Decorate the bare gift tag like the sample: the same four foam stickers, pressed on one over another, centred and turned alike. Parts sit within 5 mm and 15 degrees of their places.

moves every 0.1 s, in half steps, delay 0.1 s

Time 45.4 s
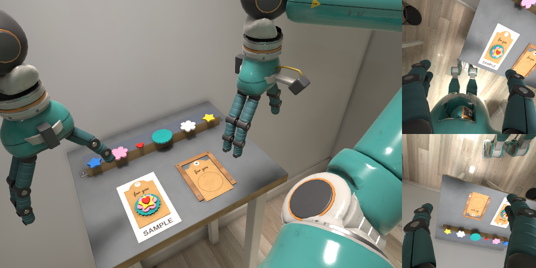C540 R520582356500600500435500424126t500425646i512574647m488574647e592538345 L440583327500600500566500575126t500575645i512426647m488426647e405538262

hold
B500498496
B500492485
B500484471
B501476458
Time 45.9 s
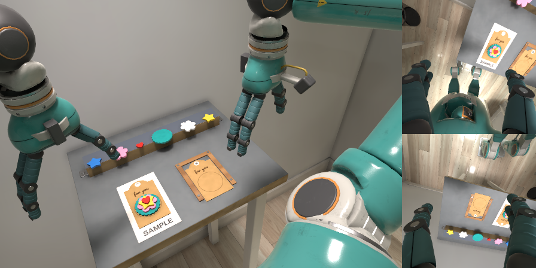C540 R524582357501600500432501426126t500425646i512574647m488574647e595538345 L443583330500600500568500573126t500575645i512426647m488426647e406538265

B501471448
B500468443
B499468443
B500471447
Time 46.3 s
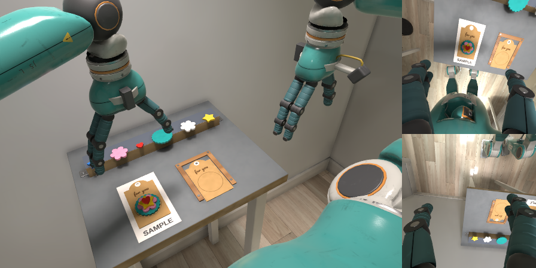C540 R550583365500600500422500438126t500425646i512574647m488574647e616538341 L466583350500600500579500561126t500575645i512426647m488426647e418538289

B500475454
B500481465
B500489480
hold
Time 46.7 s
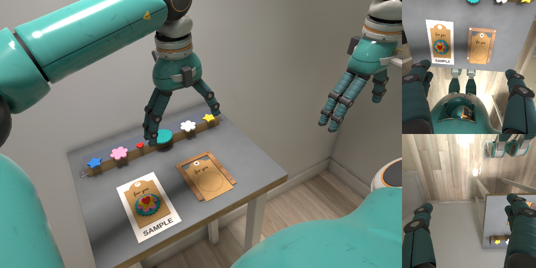C540 R571583367500600500415500448126t500425646i512574647m488574647e636538334 L487583363500600500586500551126t500575645i512426647m488426647e432538311

hold
hold
hold
hold
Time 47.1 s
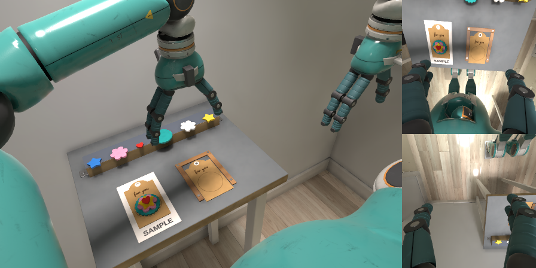C540 R571582366500600500414500448126t500425646i512574647m488574647e637538334 L486583363500600500586500551126t500575645i512426647m488426647e433538312

hold
hold
R490506500500492502500 L495506507502496500500t500497500i500503500m500503500
R480512500501484506500 L491510514506490499500t500489500i500511500m500511500
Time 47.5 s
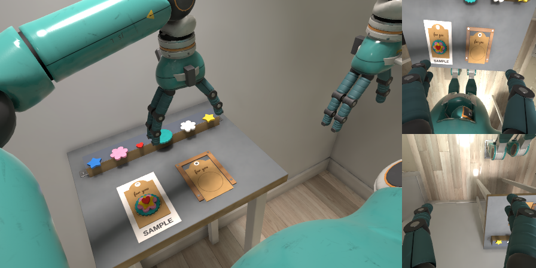C540 R571583366500600500415500448126t500425646i512574647m488574647e637538334 L487583363500600500586500551126t500575645i512426647m488426647e433538312

R476516501500478510500 L488512519508482498500t500488500i500512500m500512500
R478514501501472512500 L487512517510478498500t500490500i500511500m500511500
R478514501501468512500 L489510517511478496500t500493500i500511500m500511500
R478514501501468512500 L489510517513478495500t500494500i500511500m500511500
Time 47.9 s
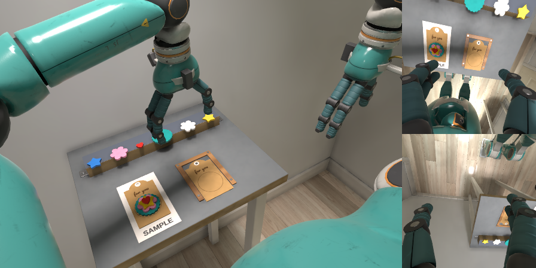C540 R566586367493600500426495433126t500425646i512574647m488574647e638541337 L484586367501600506578495562104t500562646i512440647m488440647e431539311

R478514501501470512500 L489512517514476497500t500494500i500511500m500511500
R480514500501470512500 L489512517512476498500t500494500i500511500m500511500
R480514500501470514500 L491512516512478498500t500493500i500511500m500511500
R478514501501470514500 L489512517512476498500t500492500i500511500m500511500
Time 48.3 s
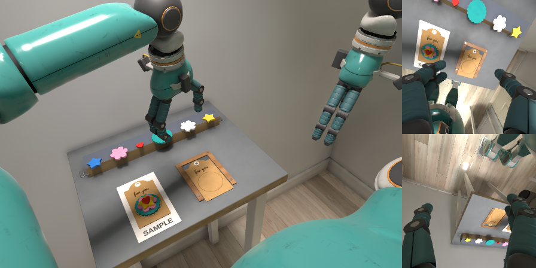C540 R562589367484599497444489418126t500425646i512574647m488574647e639544341 L482588371502599516567487574083t500554646i512454647m488454647e428540309

R478512501501468512500 L489512517512476498500t500491500i500512500m500512500
R480514502501468512500 L489512517511476496500t500491500i500512500m500512500
R480514502501470512500 L491512516511478496500t500491500i500512500m500512500
R478514501501470512500 L491512516512478498500t500491500i500513500m500513500
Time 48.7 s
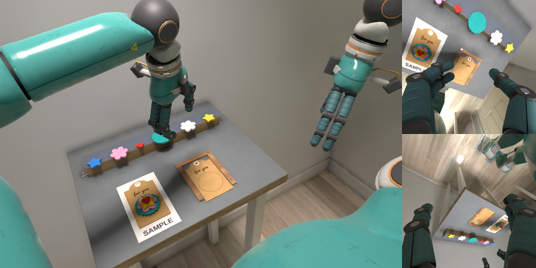C540 R557592367476597493466485407126t500425646i512574647m488574647e639547343 L480590374501597524552479583059t500544646i512468647m488468647e426540308

R478514501501470512500 L489512517512478498500t500489500i500507500m500507500
R480516502501470512500 L489512517512476498500t500488500i500506500m500506500
R480516500503468514500 L491512516512476498500t500487500i500504500m500504500
R478516501503470514500 L491512516512478498500t500497499i500502499m500502499e499494494
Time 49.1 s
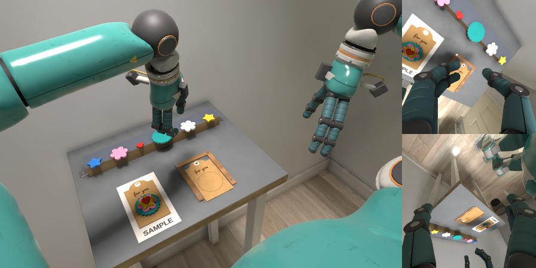C540 R552595367469594487489483402126t500425646i512574647m488574647e639549347 L478593378498595533537471588036t500531646i512478647m488478647e425541307

R480516502501470512500 L491514514512478498500t500491497i500508498m500508498
R480516502501470512500 L491514514514476497500t500495500i500501500m500501500
R480516502501470512500 L491514516511476496500t500492498i500505499m500505499
R480516502501470512500 L491516514511476496500t500485495i500510496m500510496
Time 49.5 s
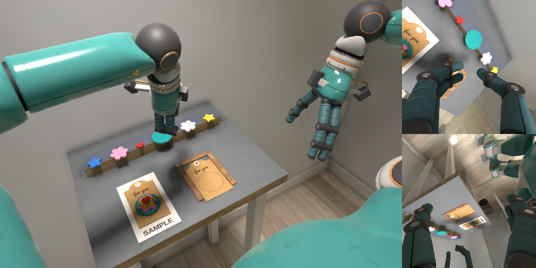C540 R547598367464591480514484402126t500425646i512574647m488574647e638551351 L476596382493591540521462590023t500522645i512482646m488482646e425540307

R480518502501470512500 L493516514512478498500t500500501i500498501m500498501
R480518502501470512500 L493516514512478498500i500494502m500494502
R482520502501468512500 L493518514512478498500
R482520502501468512500 L493518514512476498500t500503501
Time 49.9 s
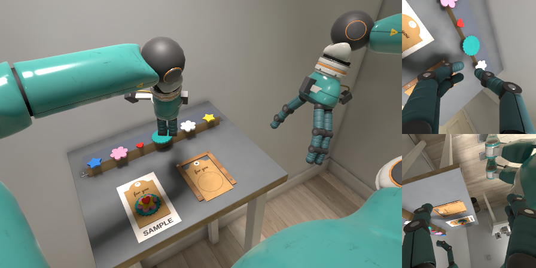C540 R543602367462588471537486408126t500425646i512574647m488574647e635554356 L474599385488588546504454589020t500519645i512482646m488482646e425541308

R482520502501470512500 L493518514512476498500i500499500m500499500
R484520501502470512500 L494520511512478498500
R484522501502470512500 L496520511512478498500
R484522501501470514500 L494520509511476496500
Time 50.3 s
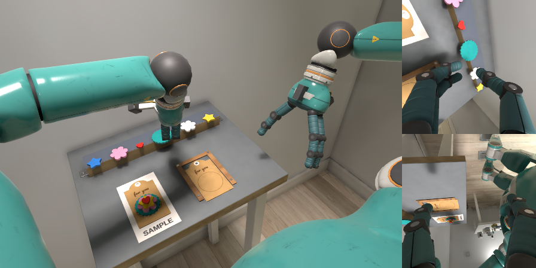C540 R539606367462585463558491419126t500425646i512574647m488574647e632557362 L472603388482584551488446584024t500521646i512480647m488480647e426542310

R486524501501470514500 L494520509511476496500
R486524501501470512500 L494520511512478498500
R486522501501470512500 L496520511512478498500e515502513
R486522501501470512500 L494520509512478498500
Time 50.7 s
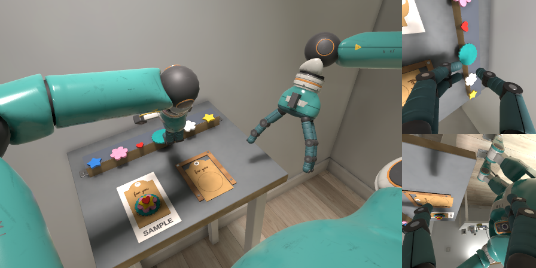C540 R536611367463581454576498435126t500425646i512574647m488574647e629562368 L471608390474580555473440575024t500521646i512480647m488480647e428544312

R484524501502474510500 L496520509510482498500
R486524501501480506500 L494522509508486498500
R490514500501490504500 L495514507504492499500
hold
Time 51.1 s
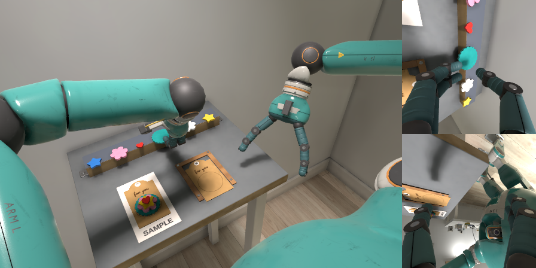C540 R533616367466579449586504449126t500425646i512574647m488574647e624567374 L470612392469577556463436567024t500521646i512480647m488480647e431546315

hold
hold
L500522500504502501500
L498544502507502503500
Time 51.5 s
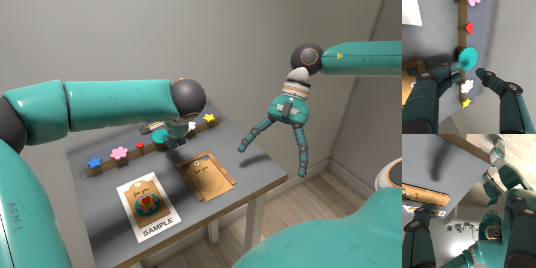C540 R533616367466579449586504449126t500425646i512574647m488574647e624567375 L470612392469576556463435567024t500521646i512480647m488480647e431546315

R500502500 L495550505507500503500
L492538510505500503500
L490524519
L485508526
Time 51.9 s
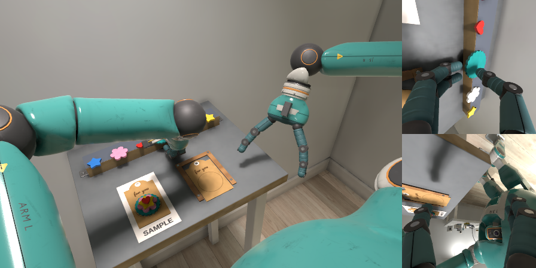C540 R533616367466579449586504449126t500425646i512574647m488574647e624567375 L468622394467573560465432564024t500521646i512480647m488480647e430552318

L488494521493500497500
L494486511486500493500e502492498
L497482507481500490500e503488497
L497480505477500487500e502492498
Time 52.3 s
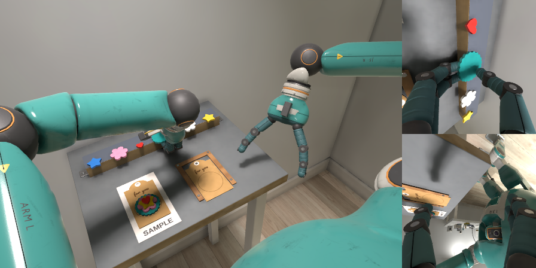C540 R533616367466579449586504449126t500425646i512574647m488574647e624567374 L466621398470578555463438569024t500521646i512480647m488480647e431553318

L495482507476500485500e505498503
L496484509477500487500
L496486509479500488500
L496490509484500491500i500503499
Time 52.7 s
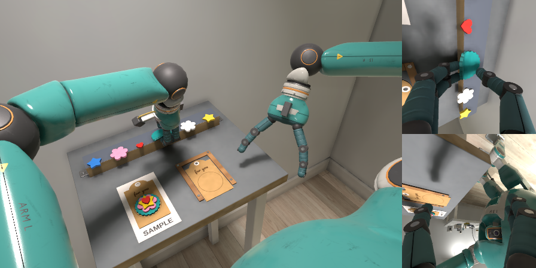C540 R533616367466579449586504449126t500425646i512574647m488574647e624567375 L466617399478589540457455578025t500521646i512479647m488480647e431552318

L497498505491500496500i500501500
hold
hold
L500500500500500500500
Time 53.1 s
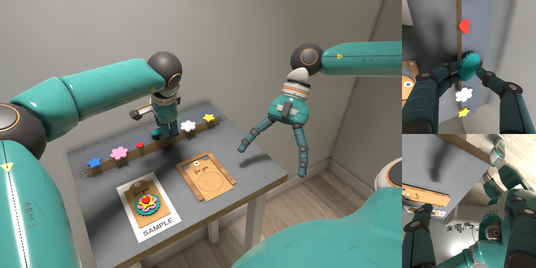C540 R533616367466579449586504449126t500425646i512574647m488574647e624567374 L465616400481592534456461581024t500521646i512480647m488480647e433553319

hold
hold
hold
hold
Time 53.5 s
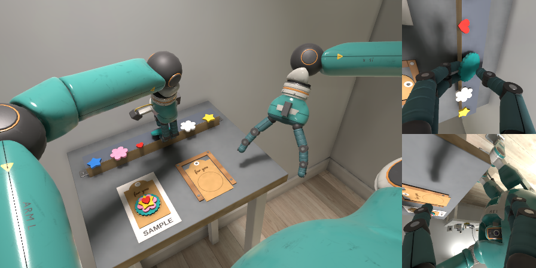C540 R533616367466579449586504449126t500425646i512574647m488574647e624567374 L465616400481592534456461581024t500521646i512480647m488480647e433553320

hold
L500494500502500502500t500503500i500497500m500497500
R498502498 L500488502507500503500t500511500i500489500m500487500
R495504497 L498482502509500504500t500518500i500483500m500478499
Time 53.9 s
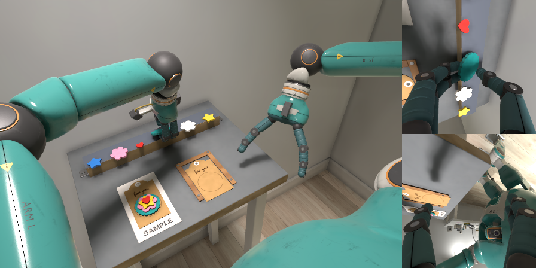C540 R533616367466579449586504449126t500425646i512574647m488574647e624567374 L465616400480591536456459580027t500523646i512478647m488478647e433553319

R495506497e495498503 L497478503509500504500m500478499
R495506497e493496504 L497472505509500504500m500483498
R495504497 L499470504507500505500t500503500
R493506497 L502468498505500503500m500496499
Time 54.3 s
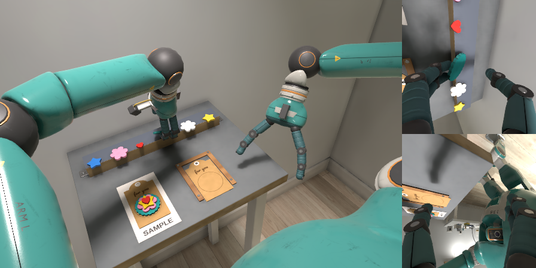C540 R532617367466579449586504449126t500425646i512574647m488574647e623567375 L465610401478588542457453577063t500539646i512463647m488455645e432550318

R493506497 L506470489i500499500m500500501
R493506495 L516478470502498502500m500503501
R493506495 L530490451m500505501
R495508495 L541502442502498502500m500506501
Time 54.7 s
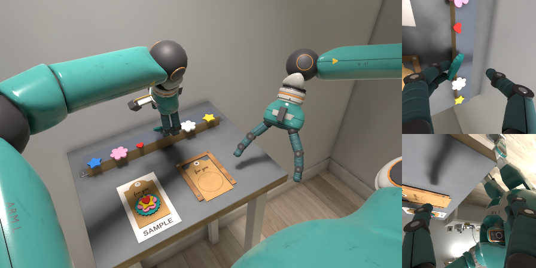C540 R530618366466579449586504449126t500425646i512574647m488574647e623568376 L467605396476587543458450576064t500539646i512463647m488454646e432546316

R495508495 L545510443502496502500m500506501
R493506495 L548518449502498502500m500505500e516484501
R493506497 L553522452502498502500m500504500
R493504497 L554526454502498502500
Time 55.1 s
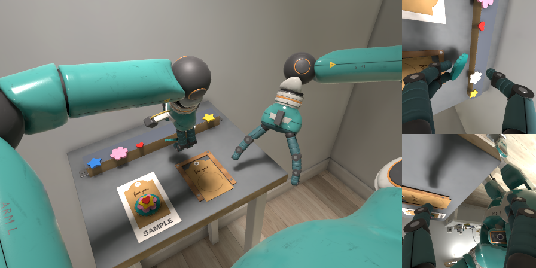C540 R529620365466579449586504449126t500425646i512574647m488574647e622569377 L477608385474585545457448574060t500539646i512462647m488461647e433542314

R495504497 L554526456502498502500m500502500
R495506497 L553526460500498502500
R495506497 L549524463500498502500
R495504497 L541520471502498502500
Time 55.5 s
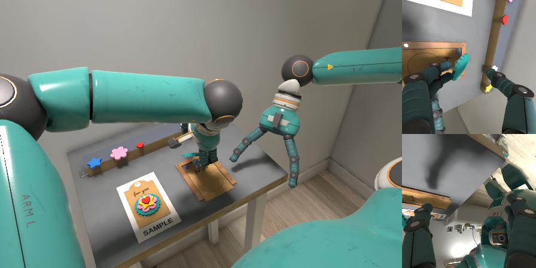C540 R528621364466579449586504449126t500425646i512574647m488574647e621570378 L488613375472584546457446572060t500539646i512462647m488463647e439542317

R495504497 L532516477
L517508486
hold
hold
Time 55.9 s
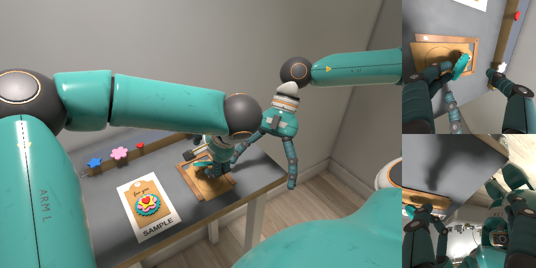C540 R527622364466579449586504449126t500425646i512574647m488574647e620571378 L494616371471584547456445571059t500539646i512462647m488463647e444542320

Lm500499500
hold
R500500500498500500500 L500502500
R500496498 L505508493500496500500
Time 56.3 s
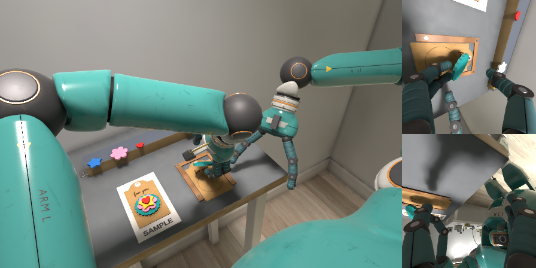C540 R527622364466579449586504449126t500425646i512574647m488574647e620571378 L494616371471584547456445571060t500539646i512462647m488462646e444542320

R497494495 L509514486500492500500e518498506
R495494495 L513518483500490500500e522496508
R491498496 L513516485500490500500e521502510
R483500496 L506516491
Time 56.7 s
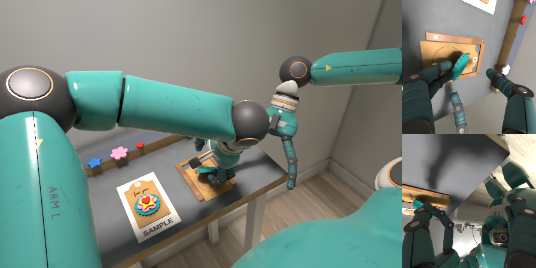C540 R526621363466578448586504449126t500425646i512574647m488574647e620571379 L496619368469584545452445569060t500539646i512462647m488462646e447542321

R476500493 L502512498
R467500491500502498500 L500510498
R460502486 L501508496
R462506484500500500500 L501508496
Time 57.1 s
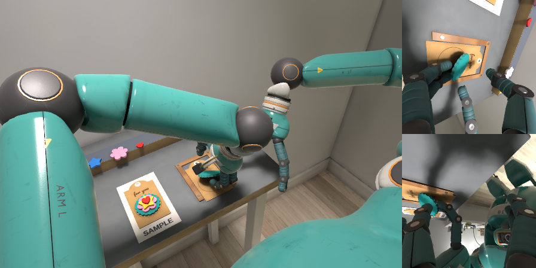C540 R520621361466579448586503448126t500425646i512574647m488574647e616573382 L497621367468584544451445568060t500539646i512462647m488462646e448543322

R466508483 L501506496
R474508485 L502504498
R481506490
R491502494
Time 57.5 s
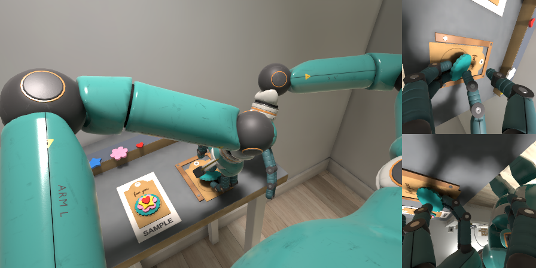C540 R514622358466579448586503449126t500425646i512574647m488574647e609576386 L497622367468584544451445568060t500539646i512462647m488462646e449544323

hold
R500500500
hold
R500502500 L500500500498500498500m500499501
R500508500 L498504500493500495500
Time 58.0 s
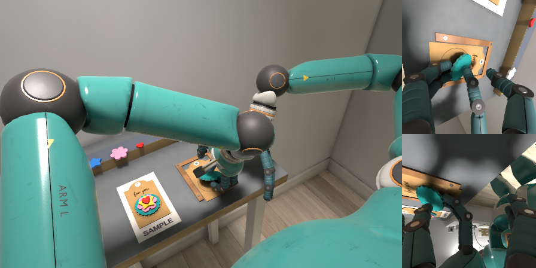C540 R513622357466579448586504449126t500425646i512574647m488574647e608577387 L497622367468584544451445568060t500539646i512462647m488462646e449544323

R500512500500500502500 L497506503488500490500
R500514500 L497508503485500489500
R502512498 L497508503485500489500
R501512496 L496506501490500492500m500501499
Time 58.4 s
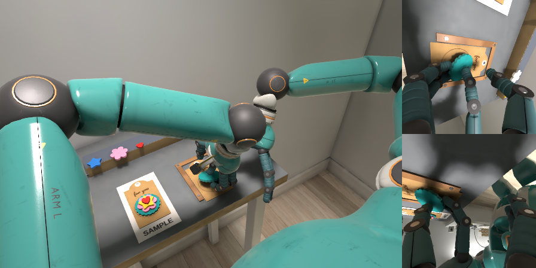C540 R513625357465578449586504449126t500425646i512574647m488574647e608578386 L496623367473589538448454572060t500539646i512462647m488461647e445546323

R499510496 L496502499495500495500
R499506496
L500500500498500500500
hold
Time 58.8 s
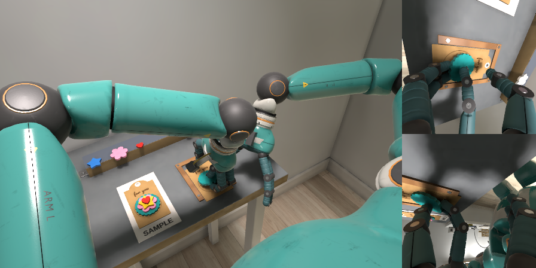C540 R513626357465578449586505449126t500425645i512574647m488574647e608578387 L496624367477591533447460574060t500539646i512462647m488462647e442547322

L500500500
hold
hold
R502502498 L502502498500500498500
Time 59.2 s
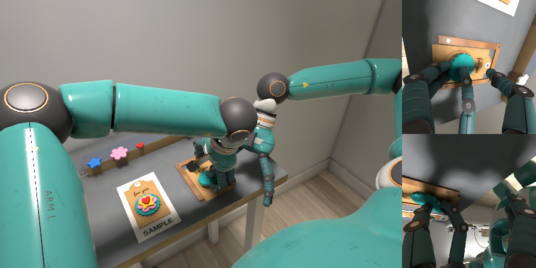C540 R513627357465578449586505449126t500425645i512574647m488574647e608578387 L496624367476592533447460574060t500539646i512462647m488462647e443547322

L501502496498500498500
R501502496 L501502496495500497500
L501500496
R500502498 L500500498498500498500
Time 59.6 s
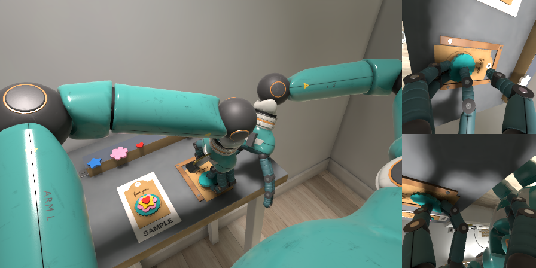C540 R513627356465578449586505449126t500425645i512574647m488574647e608578386 L496625366478592531446462575060t500539646i512462647m488462646e442548322

hold
hold
hold
R500504500
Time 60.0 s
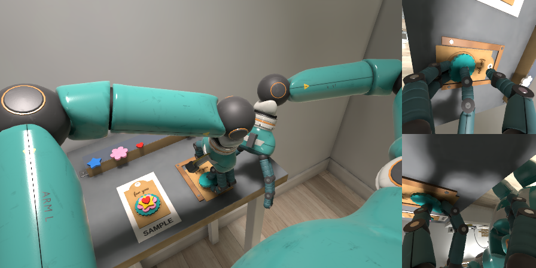C540 R513627356465578449586505449126t500425645i512574647m488574647e608579386 L496625366478593530446463576060t500539646i512462647m488462646e442548322

R500510500
R500514500
R500514500
hold
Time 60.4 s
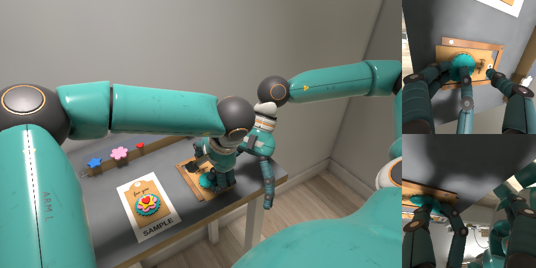C540 R513628356465578449586505449126t500424645i512574647m488574647e609579386 L496625366478593530446463576060t500539646i512462647m488462646e442548322

Rt500502501
hold
hold
L503498497
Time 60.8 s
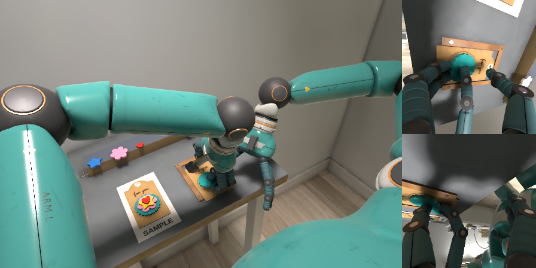C540 R513629356463578449586507449126t500424645i512574647m488574647e609579386 L496625366478593530446463575060t500539646i512462647m488462647e442548322

Rt500503501 L505498493
L508498490m500499500
L510498488m500497500
L511496483
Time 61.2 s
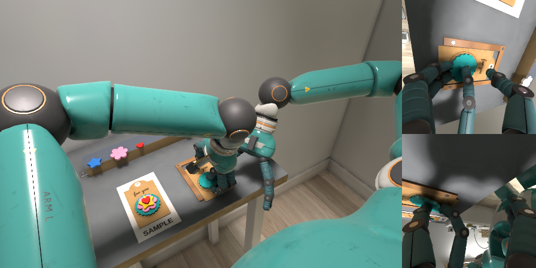C540 R513629356463578449586507449126t500424645i512574647m488574647e609579386 L496625365478593530446463575059t500539646i512462647m488465647e442548322

R502508500t500503502 L505498485m500499500
L503498485
Rt500504502 L499494484
L495488485497500497500
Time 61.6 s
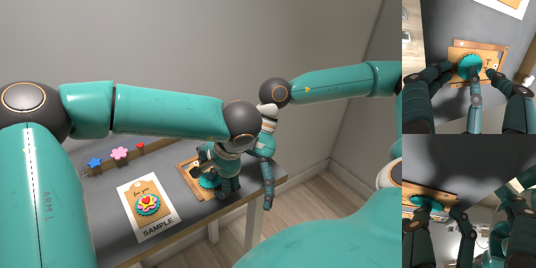C540 R513629356463578449586507449126t500424645i512574647m488574647e609579386 L498624361478593530446463576060t500539646i512462647m488462647e443547322

L494484489493500495500
Rt500504502 L493484495491500494500e485492489
Rt500505502 L492484502490500492500
L492488502
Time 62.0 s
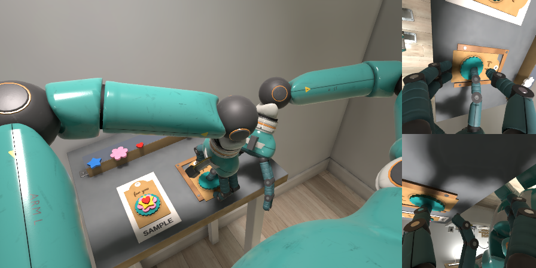C540 R513629356463578449586507449126t500424645i512574647m488574647e609579386 L497621359481595526445468577060t500539646i512462647m488462647e440545320

hold
hold
hold
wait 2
Rt500505501 L498502502498500500500
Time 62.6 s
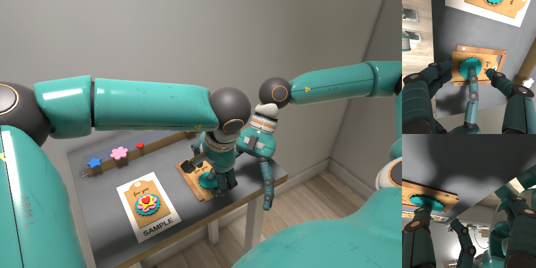C540 R513629356463578450586507449126t500424646i512574647m488574647e609579386 L496620359483596524444471578060t500539646i512462647m488462647e438545319

hold
hold
hold
R502496500 L493494497
R503486497t500506503 L484488493498502498500
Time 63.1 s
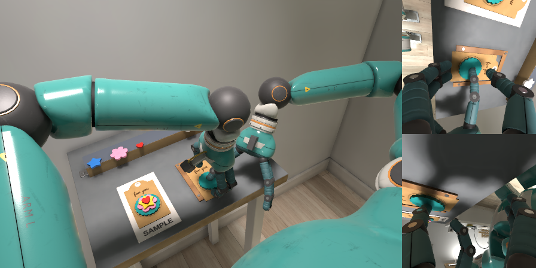C540 R513629356463578450586507449126t500424645i512574647m488574647e609579386 L496620359483596523444471578060t500539646i512462647m488462647e438545319

R504484491 L478484490495502495500
R509490484t500499500 L473482489491504494500
R510498479t500496499 L465480501489506494500
R508506482 L458482515488506492500
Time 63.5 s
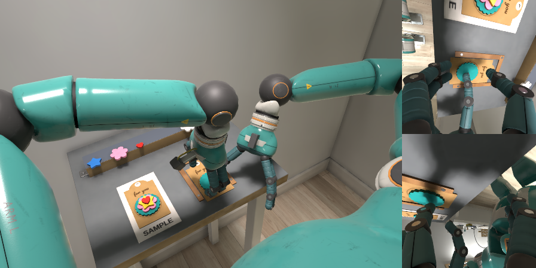C540 R514626354465578449586505449126t500429647i512574647m488574647e609578386 L492617357486597520445476580060t500539646i512462647m488462647e432545316

R506514491t500497499 L456488532486506491500
R503520497 L458494544486506491500
R500514500 L463498547486506491500
L466500544486506493500
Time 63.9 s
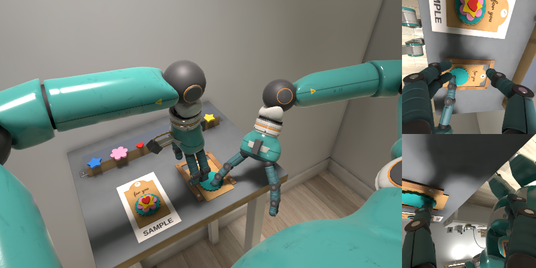C540 R515628351465578449586505449126t500424645i512574647m488574647e611578385 L483614363493599511448487584060t500539646i512462647m488462647e426549313

R502496502t500501500 L471500539489506494500
R508482507t500502500 L476500534493504495500
R521466514 L481500527495502497500
R533460522 L486500519495502497500
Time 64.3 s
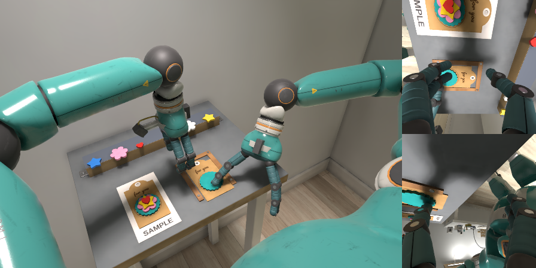C540 R516627352465578449586505449126t500425645i512574647m488574647e612577385 L477614371499600502451498587060t500539646i512462647m488462647e426553315

R524474515t500499500 L492500512
R509490506
hold
hold
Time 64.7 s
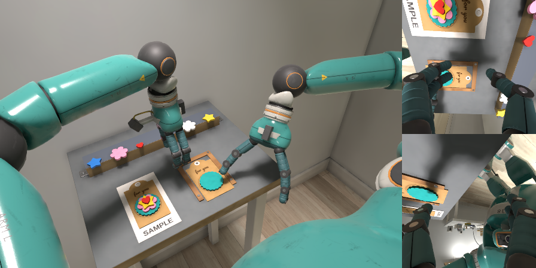C540 R521621355465578449586505449126t500425645i512574647m488574647e616573382 L475614374500600500452500588060t500539646i512462647m488462647e427554316

hold
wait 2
L502498500
hold
hold
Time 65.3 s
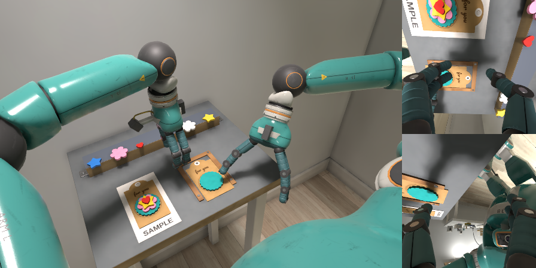C540 R521621355465578449586504449126t500425645i512574647m488574647e616573382 L475613374500600500452500587060t500539646i512462647m488462647e427554316

hold
Lt500502500i500498500m500498500
Lt500511502i500490502m500490502
Lt500523502i500480502m500477502
Lt500527501i500471500m500474501
Lt500522499i500474498m500475498
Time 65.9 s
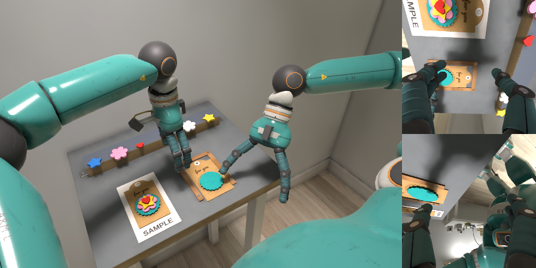C540 R521621355465578449586504449126t500425645i512574647m488574647e616573382 L475613374500600500452500588092t500555648i512448649m488446649e427554316

Lt500513498
Lt500509497
Lt500505498
Lt500502499
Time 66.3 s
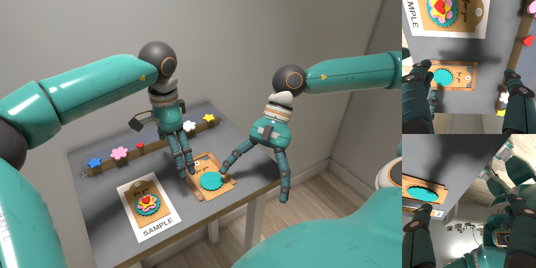C540 R521621355465578449586504449126t500425645i512574647m488574647e616573382 L475613374500600500452500588126t500574646i512427647m488427647e427554316

hold
hold
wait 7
R495496507t500509500i500492500m500492500 L494500501t500491501i500508500m500508500
R493490516502500500500t500512500i500488500m500488500e493494504 L489500504t500487500i500512499m500511499
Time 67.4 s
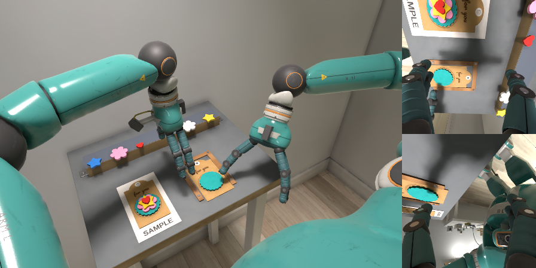C540 R521621355465578449586504449126t500425645i512573647m488573647e616573382 L475613374500600500452500588126t500575645i512427647m488427647e427554316

R492486520503500497500t500511500i500489500m500489500e489494506 L483500506500504500500i500510499m500511499
R490484522507500494500t500509499i500490499m500490499e482496510 L482500504500506500500t500492499i500510499m500510499
R489484527509498494500t500507500i500489500m500489500e482498512 L482500504500508500500t500494500i500511500m500512500
R488484531509498494500t500506500i500489500m500489500e480498512 L481502506500508500500t500494500i500512500m500513500
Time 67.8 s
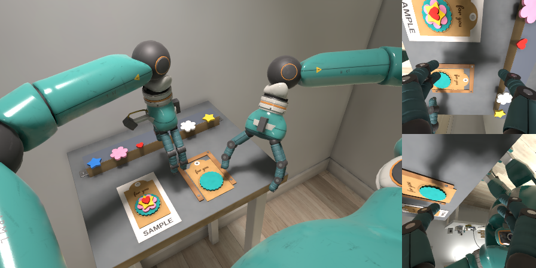C540 R519618360467581451586504449101t500440646i512558647m488558647e613573383 L472613375500600500454500589102t500561646i512442647m488442646e426555315

R487484534509498494500t500506500i500488500m500488500e476498513 L479500507500508500500t500494500i500512500m500513499
R485484536511498494500t500507500i500489496m500489496 L477500507500508500500t500493500i500512495m500512494
R483486536511498494500t500508500i500489492m500489492 L475500507500510500500t500492499i500512490m500513488
R484490538511500494500t500508500i500487485m500487485 L475500507500510500500t500492500i500513485m500511486
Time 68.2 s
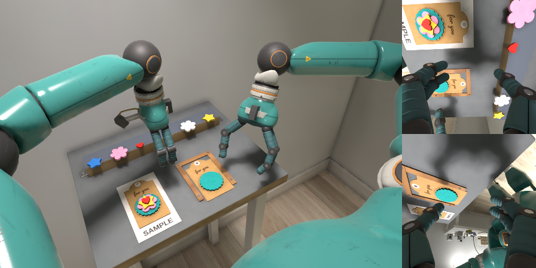C540 R516615367472586457587504451078t500448646i512543645m488543645e608572386 L467613376500600500460500592077t500553646i512458644m488459643e424555315

R484494540511500494500t500509497i500488488m500488488 L475500507500510500500t500491496i500504493m500504493
R484494540511498494500t500509493i500489492m500489492 L475500507500510500500t500490493i500503494m500502496
R484496538513498493500t500509489i500492497m500492497 L475500507500510500500t500490489m500501498
R484496538513498493500t500512487i500496499m500496499 L475500507500510500500
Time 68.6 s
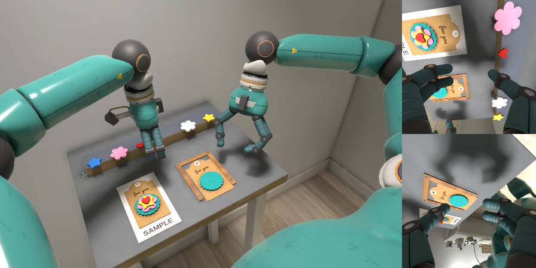C540 R513613376476590464588504452051t500459641i512528631m488528631e601572389 L461614378500600500467500594056t500540640i512467632m488467632e422557314

R484498538511498494500t500510491i500497500m500497500 L475500507500510502500t500497494
R484498540511498494500t500508495 L475500507500510502500t500498496
R484498540511498494500t500506498 L475500507500510500500t500497498i500501499m500501499
R486500538511498494500t500498503 L477500507500510500500t500496501i500504499m500504499
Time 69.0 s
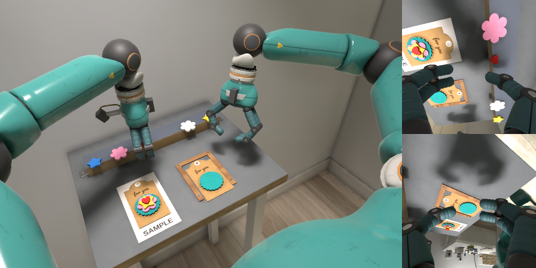C540 R509613385481594471588503454035t500471630i512524631m488524631e594572391 L456614379500600500475500597050t500535632i512468631m488468631e421557313

R484500538513500493500t500503500 L475500507500510500500t500499499i500500499m500499500
R484500540513500493500 L475500507500510500500t500500498i500499501
R484500538510498492500 L475500507500510500500i500498501
R484502538511498494500 L475502507500510500500m500499500
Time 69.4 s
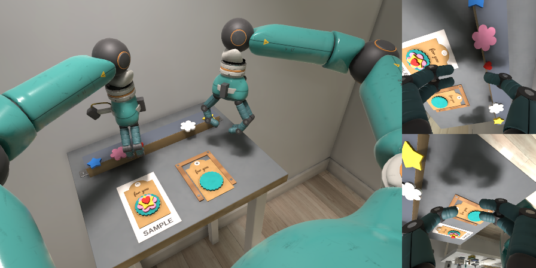C540 R506613393486597479589503455032t500474630i512524631m488524631e587572393 L451614381500600500482500598047t500533630i512468631m488468630e420558313

R484502540511498494500 L475504507500510500500
R486502540513498493500e470488502 L475504507500510500500
R484502538513498493500 L475504507500510500500
R484504538511500494500 L477504507502510500500
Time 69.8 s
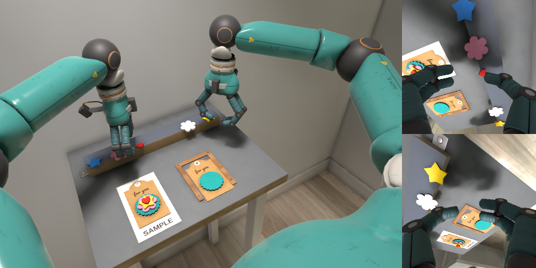C540 R503614402492599487590502456031t500475630i512524631m488524631e580571394 L445614382500600500490500599048t500533630i512468631m488468630e420560312

R484506538511498494500 L479506507502510500500
R486506538511498494500 L481508506500508500500
R487508534511498494500 L483510506500508500500
R488512531511498494500 L485512505500508502500
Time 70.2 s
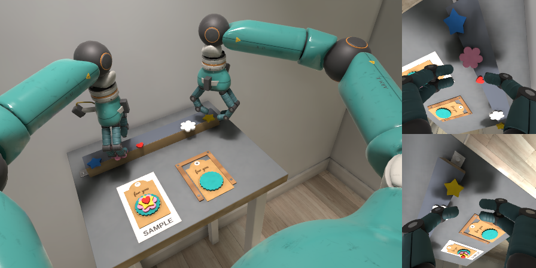C540 R499615410497600494590500457031t500475630i512524631m488524631e573570394 L441616384501600500496500600048t500533630i512468631m488468630e419561312

R489512527509500496500 L486512503500506502500
R490510522507500496500 L488510502500506500500
R492510520 L489510504
R493508516 L491508504
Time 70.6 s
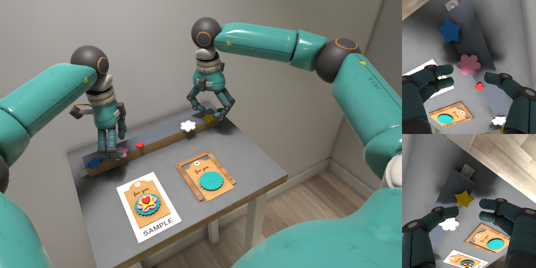C540 R497617416500600500591500458031t500475630i512524631m488524631e568570394 L438618385500600500501500600048t500533630i512468631m488468630e418563312

R496506509
hold
hold
R500500500
L500502500
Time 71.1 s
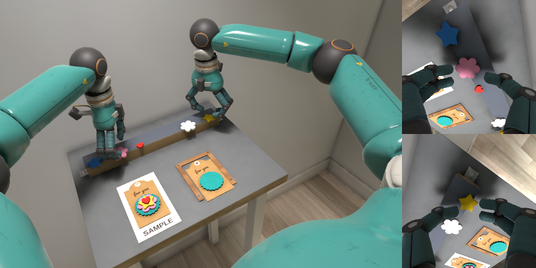C540 R496618417500600500591500458031t500475630i512524631m488524631e566571394 L437619385500600500501500600048t500533630i512468631m488468630e418563312

L500512498e500496500
L500522498498502500500e500502500
L500524498
L500522500
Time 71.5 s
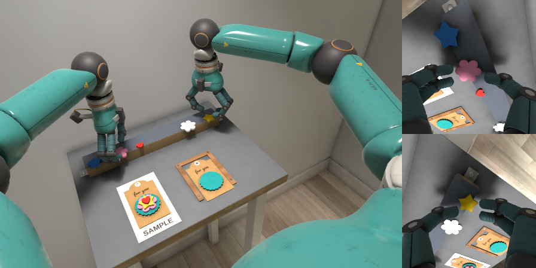C540 R496618418500600500591500458031t500475630i512524631m488524631e567571394 L437622385500600500502500600048t500533630i512468631m488468630e418563312

L500520500
L500516500
L500510500
Lt500501501
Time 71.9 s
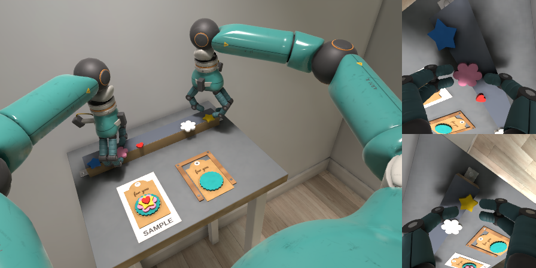C540 R497618417500600500591500458031t500475630i512524631m488524631e567571394 L437625385500600500502500600047t500532629i512468631m488468630e418565312

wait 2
L500502498t500502502
L500496498
hold
L500496500
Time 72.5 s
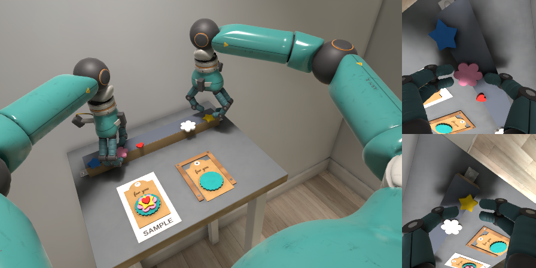C540 R496618418500600500591500458031t500475630i512524631m488524631e567571394 L437624385500600500502500600048t500533630i512468631m488468630e418565312

hold
hold
Lt500496499i500504499m500504500
Lt500495499m500505500
Li500505500m500505500
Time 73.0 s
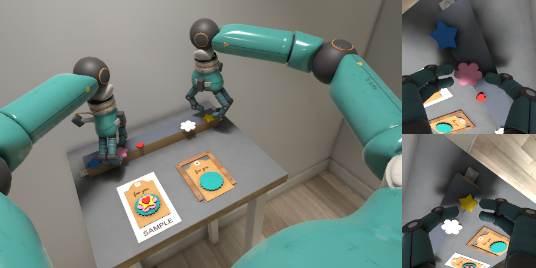C540 R496618418500600500591500458031t500475630i512524631m488524631e567571394 L437624385500600500502500600048t500533630i512469631m488468630e418565312

Lt500494500i500505500m500505500
Lt500498500i500501500m500501500
Lt500497499i500501499m500502499
Li500501499
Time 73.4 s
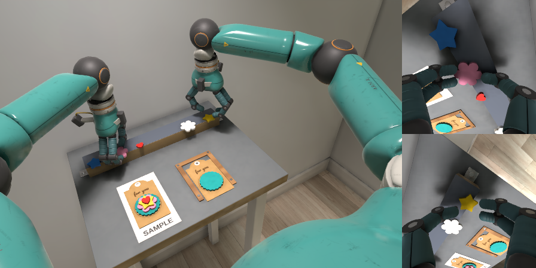C540 R496618418500600500591500458031t500475630i512524631m488524631e567571394 L437624385500600500502500600036t500527629i512474630m488475630e418565312

Lt500497499
Lt500496499i500502500m500502500
L500494500t500495499i500503500
L502488498t500495498i500504499m500503499
L511478496t500495498m500504499
L523476493t500495498
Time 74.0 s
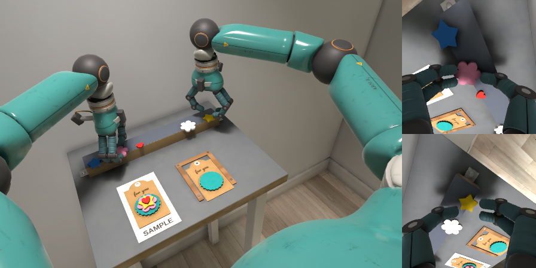C540 R496618418500600500591500458031t500475630i512524631m488524631e567571394 L437622384500600499502501600035t500526629i512474630m488475630e418564312

L546480486
L569488477
L588494471t500497499
L600498469t500498499i500502499m500503499
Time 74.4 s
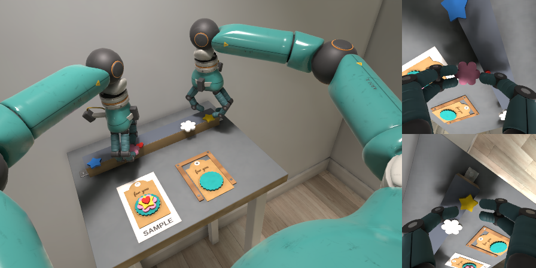C540 R496618418500600500591500458031t500475630i512524631m488524631e567571394 L449619381500600500502500600033t500525629i512475630m488475630e419561312

L604500468
L602502468i500501500
L602506468m500502499
L602510468
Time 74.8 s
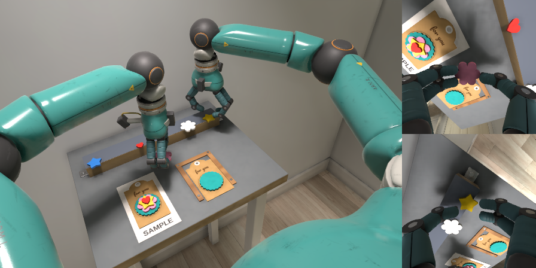C540 R496618418500600500591500458031t500475630i512524631m488524631e567571394 L471619374500600500502500600033t500525629i512475630m488475630e423559315

L598518469500500500500i500502500m500503499e540494526
L590526473t500498500e540500526
L575532476e538504525
L555530482
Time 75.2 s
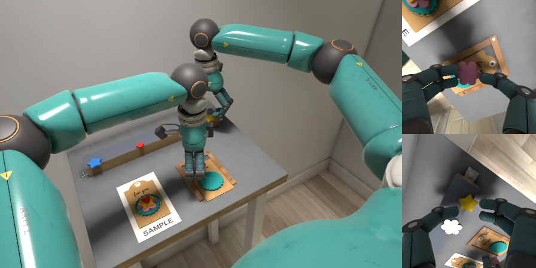C540 R496618418500600500591500458031t500475630i512524631m488524631e566571394 L491623367499600500502500600033t500525629i512475630m488476630e431558321

L531518491m500502499
Lt500498499i500501500m500501499
R500500500
hold
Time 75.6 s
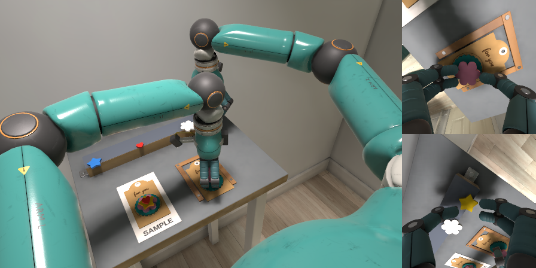C540 R496618418500600500591500458031t500475630i512524631m488524631e567571394 L497626366500600500502500600032t500525630i512476630m488476630e436559323

Lt500499500
hold
L500506498500504500500
L503514497500510500500
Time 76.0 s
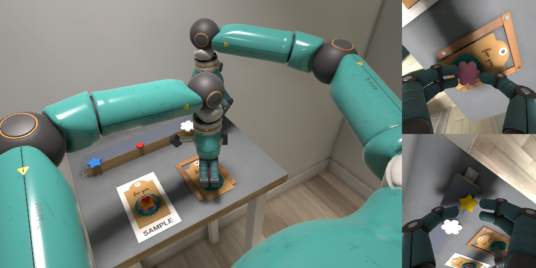C540 R496618418500600500591500458031t500475630i512524631m488524631e567571394 L497626366500600500502500600033t500525630i512476631m488476630e435559323

L503520497500510500500m500501500
L502520500500506500500i500500499
L500516500
L500510500
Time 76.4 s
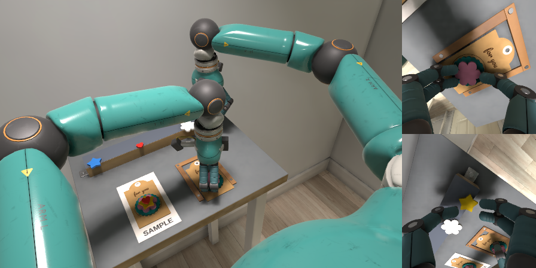C540 R497618418500600500591500458031t500475630i512524631m488524631e567571394 L497630365500600500508500600033t500525630i512475630m488476630e435561324

Lt500498499i500501500m500502500
L500504500
Lt500497499i500503500m500503499
Lt500496499m500504499
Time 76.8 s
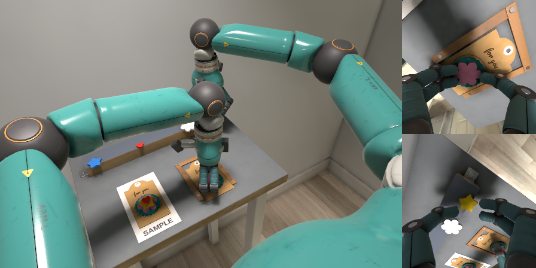C540 R497618418500600500591500458031t500475630i512524631m488524631e567571394 L497631365500600500508500600034t500526630i512475630m488475630e435562324

Li500504499
Lt500498499i500502499m500502499
Lt500501500i500500499m500499500
L500500500t500502500i500498500m500498500
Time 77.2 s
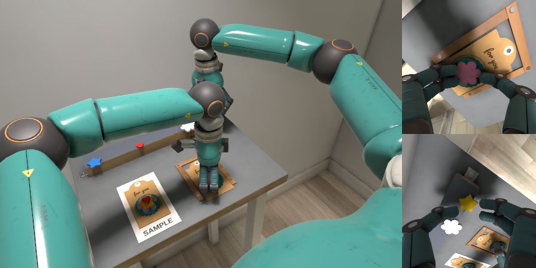C540 R497618418500600500591500458031t500475630i512524631m488524631e567571394 L497631365500600500508500600033t500525629i512475630m488476630e435562324

Lt500504500i500496500m500496500
Lt500505500i500495500m500495500
Lt500505500i500495500m500495500
hold
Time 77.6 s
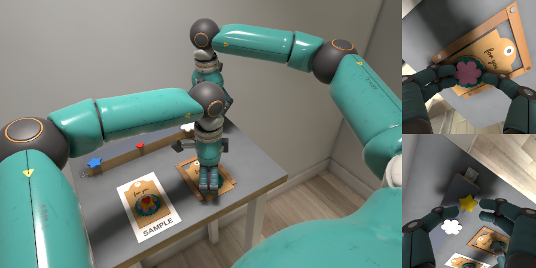C540 R496618418500600500591500458031t500475630i512524631m488524631e567571394 L497631365500600500508500600041t500530629i512471630m488471630e435562324

hold
Lt500501500
hold
L502494500
L502486500
L499484488
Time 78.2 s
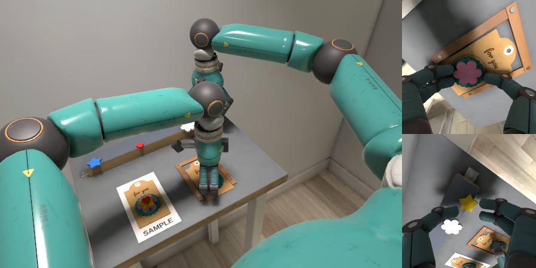C540 R496618418500600500591500458031t500475630i512524631m488524631e567571394 L497631365500600500508500600046t500532629i512468630m488469630e435562324

L495490468
L493498459
L495504466
L498510480
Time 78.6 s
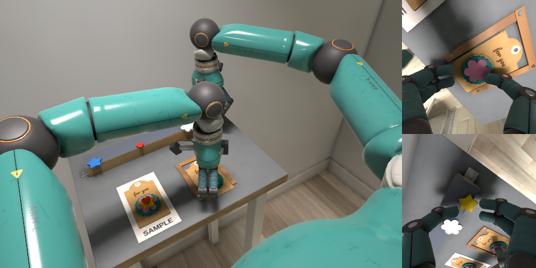C540 R496618418500600500591500458031t500475630i512524631m488524631e567571394 L497628360500600500508500600046t500532629i512468630m488469630e433560322

L500520492
L502518498
L500510500
L500502498t500501502
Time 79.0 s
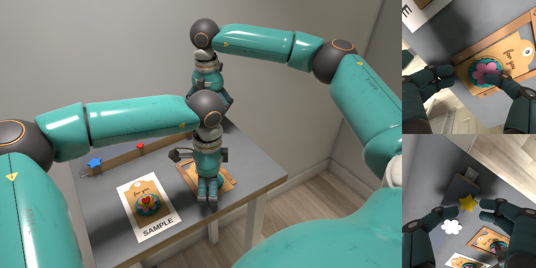C540 R497618418500600500591500458031t500475630i512524631m488524631e567571394 L496631357500600500508500600046t500532628i512468630m488469630e431561321

L500490498
L500484500t500501502
hold
hold
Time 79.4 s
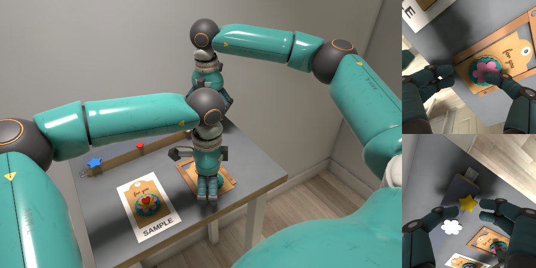C540 R497618418500600500591500458031t500475630i512524631m488524631e567571394 L496629357500600500508500600047t500533630i512468630m488469630e431560321

hold
R496510501500496500500
R494520501500494500500 Lt500499499
R496524501
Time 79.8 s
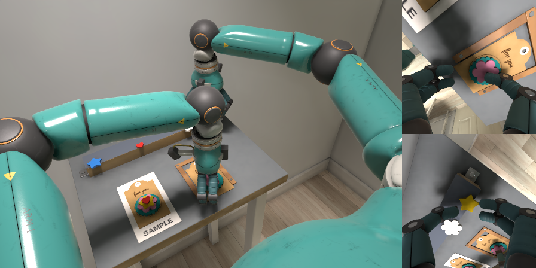C540 R496619418500600500591500459031t500475630i512524631m488524631e566571394 L496628357500600500508500600047t500533630i512468630m488469630e431560321

R498522500
R500520500
R500516500
R500510500
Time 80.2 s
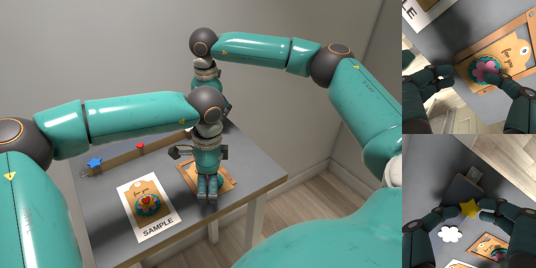C540 R495624418500600500592500460031t500475629i512524631m488524631e566573394 L496629357500600500508500600046t500532629i512468630m488469630e431560321

R502508500
hold
Rt500500502
R502506500t500502502m500496500 L498496502t500494500i500504500m500504500
R502500500t500508501m500495500 L484478512500494500500t500488500i500512500m500512500
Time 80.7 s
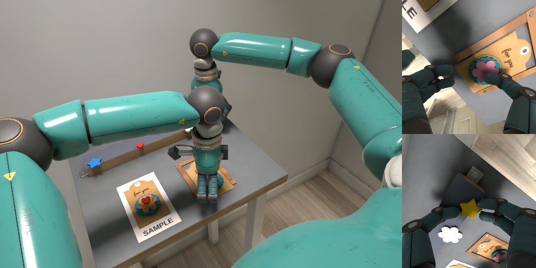C540 R495624418499600501592501460031t500476629i512524631m488524631e566574394 L496628357500600500508500600046t500532629i512469630m488469630e431560321

R502496500t500503501m500495500 L465460526500486500500t500489500
Rt500503501m500495500 L444450543500478500500t500501500i500499500m500499500
Rt500502500m500495500 L429452552500470500500t500500499i500500499m500500499
R500498500 L418466558500468500500t500501500i500504500m500503500
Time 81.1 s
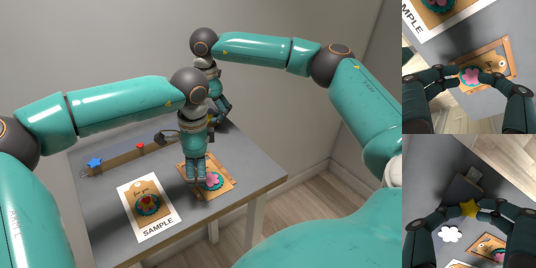C540 R496623418500600500592500460023t500480630i512524631m488518631e566573394 L487620364500600500496500600031t500524629i512476630m488477630e429557319

Rt500498499m500500499 L413482561500468500500t500497500i500505500m500504500
Rt500500498i500497499m500498499 L409494564500468500500t500496501i500504501m500504501
R500498500t500502497i500496498m500497498 L412498566502468500500t500498500i500500499m500501500
R500492500t500503498i500496498 L412502566502468502500t500497499i500501499m500502499
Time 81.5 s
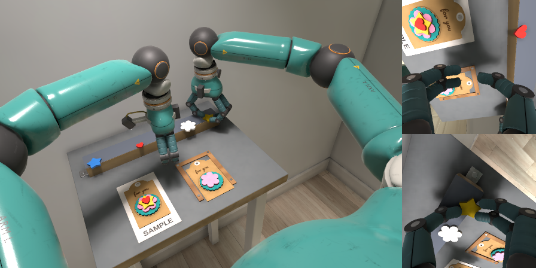C540 R496623418500600500592500460022t500480629i512523630m488516630e566573394 L469616377501600499472501596024t500521630i512480631m488480630e425557316

R500486498t500502499i500498499 L417506561500470502500t500501500i500501500m500501500
R500480490t500503500i500498500m500496499 L431512549500476502500t500500499i500502500m500502500
R501476475 L447514538500484502500t500500501i500501501m500500501
R499480449t500503499 L470508523502492500500t500498500m500501500
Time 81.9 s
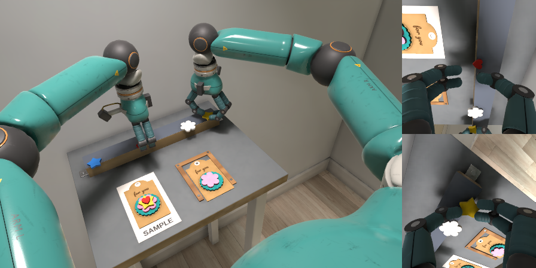C540 R496620416500600500592500460019t500481629i512520629m488516631e566572394 L452618389500600499453501588022t500521629i512481630m488482630e427561319

R500488424t500504498i500498500m500495498 Lt500499500m500499500
R500494404500502500500
R500498396m500494498 L502500500500500502500
R499502392498502500500
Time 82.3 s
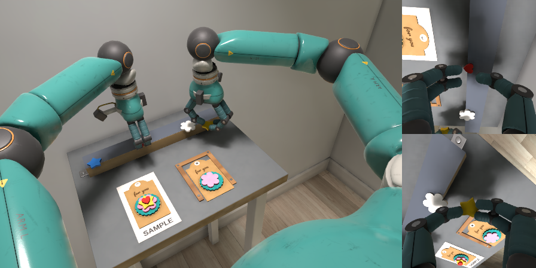C540 R496617399500600501591500460018t500482629i512518629m488516631e569570394 L450619391501600500451500587021t500519629i512481631m488481630e428562320

R499506392498502500500t500504498m500494497e496492499
R500514394498502500500t500505498i500498499m500494497 Le502492498
R501522398498502500500
R501528416
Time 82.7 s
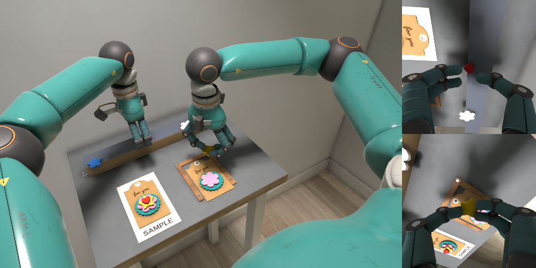C540 R496620376500600501591501458017t500482629i512517629m488515631e569569394 L450619391500600500451500587021t500519629i512482631m488481630e428562320

R499528439
R499518467
R501506487
hold
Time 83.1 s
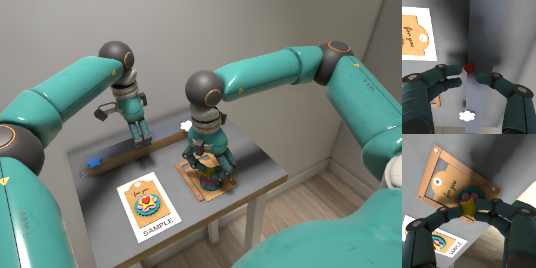C540 R496624365500600501591501458016t500483629i512517629m488515631e565571394 L450619391500600500451500587021t500519629i512482631m488481630e428561320

hold
R500512500500504500500
R500522498500508500500
R500522498
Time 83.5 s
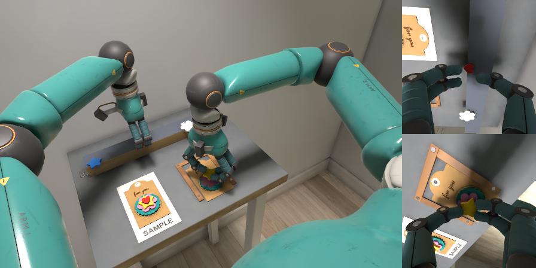C540 R496626365500600500590500456016t500483629i512517629m488515631e565572394 L450619391500600500451500587021t500519629i512482631m488481630e428561320

R498518500
R500514500
R500508500
hold
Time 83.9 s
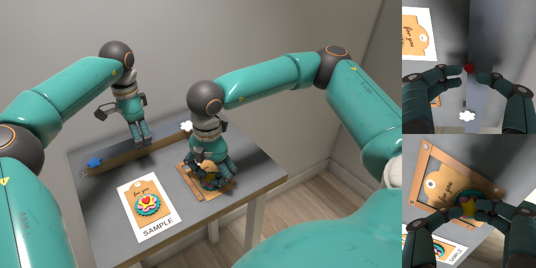C540 R496629364500600500589500455015t500483629i512517629m488515631e565574394 L450619391500600500451500587021t500519629i512482631m488481630e428561320

hold
Rt500503499i500499501m500495498
Rt500501499i500499500m500498499
Rt500499500i500501500m500501500
Rt500497500i500503500m500502500
Rt500496500i500504500m500504500
Rt500495500i500505500m500505500
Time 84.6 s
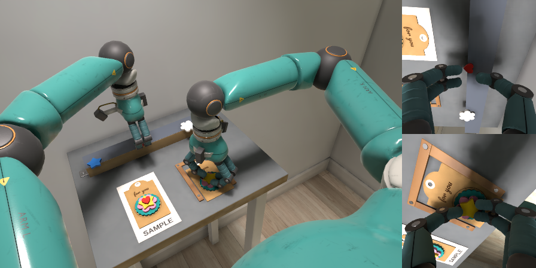C540 R496629364500600500589500455018t500481629i512518629m488515630e565574394 L450619391500600500451500587021t500519629i512482631m488481630e428561320

Rt500496500m500507500
Ri500502501
Ri500501501
Ri500501501
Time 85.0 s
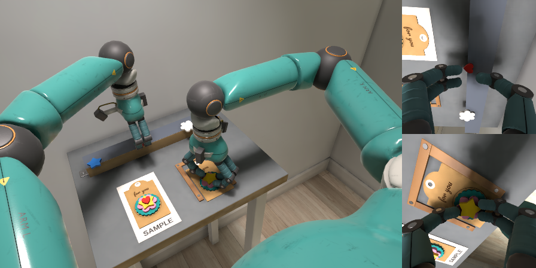C540 R496629364500600500589500455028t500477629i512522630m488522630e565574394 L450619391500600500451500587021t500519629i512482631m488481630e428561320

R500498500t500499501
R500490500
R502482500
R513486493
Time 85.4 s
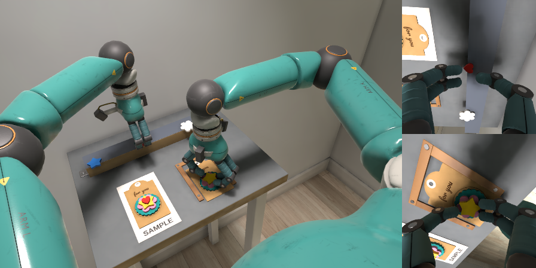C540 R496628364500600500589500455030t500476630i512523630m488523630e565574394 L450619391500600500451500587021t500519629i512482631m488481630e428561320

R526494486
R526502486
R518506490
R509514494
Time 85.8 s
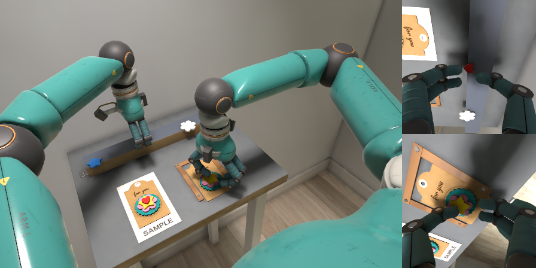C540 R501627362500600501589501455030t500476630i512523630m488523630e568573394 L450619391500600500451500587021t500519629i512482631m488481630e428561320

R502520498
R500516500
R502508500
R502496500e502490500
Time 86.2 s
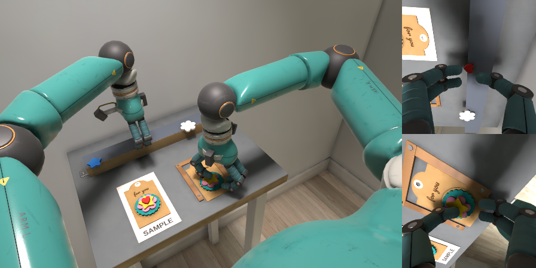C540 R501629362499600501589502455029t500477628i512523630m488523630e569574394 L450619391500600500451500587021t500519629i512482631m488481630e428561320

R502486500
R500488500t500499502
Rt500500501
Rt500501500
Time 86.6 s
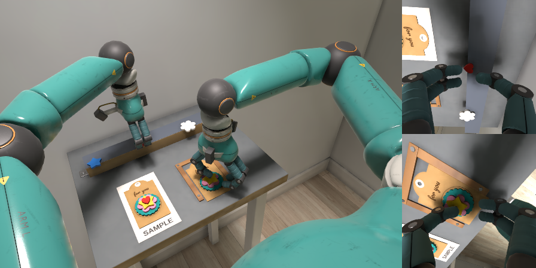C540 R501627362500600500589500455030t500475630i512523630m488523630e569572394 L450619391500600500451500587021t500519629i512482631m488481630e428561320

R500498500t500501499
hold
hold
L498510500500506500500
L496520501500510500500
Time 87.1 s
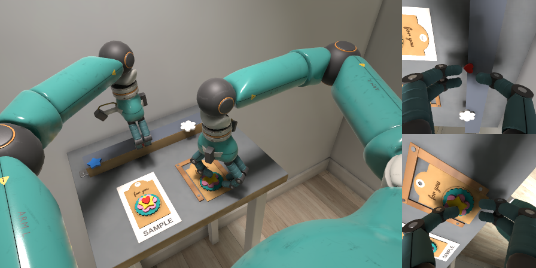C540 R501627362500600500589500455029t500476629i512523630m488523630e569572394 L450619391500600500451500587021t500519629i512482631m488481630e428561320

L496526499500508500500
L498524498
L500518500
L500516500
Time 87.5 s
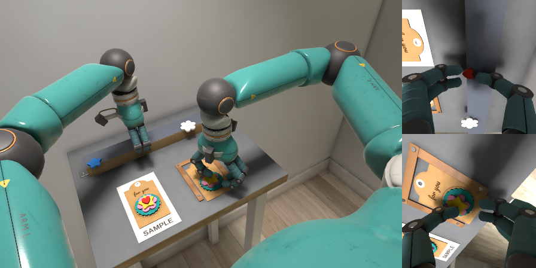C540 R501627362500600500589500455029t500476629i512523630m488523630e569572394 L449624391500600500456500590021t500519629i512482631m488481630e427563320

L500510500
Lt500501501
Lt500501502
hold
R500496502t500495500i500505500m500505500 Lt500497502i500504500m500504500
R509476506t500489503i500513505m500513505 L500502500i500505500m500505500
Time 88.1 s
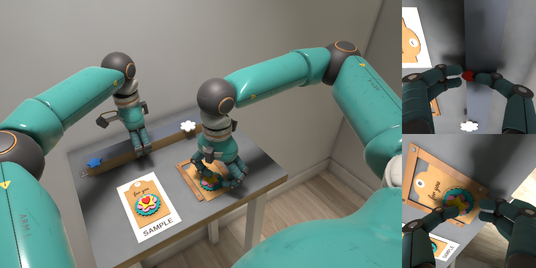C540 R501627362500600500589500455029t500476629i512523630m488523630e569572394 L449625391500600501456499590021t500519628i512482631m488481630e427564320

R524452515t500486509i500520516m500520516 L500498498t500496501i500505500
R541438530t500478515i500525515m500525515 L502498498i500505500m500505500
R554434544t500474512i500524509m500524509 Lt500497500i500505500m500505500
R565440556t500472506i500525502m500525502 Lt500497500i500503500
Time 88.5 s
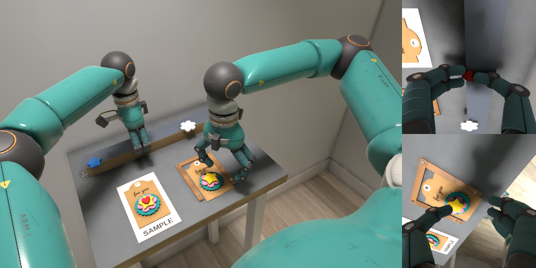C540 R506618365500600501589501455067t500460639i512544644m488544644e575568394 L449625391500600500456500590012t500515629i512487631m488486630e427564320

R571450565t500478502i500518501m500518501 Lt500496500
R571458567t500484500i500512500m500512500 Lt500500499i500501499m500501499
R571462567t500491500i500508500m500508500 L500498500t500499498i500503498m500502498
R574462568 L500494500
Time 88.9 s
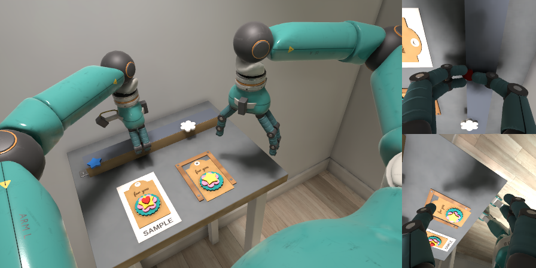C540 R521607378499600500589501455123t500429646i512569647m488570647e593563390 L449624391500600500456500590007t500513630i512489631m488489631e427564320

R571462567e565484470 L502486500t500496498i500504498m500504498
R564466560 L509478494m500503499
R554472550 L522474487i500504499m500503499
R531484528 L546480474t500495498m500504499
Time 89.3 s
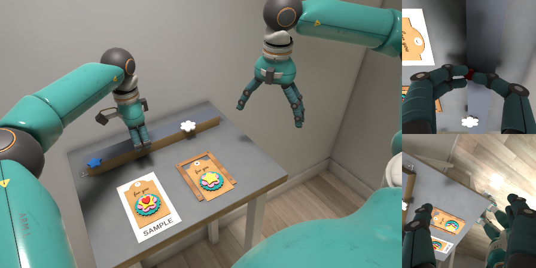C540 R536599392499600500589501455126t500425646i512574647m488575647e607561384 L450622391500600500456500590006t500513629i512491630m488490630e427562319

R510496510 L568488463
L584494453500498498500i500504498m500504498
R500500500 L594498449500496498500
L597502447500496500500
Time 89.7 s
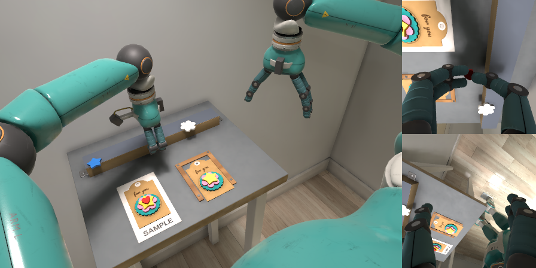C540 R540597396500600500589500455126t500425646i512574647m488574647e610560382 L463619384500600500455500590005t500513629i512491631m488490630e427558318

L597506447m500504498
L595510449500498500500t500496498m500504499
L592516450498496498500
L577520457t500497498
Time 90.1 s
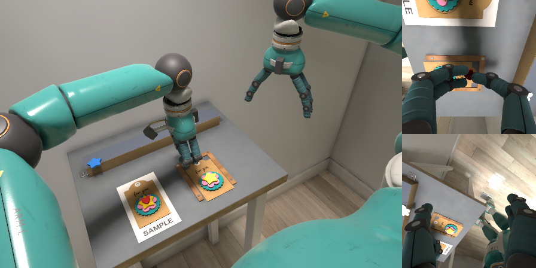C540 R540597396500600500589500455126t500425646i512574647m488574647e610560382 L484620372500600501454499589005t500513629i512491631m488490630e431556319

L557522469i500503499m500503499
L531514483i500502499m500502499
Lt500498499
hold
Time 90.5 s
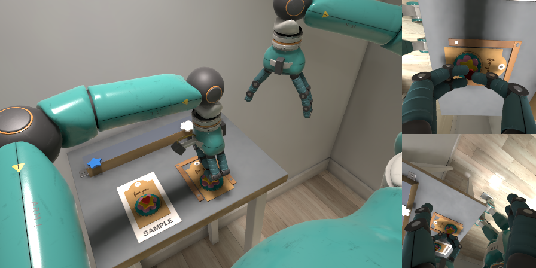C540 R540597396500600500589500455126t500425646i512574647m488574647e610560382 L497624365500600500452500588005t500513629i512492631m488491631e436556322

Li500501499
L500502500t500499499m500501499
L500512500
L500522500i500501500
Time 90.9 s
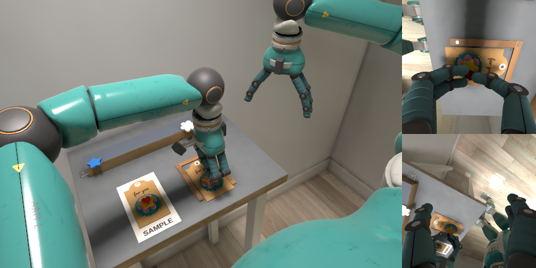C540 R540597396500600500589500455126t500425646i512574647m488574647e610560382 L497624365500600500452500588005t500513630i512492631m488491631e436556322

L500524500t500498499
L500518500t500497499m500502499
L498512500i500502499
L498508502
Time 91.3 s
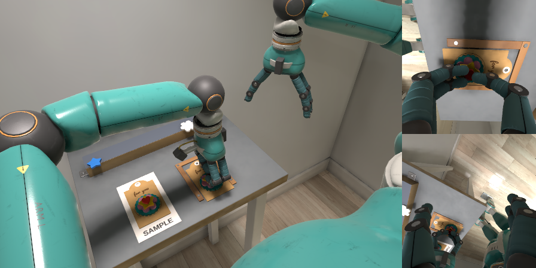C540 R540597396500600500589500455126t500425646i512574647m488574647e610560382 L497628365500600500452501588005t500513630i512491631m488490630e435559323

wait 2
L500506500t500498499
Lt500499500i500501500m500501500
Lt500501500i500499500m500499500
L498504500t500503500i500497500m500497500
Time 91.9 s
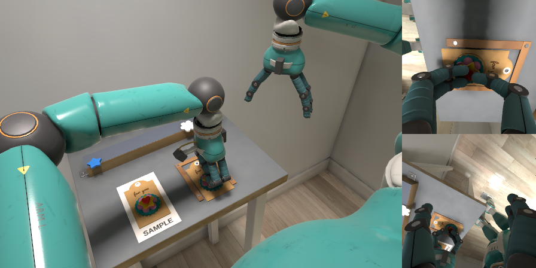C540 R540597396500600500589500455126t500425646i512574647m488574647e610560382 L497628365500600500452500588005t500513629i512491631m488490630e435559323

Lt500504500i500496500m500496500
L500502500t500505500i500495500m500495500
Lt500505500i500492500m500494500
Li500492500
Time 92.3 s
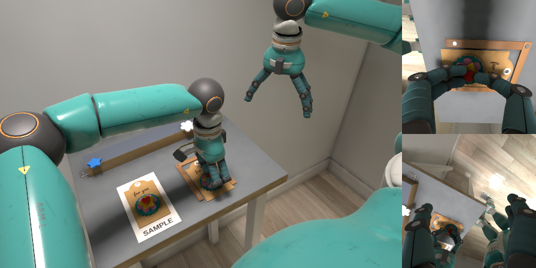C540 R540597396500600500589500455126t500425646i512574647m488574647e610560382 L497629365500600500452500588014t500517629i512487630m488486630e435559323

hold
Li500498500
L500498500t500499500
L500490500i500501500
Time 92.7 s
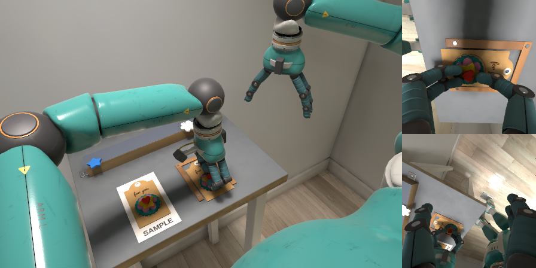C540 R540597396500600500589500455126t500425646i512574647m488574647e610560382 L497629365500600500452500588021t500520629i512481630m488482630e435559323

L500482498
L504486491
L510496481
L510502481
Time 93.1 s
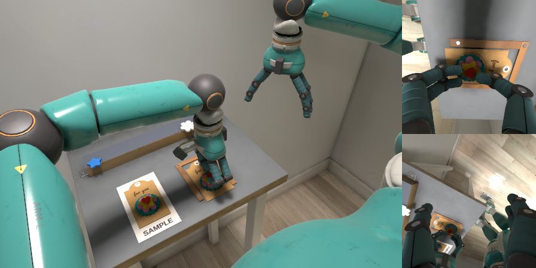C540 R540597396500600500589500455126t500425646i512574647m488574647e610560382 L497626364500600500452500588020t500519629i512482630m488482630e435558323

L507506486
L505516493
L502526498e503506503
L500520500t500500501
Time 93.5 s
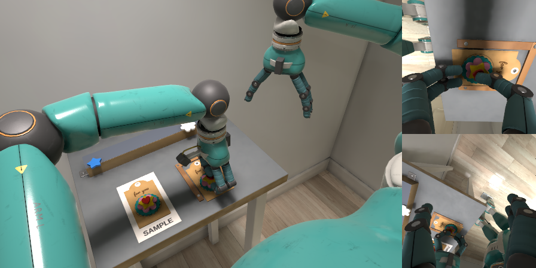C540 R540597396500600500589500455126t500425646i512574647m488574647e610560382 L499628361500600500452500588019t500518628i512482630m488482630e435558323

L502514498
L501498496t500502504
L501486496t500503505
L500486498t500502504
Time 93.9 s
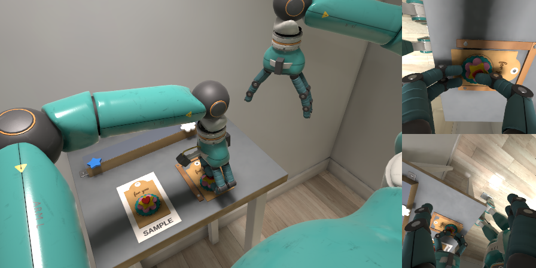C540 R540597396500600500589500455126t500425646i512574647m488574647e610560382 L499628361500600500452500588020t500519629i512482630m488482630e435557323

L500492500500500500500t500501501
Lt500499499
hold
L500496502t500503499i500496501m500496501
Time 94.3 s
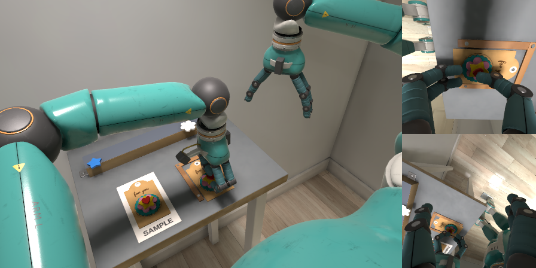C540 R540597396500600500589500455126t500425646i512574647m488574647e610560382 L499626361500600500452500588021t500520630i512482630m488482630e435556322

L500474500t500512500i500487500m500487500
L498450500t500517505i500480510m500480510
L489430498t500520513i500476515m500476515
L476420495t500524514i500476513m500476513
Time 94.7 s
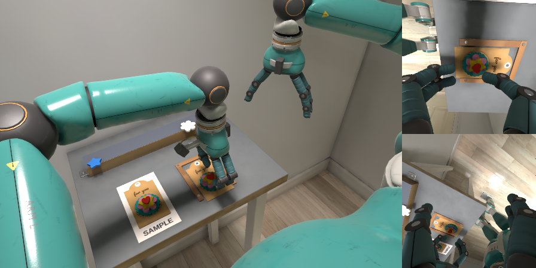C540 R540597396500600500589500455126t500425646i512574647m488574647e610560382 L498619361500600500452500588049t500533633i512466637m488467637e436554322

L461416492t500526509i500474506m500474506
L453420490t500529504i500473502m500473502
L455432489t500521501i500484501m500484501
L461446492t500513500i500489500m500489500
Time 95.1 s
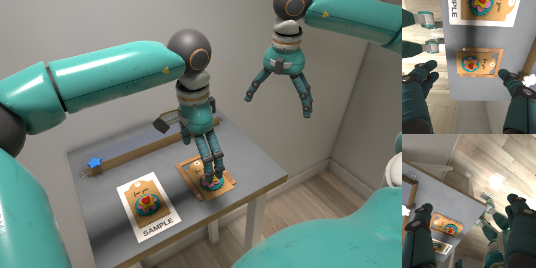C540 R540597396500600500589500455126t500425646i512574647m488574647e610560382 L490602359500600500452500588117t500567646i512432647m488433647e431546315

L477470497t500505499
hold
hold
L500500500
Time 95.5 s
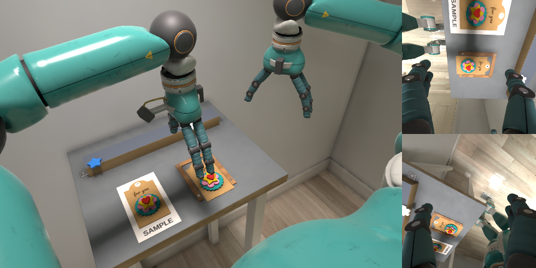C540 R540597396500600500589500455126t500425646i512574647m488574647e610560382 L486596359500600500452500588126t500575646i512426647m488426647e428544312

hold
hold
hold
hold
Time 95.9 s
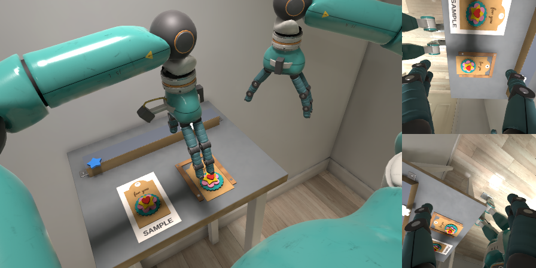C540 R540597396500600500589500455126t500425646i512574647m488574647e610560382 L486596359500600500452500588126t500575645i512426647m488426647e428543312

hold
hold
hold
hold
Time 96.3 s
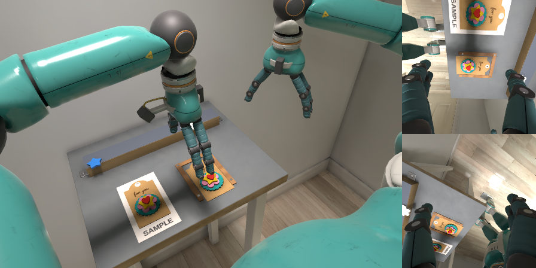C540 R540597396500600500589500455126t500425646i512574647m488574647e610560382 L486596359500600500452500588126t500575645i512426647m488426647e428543312

done
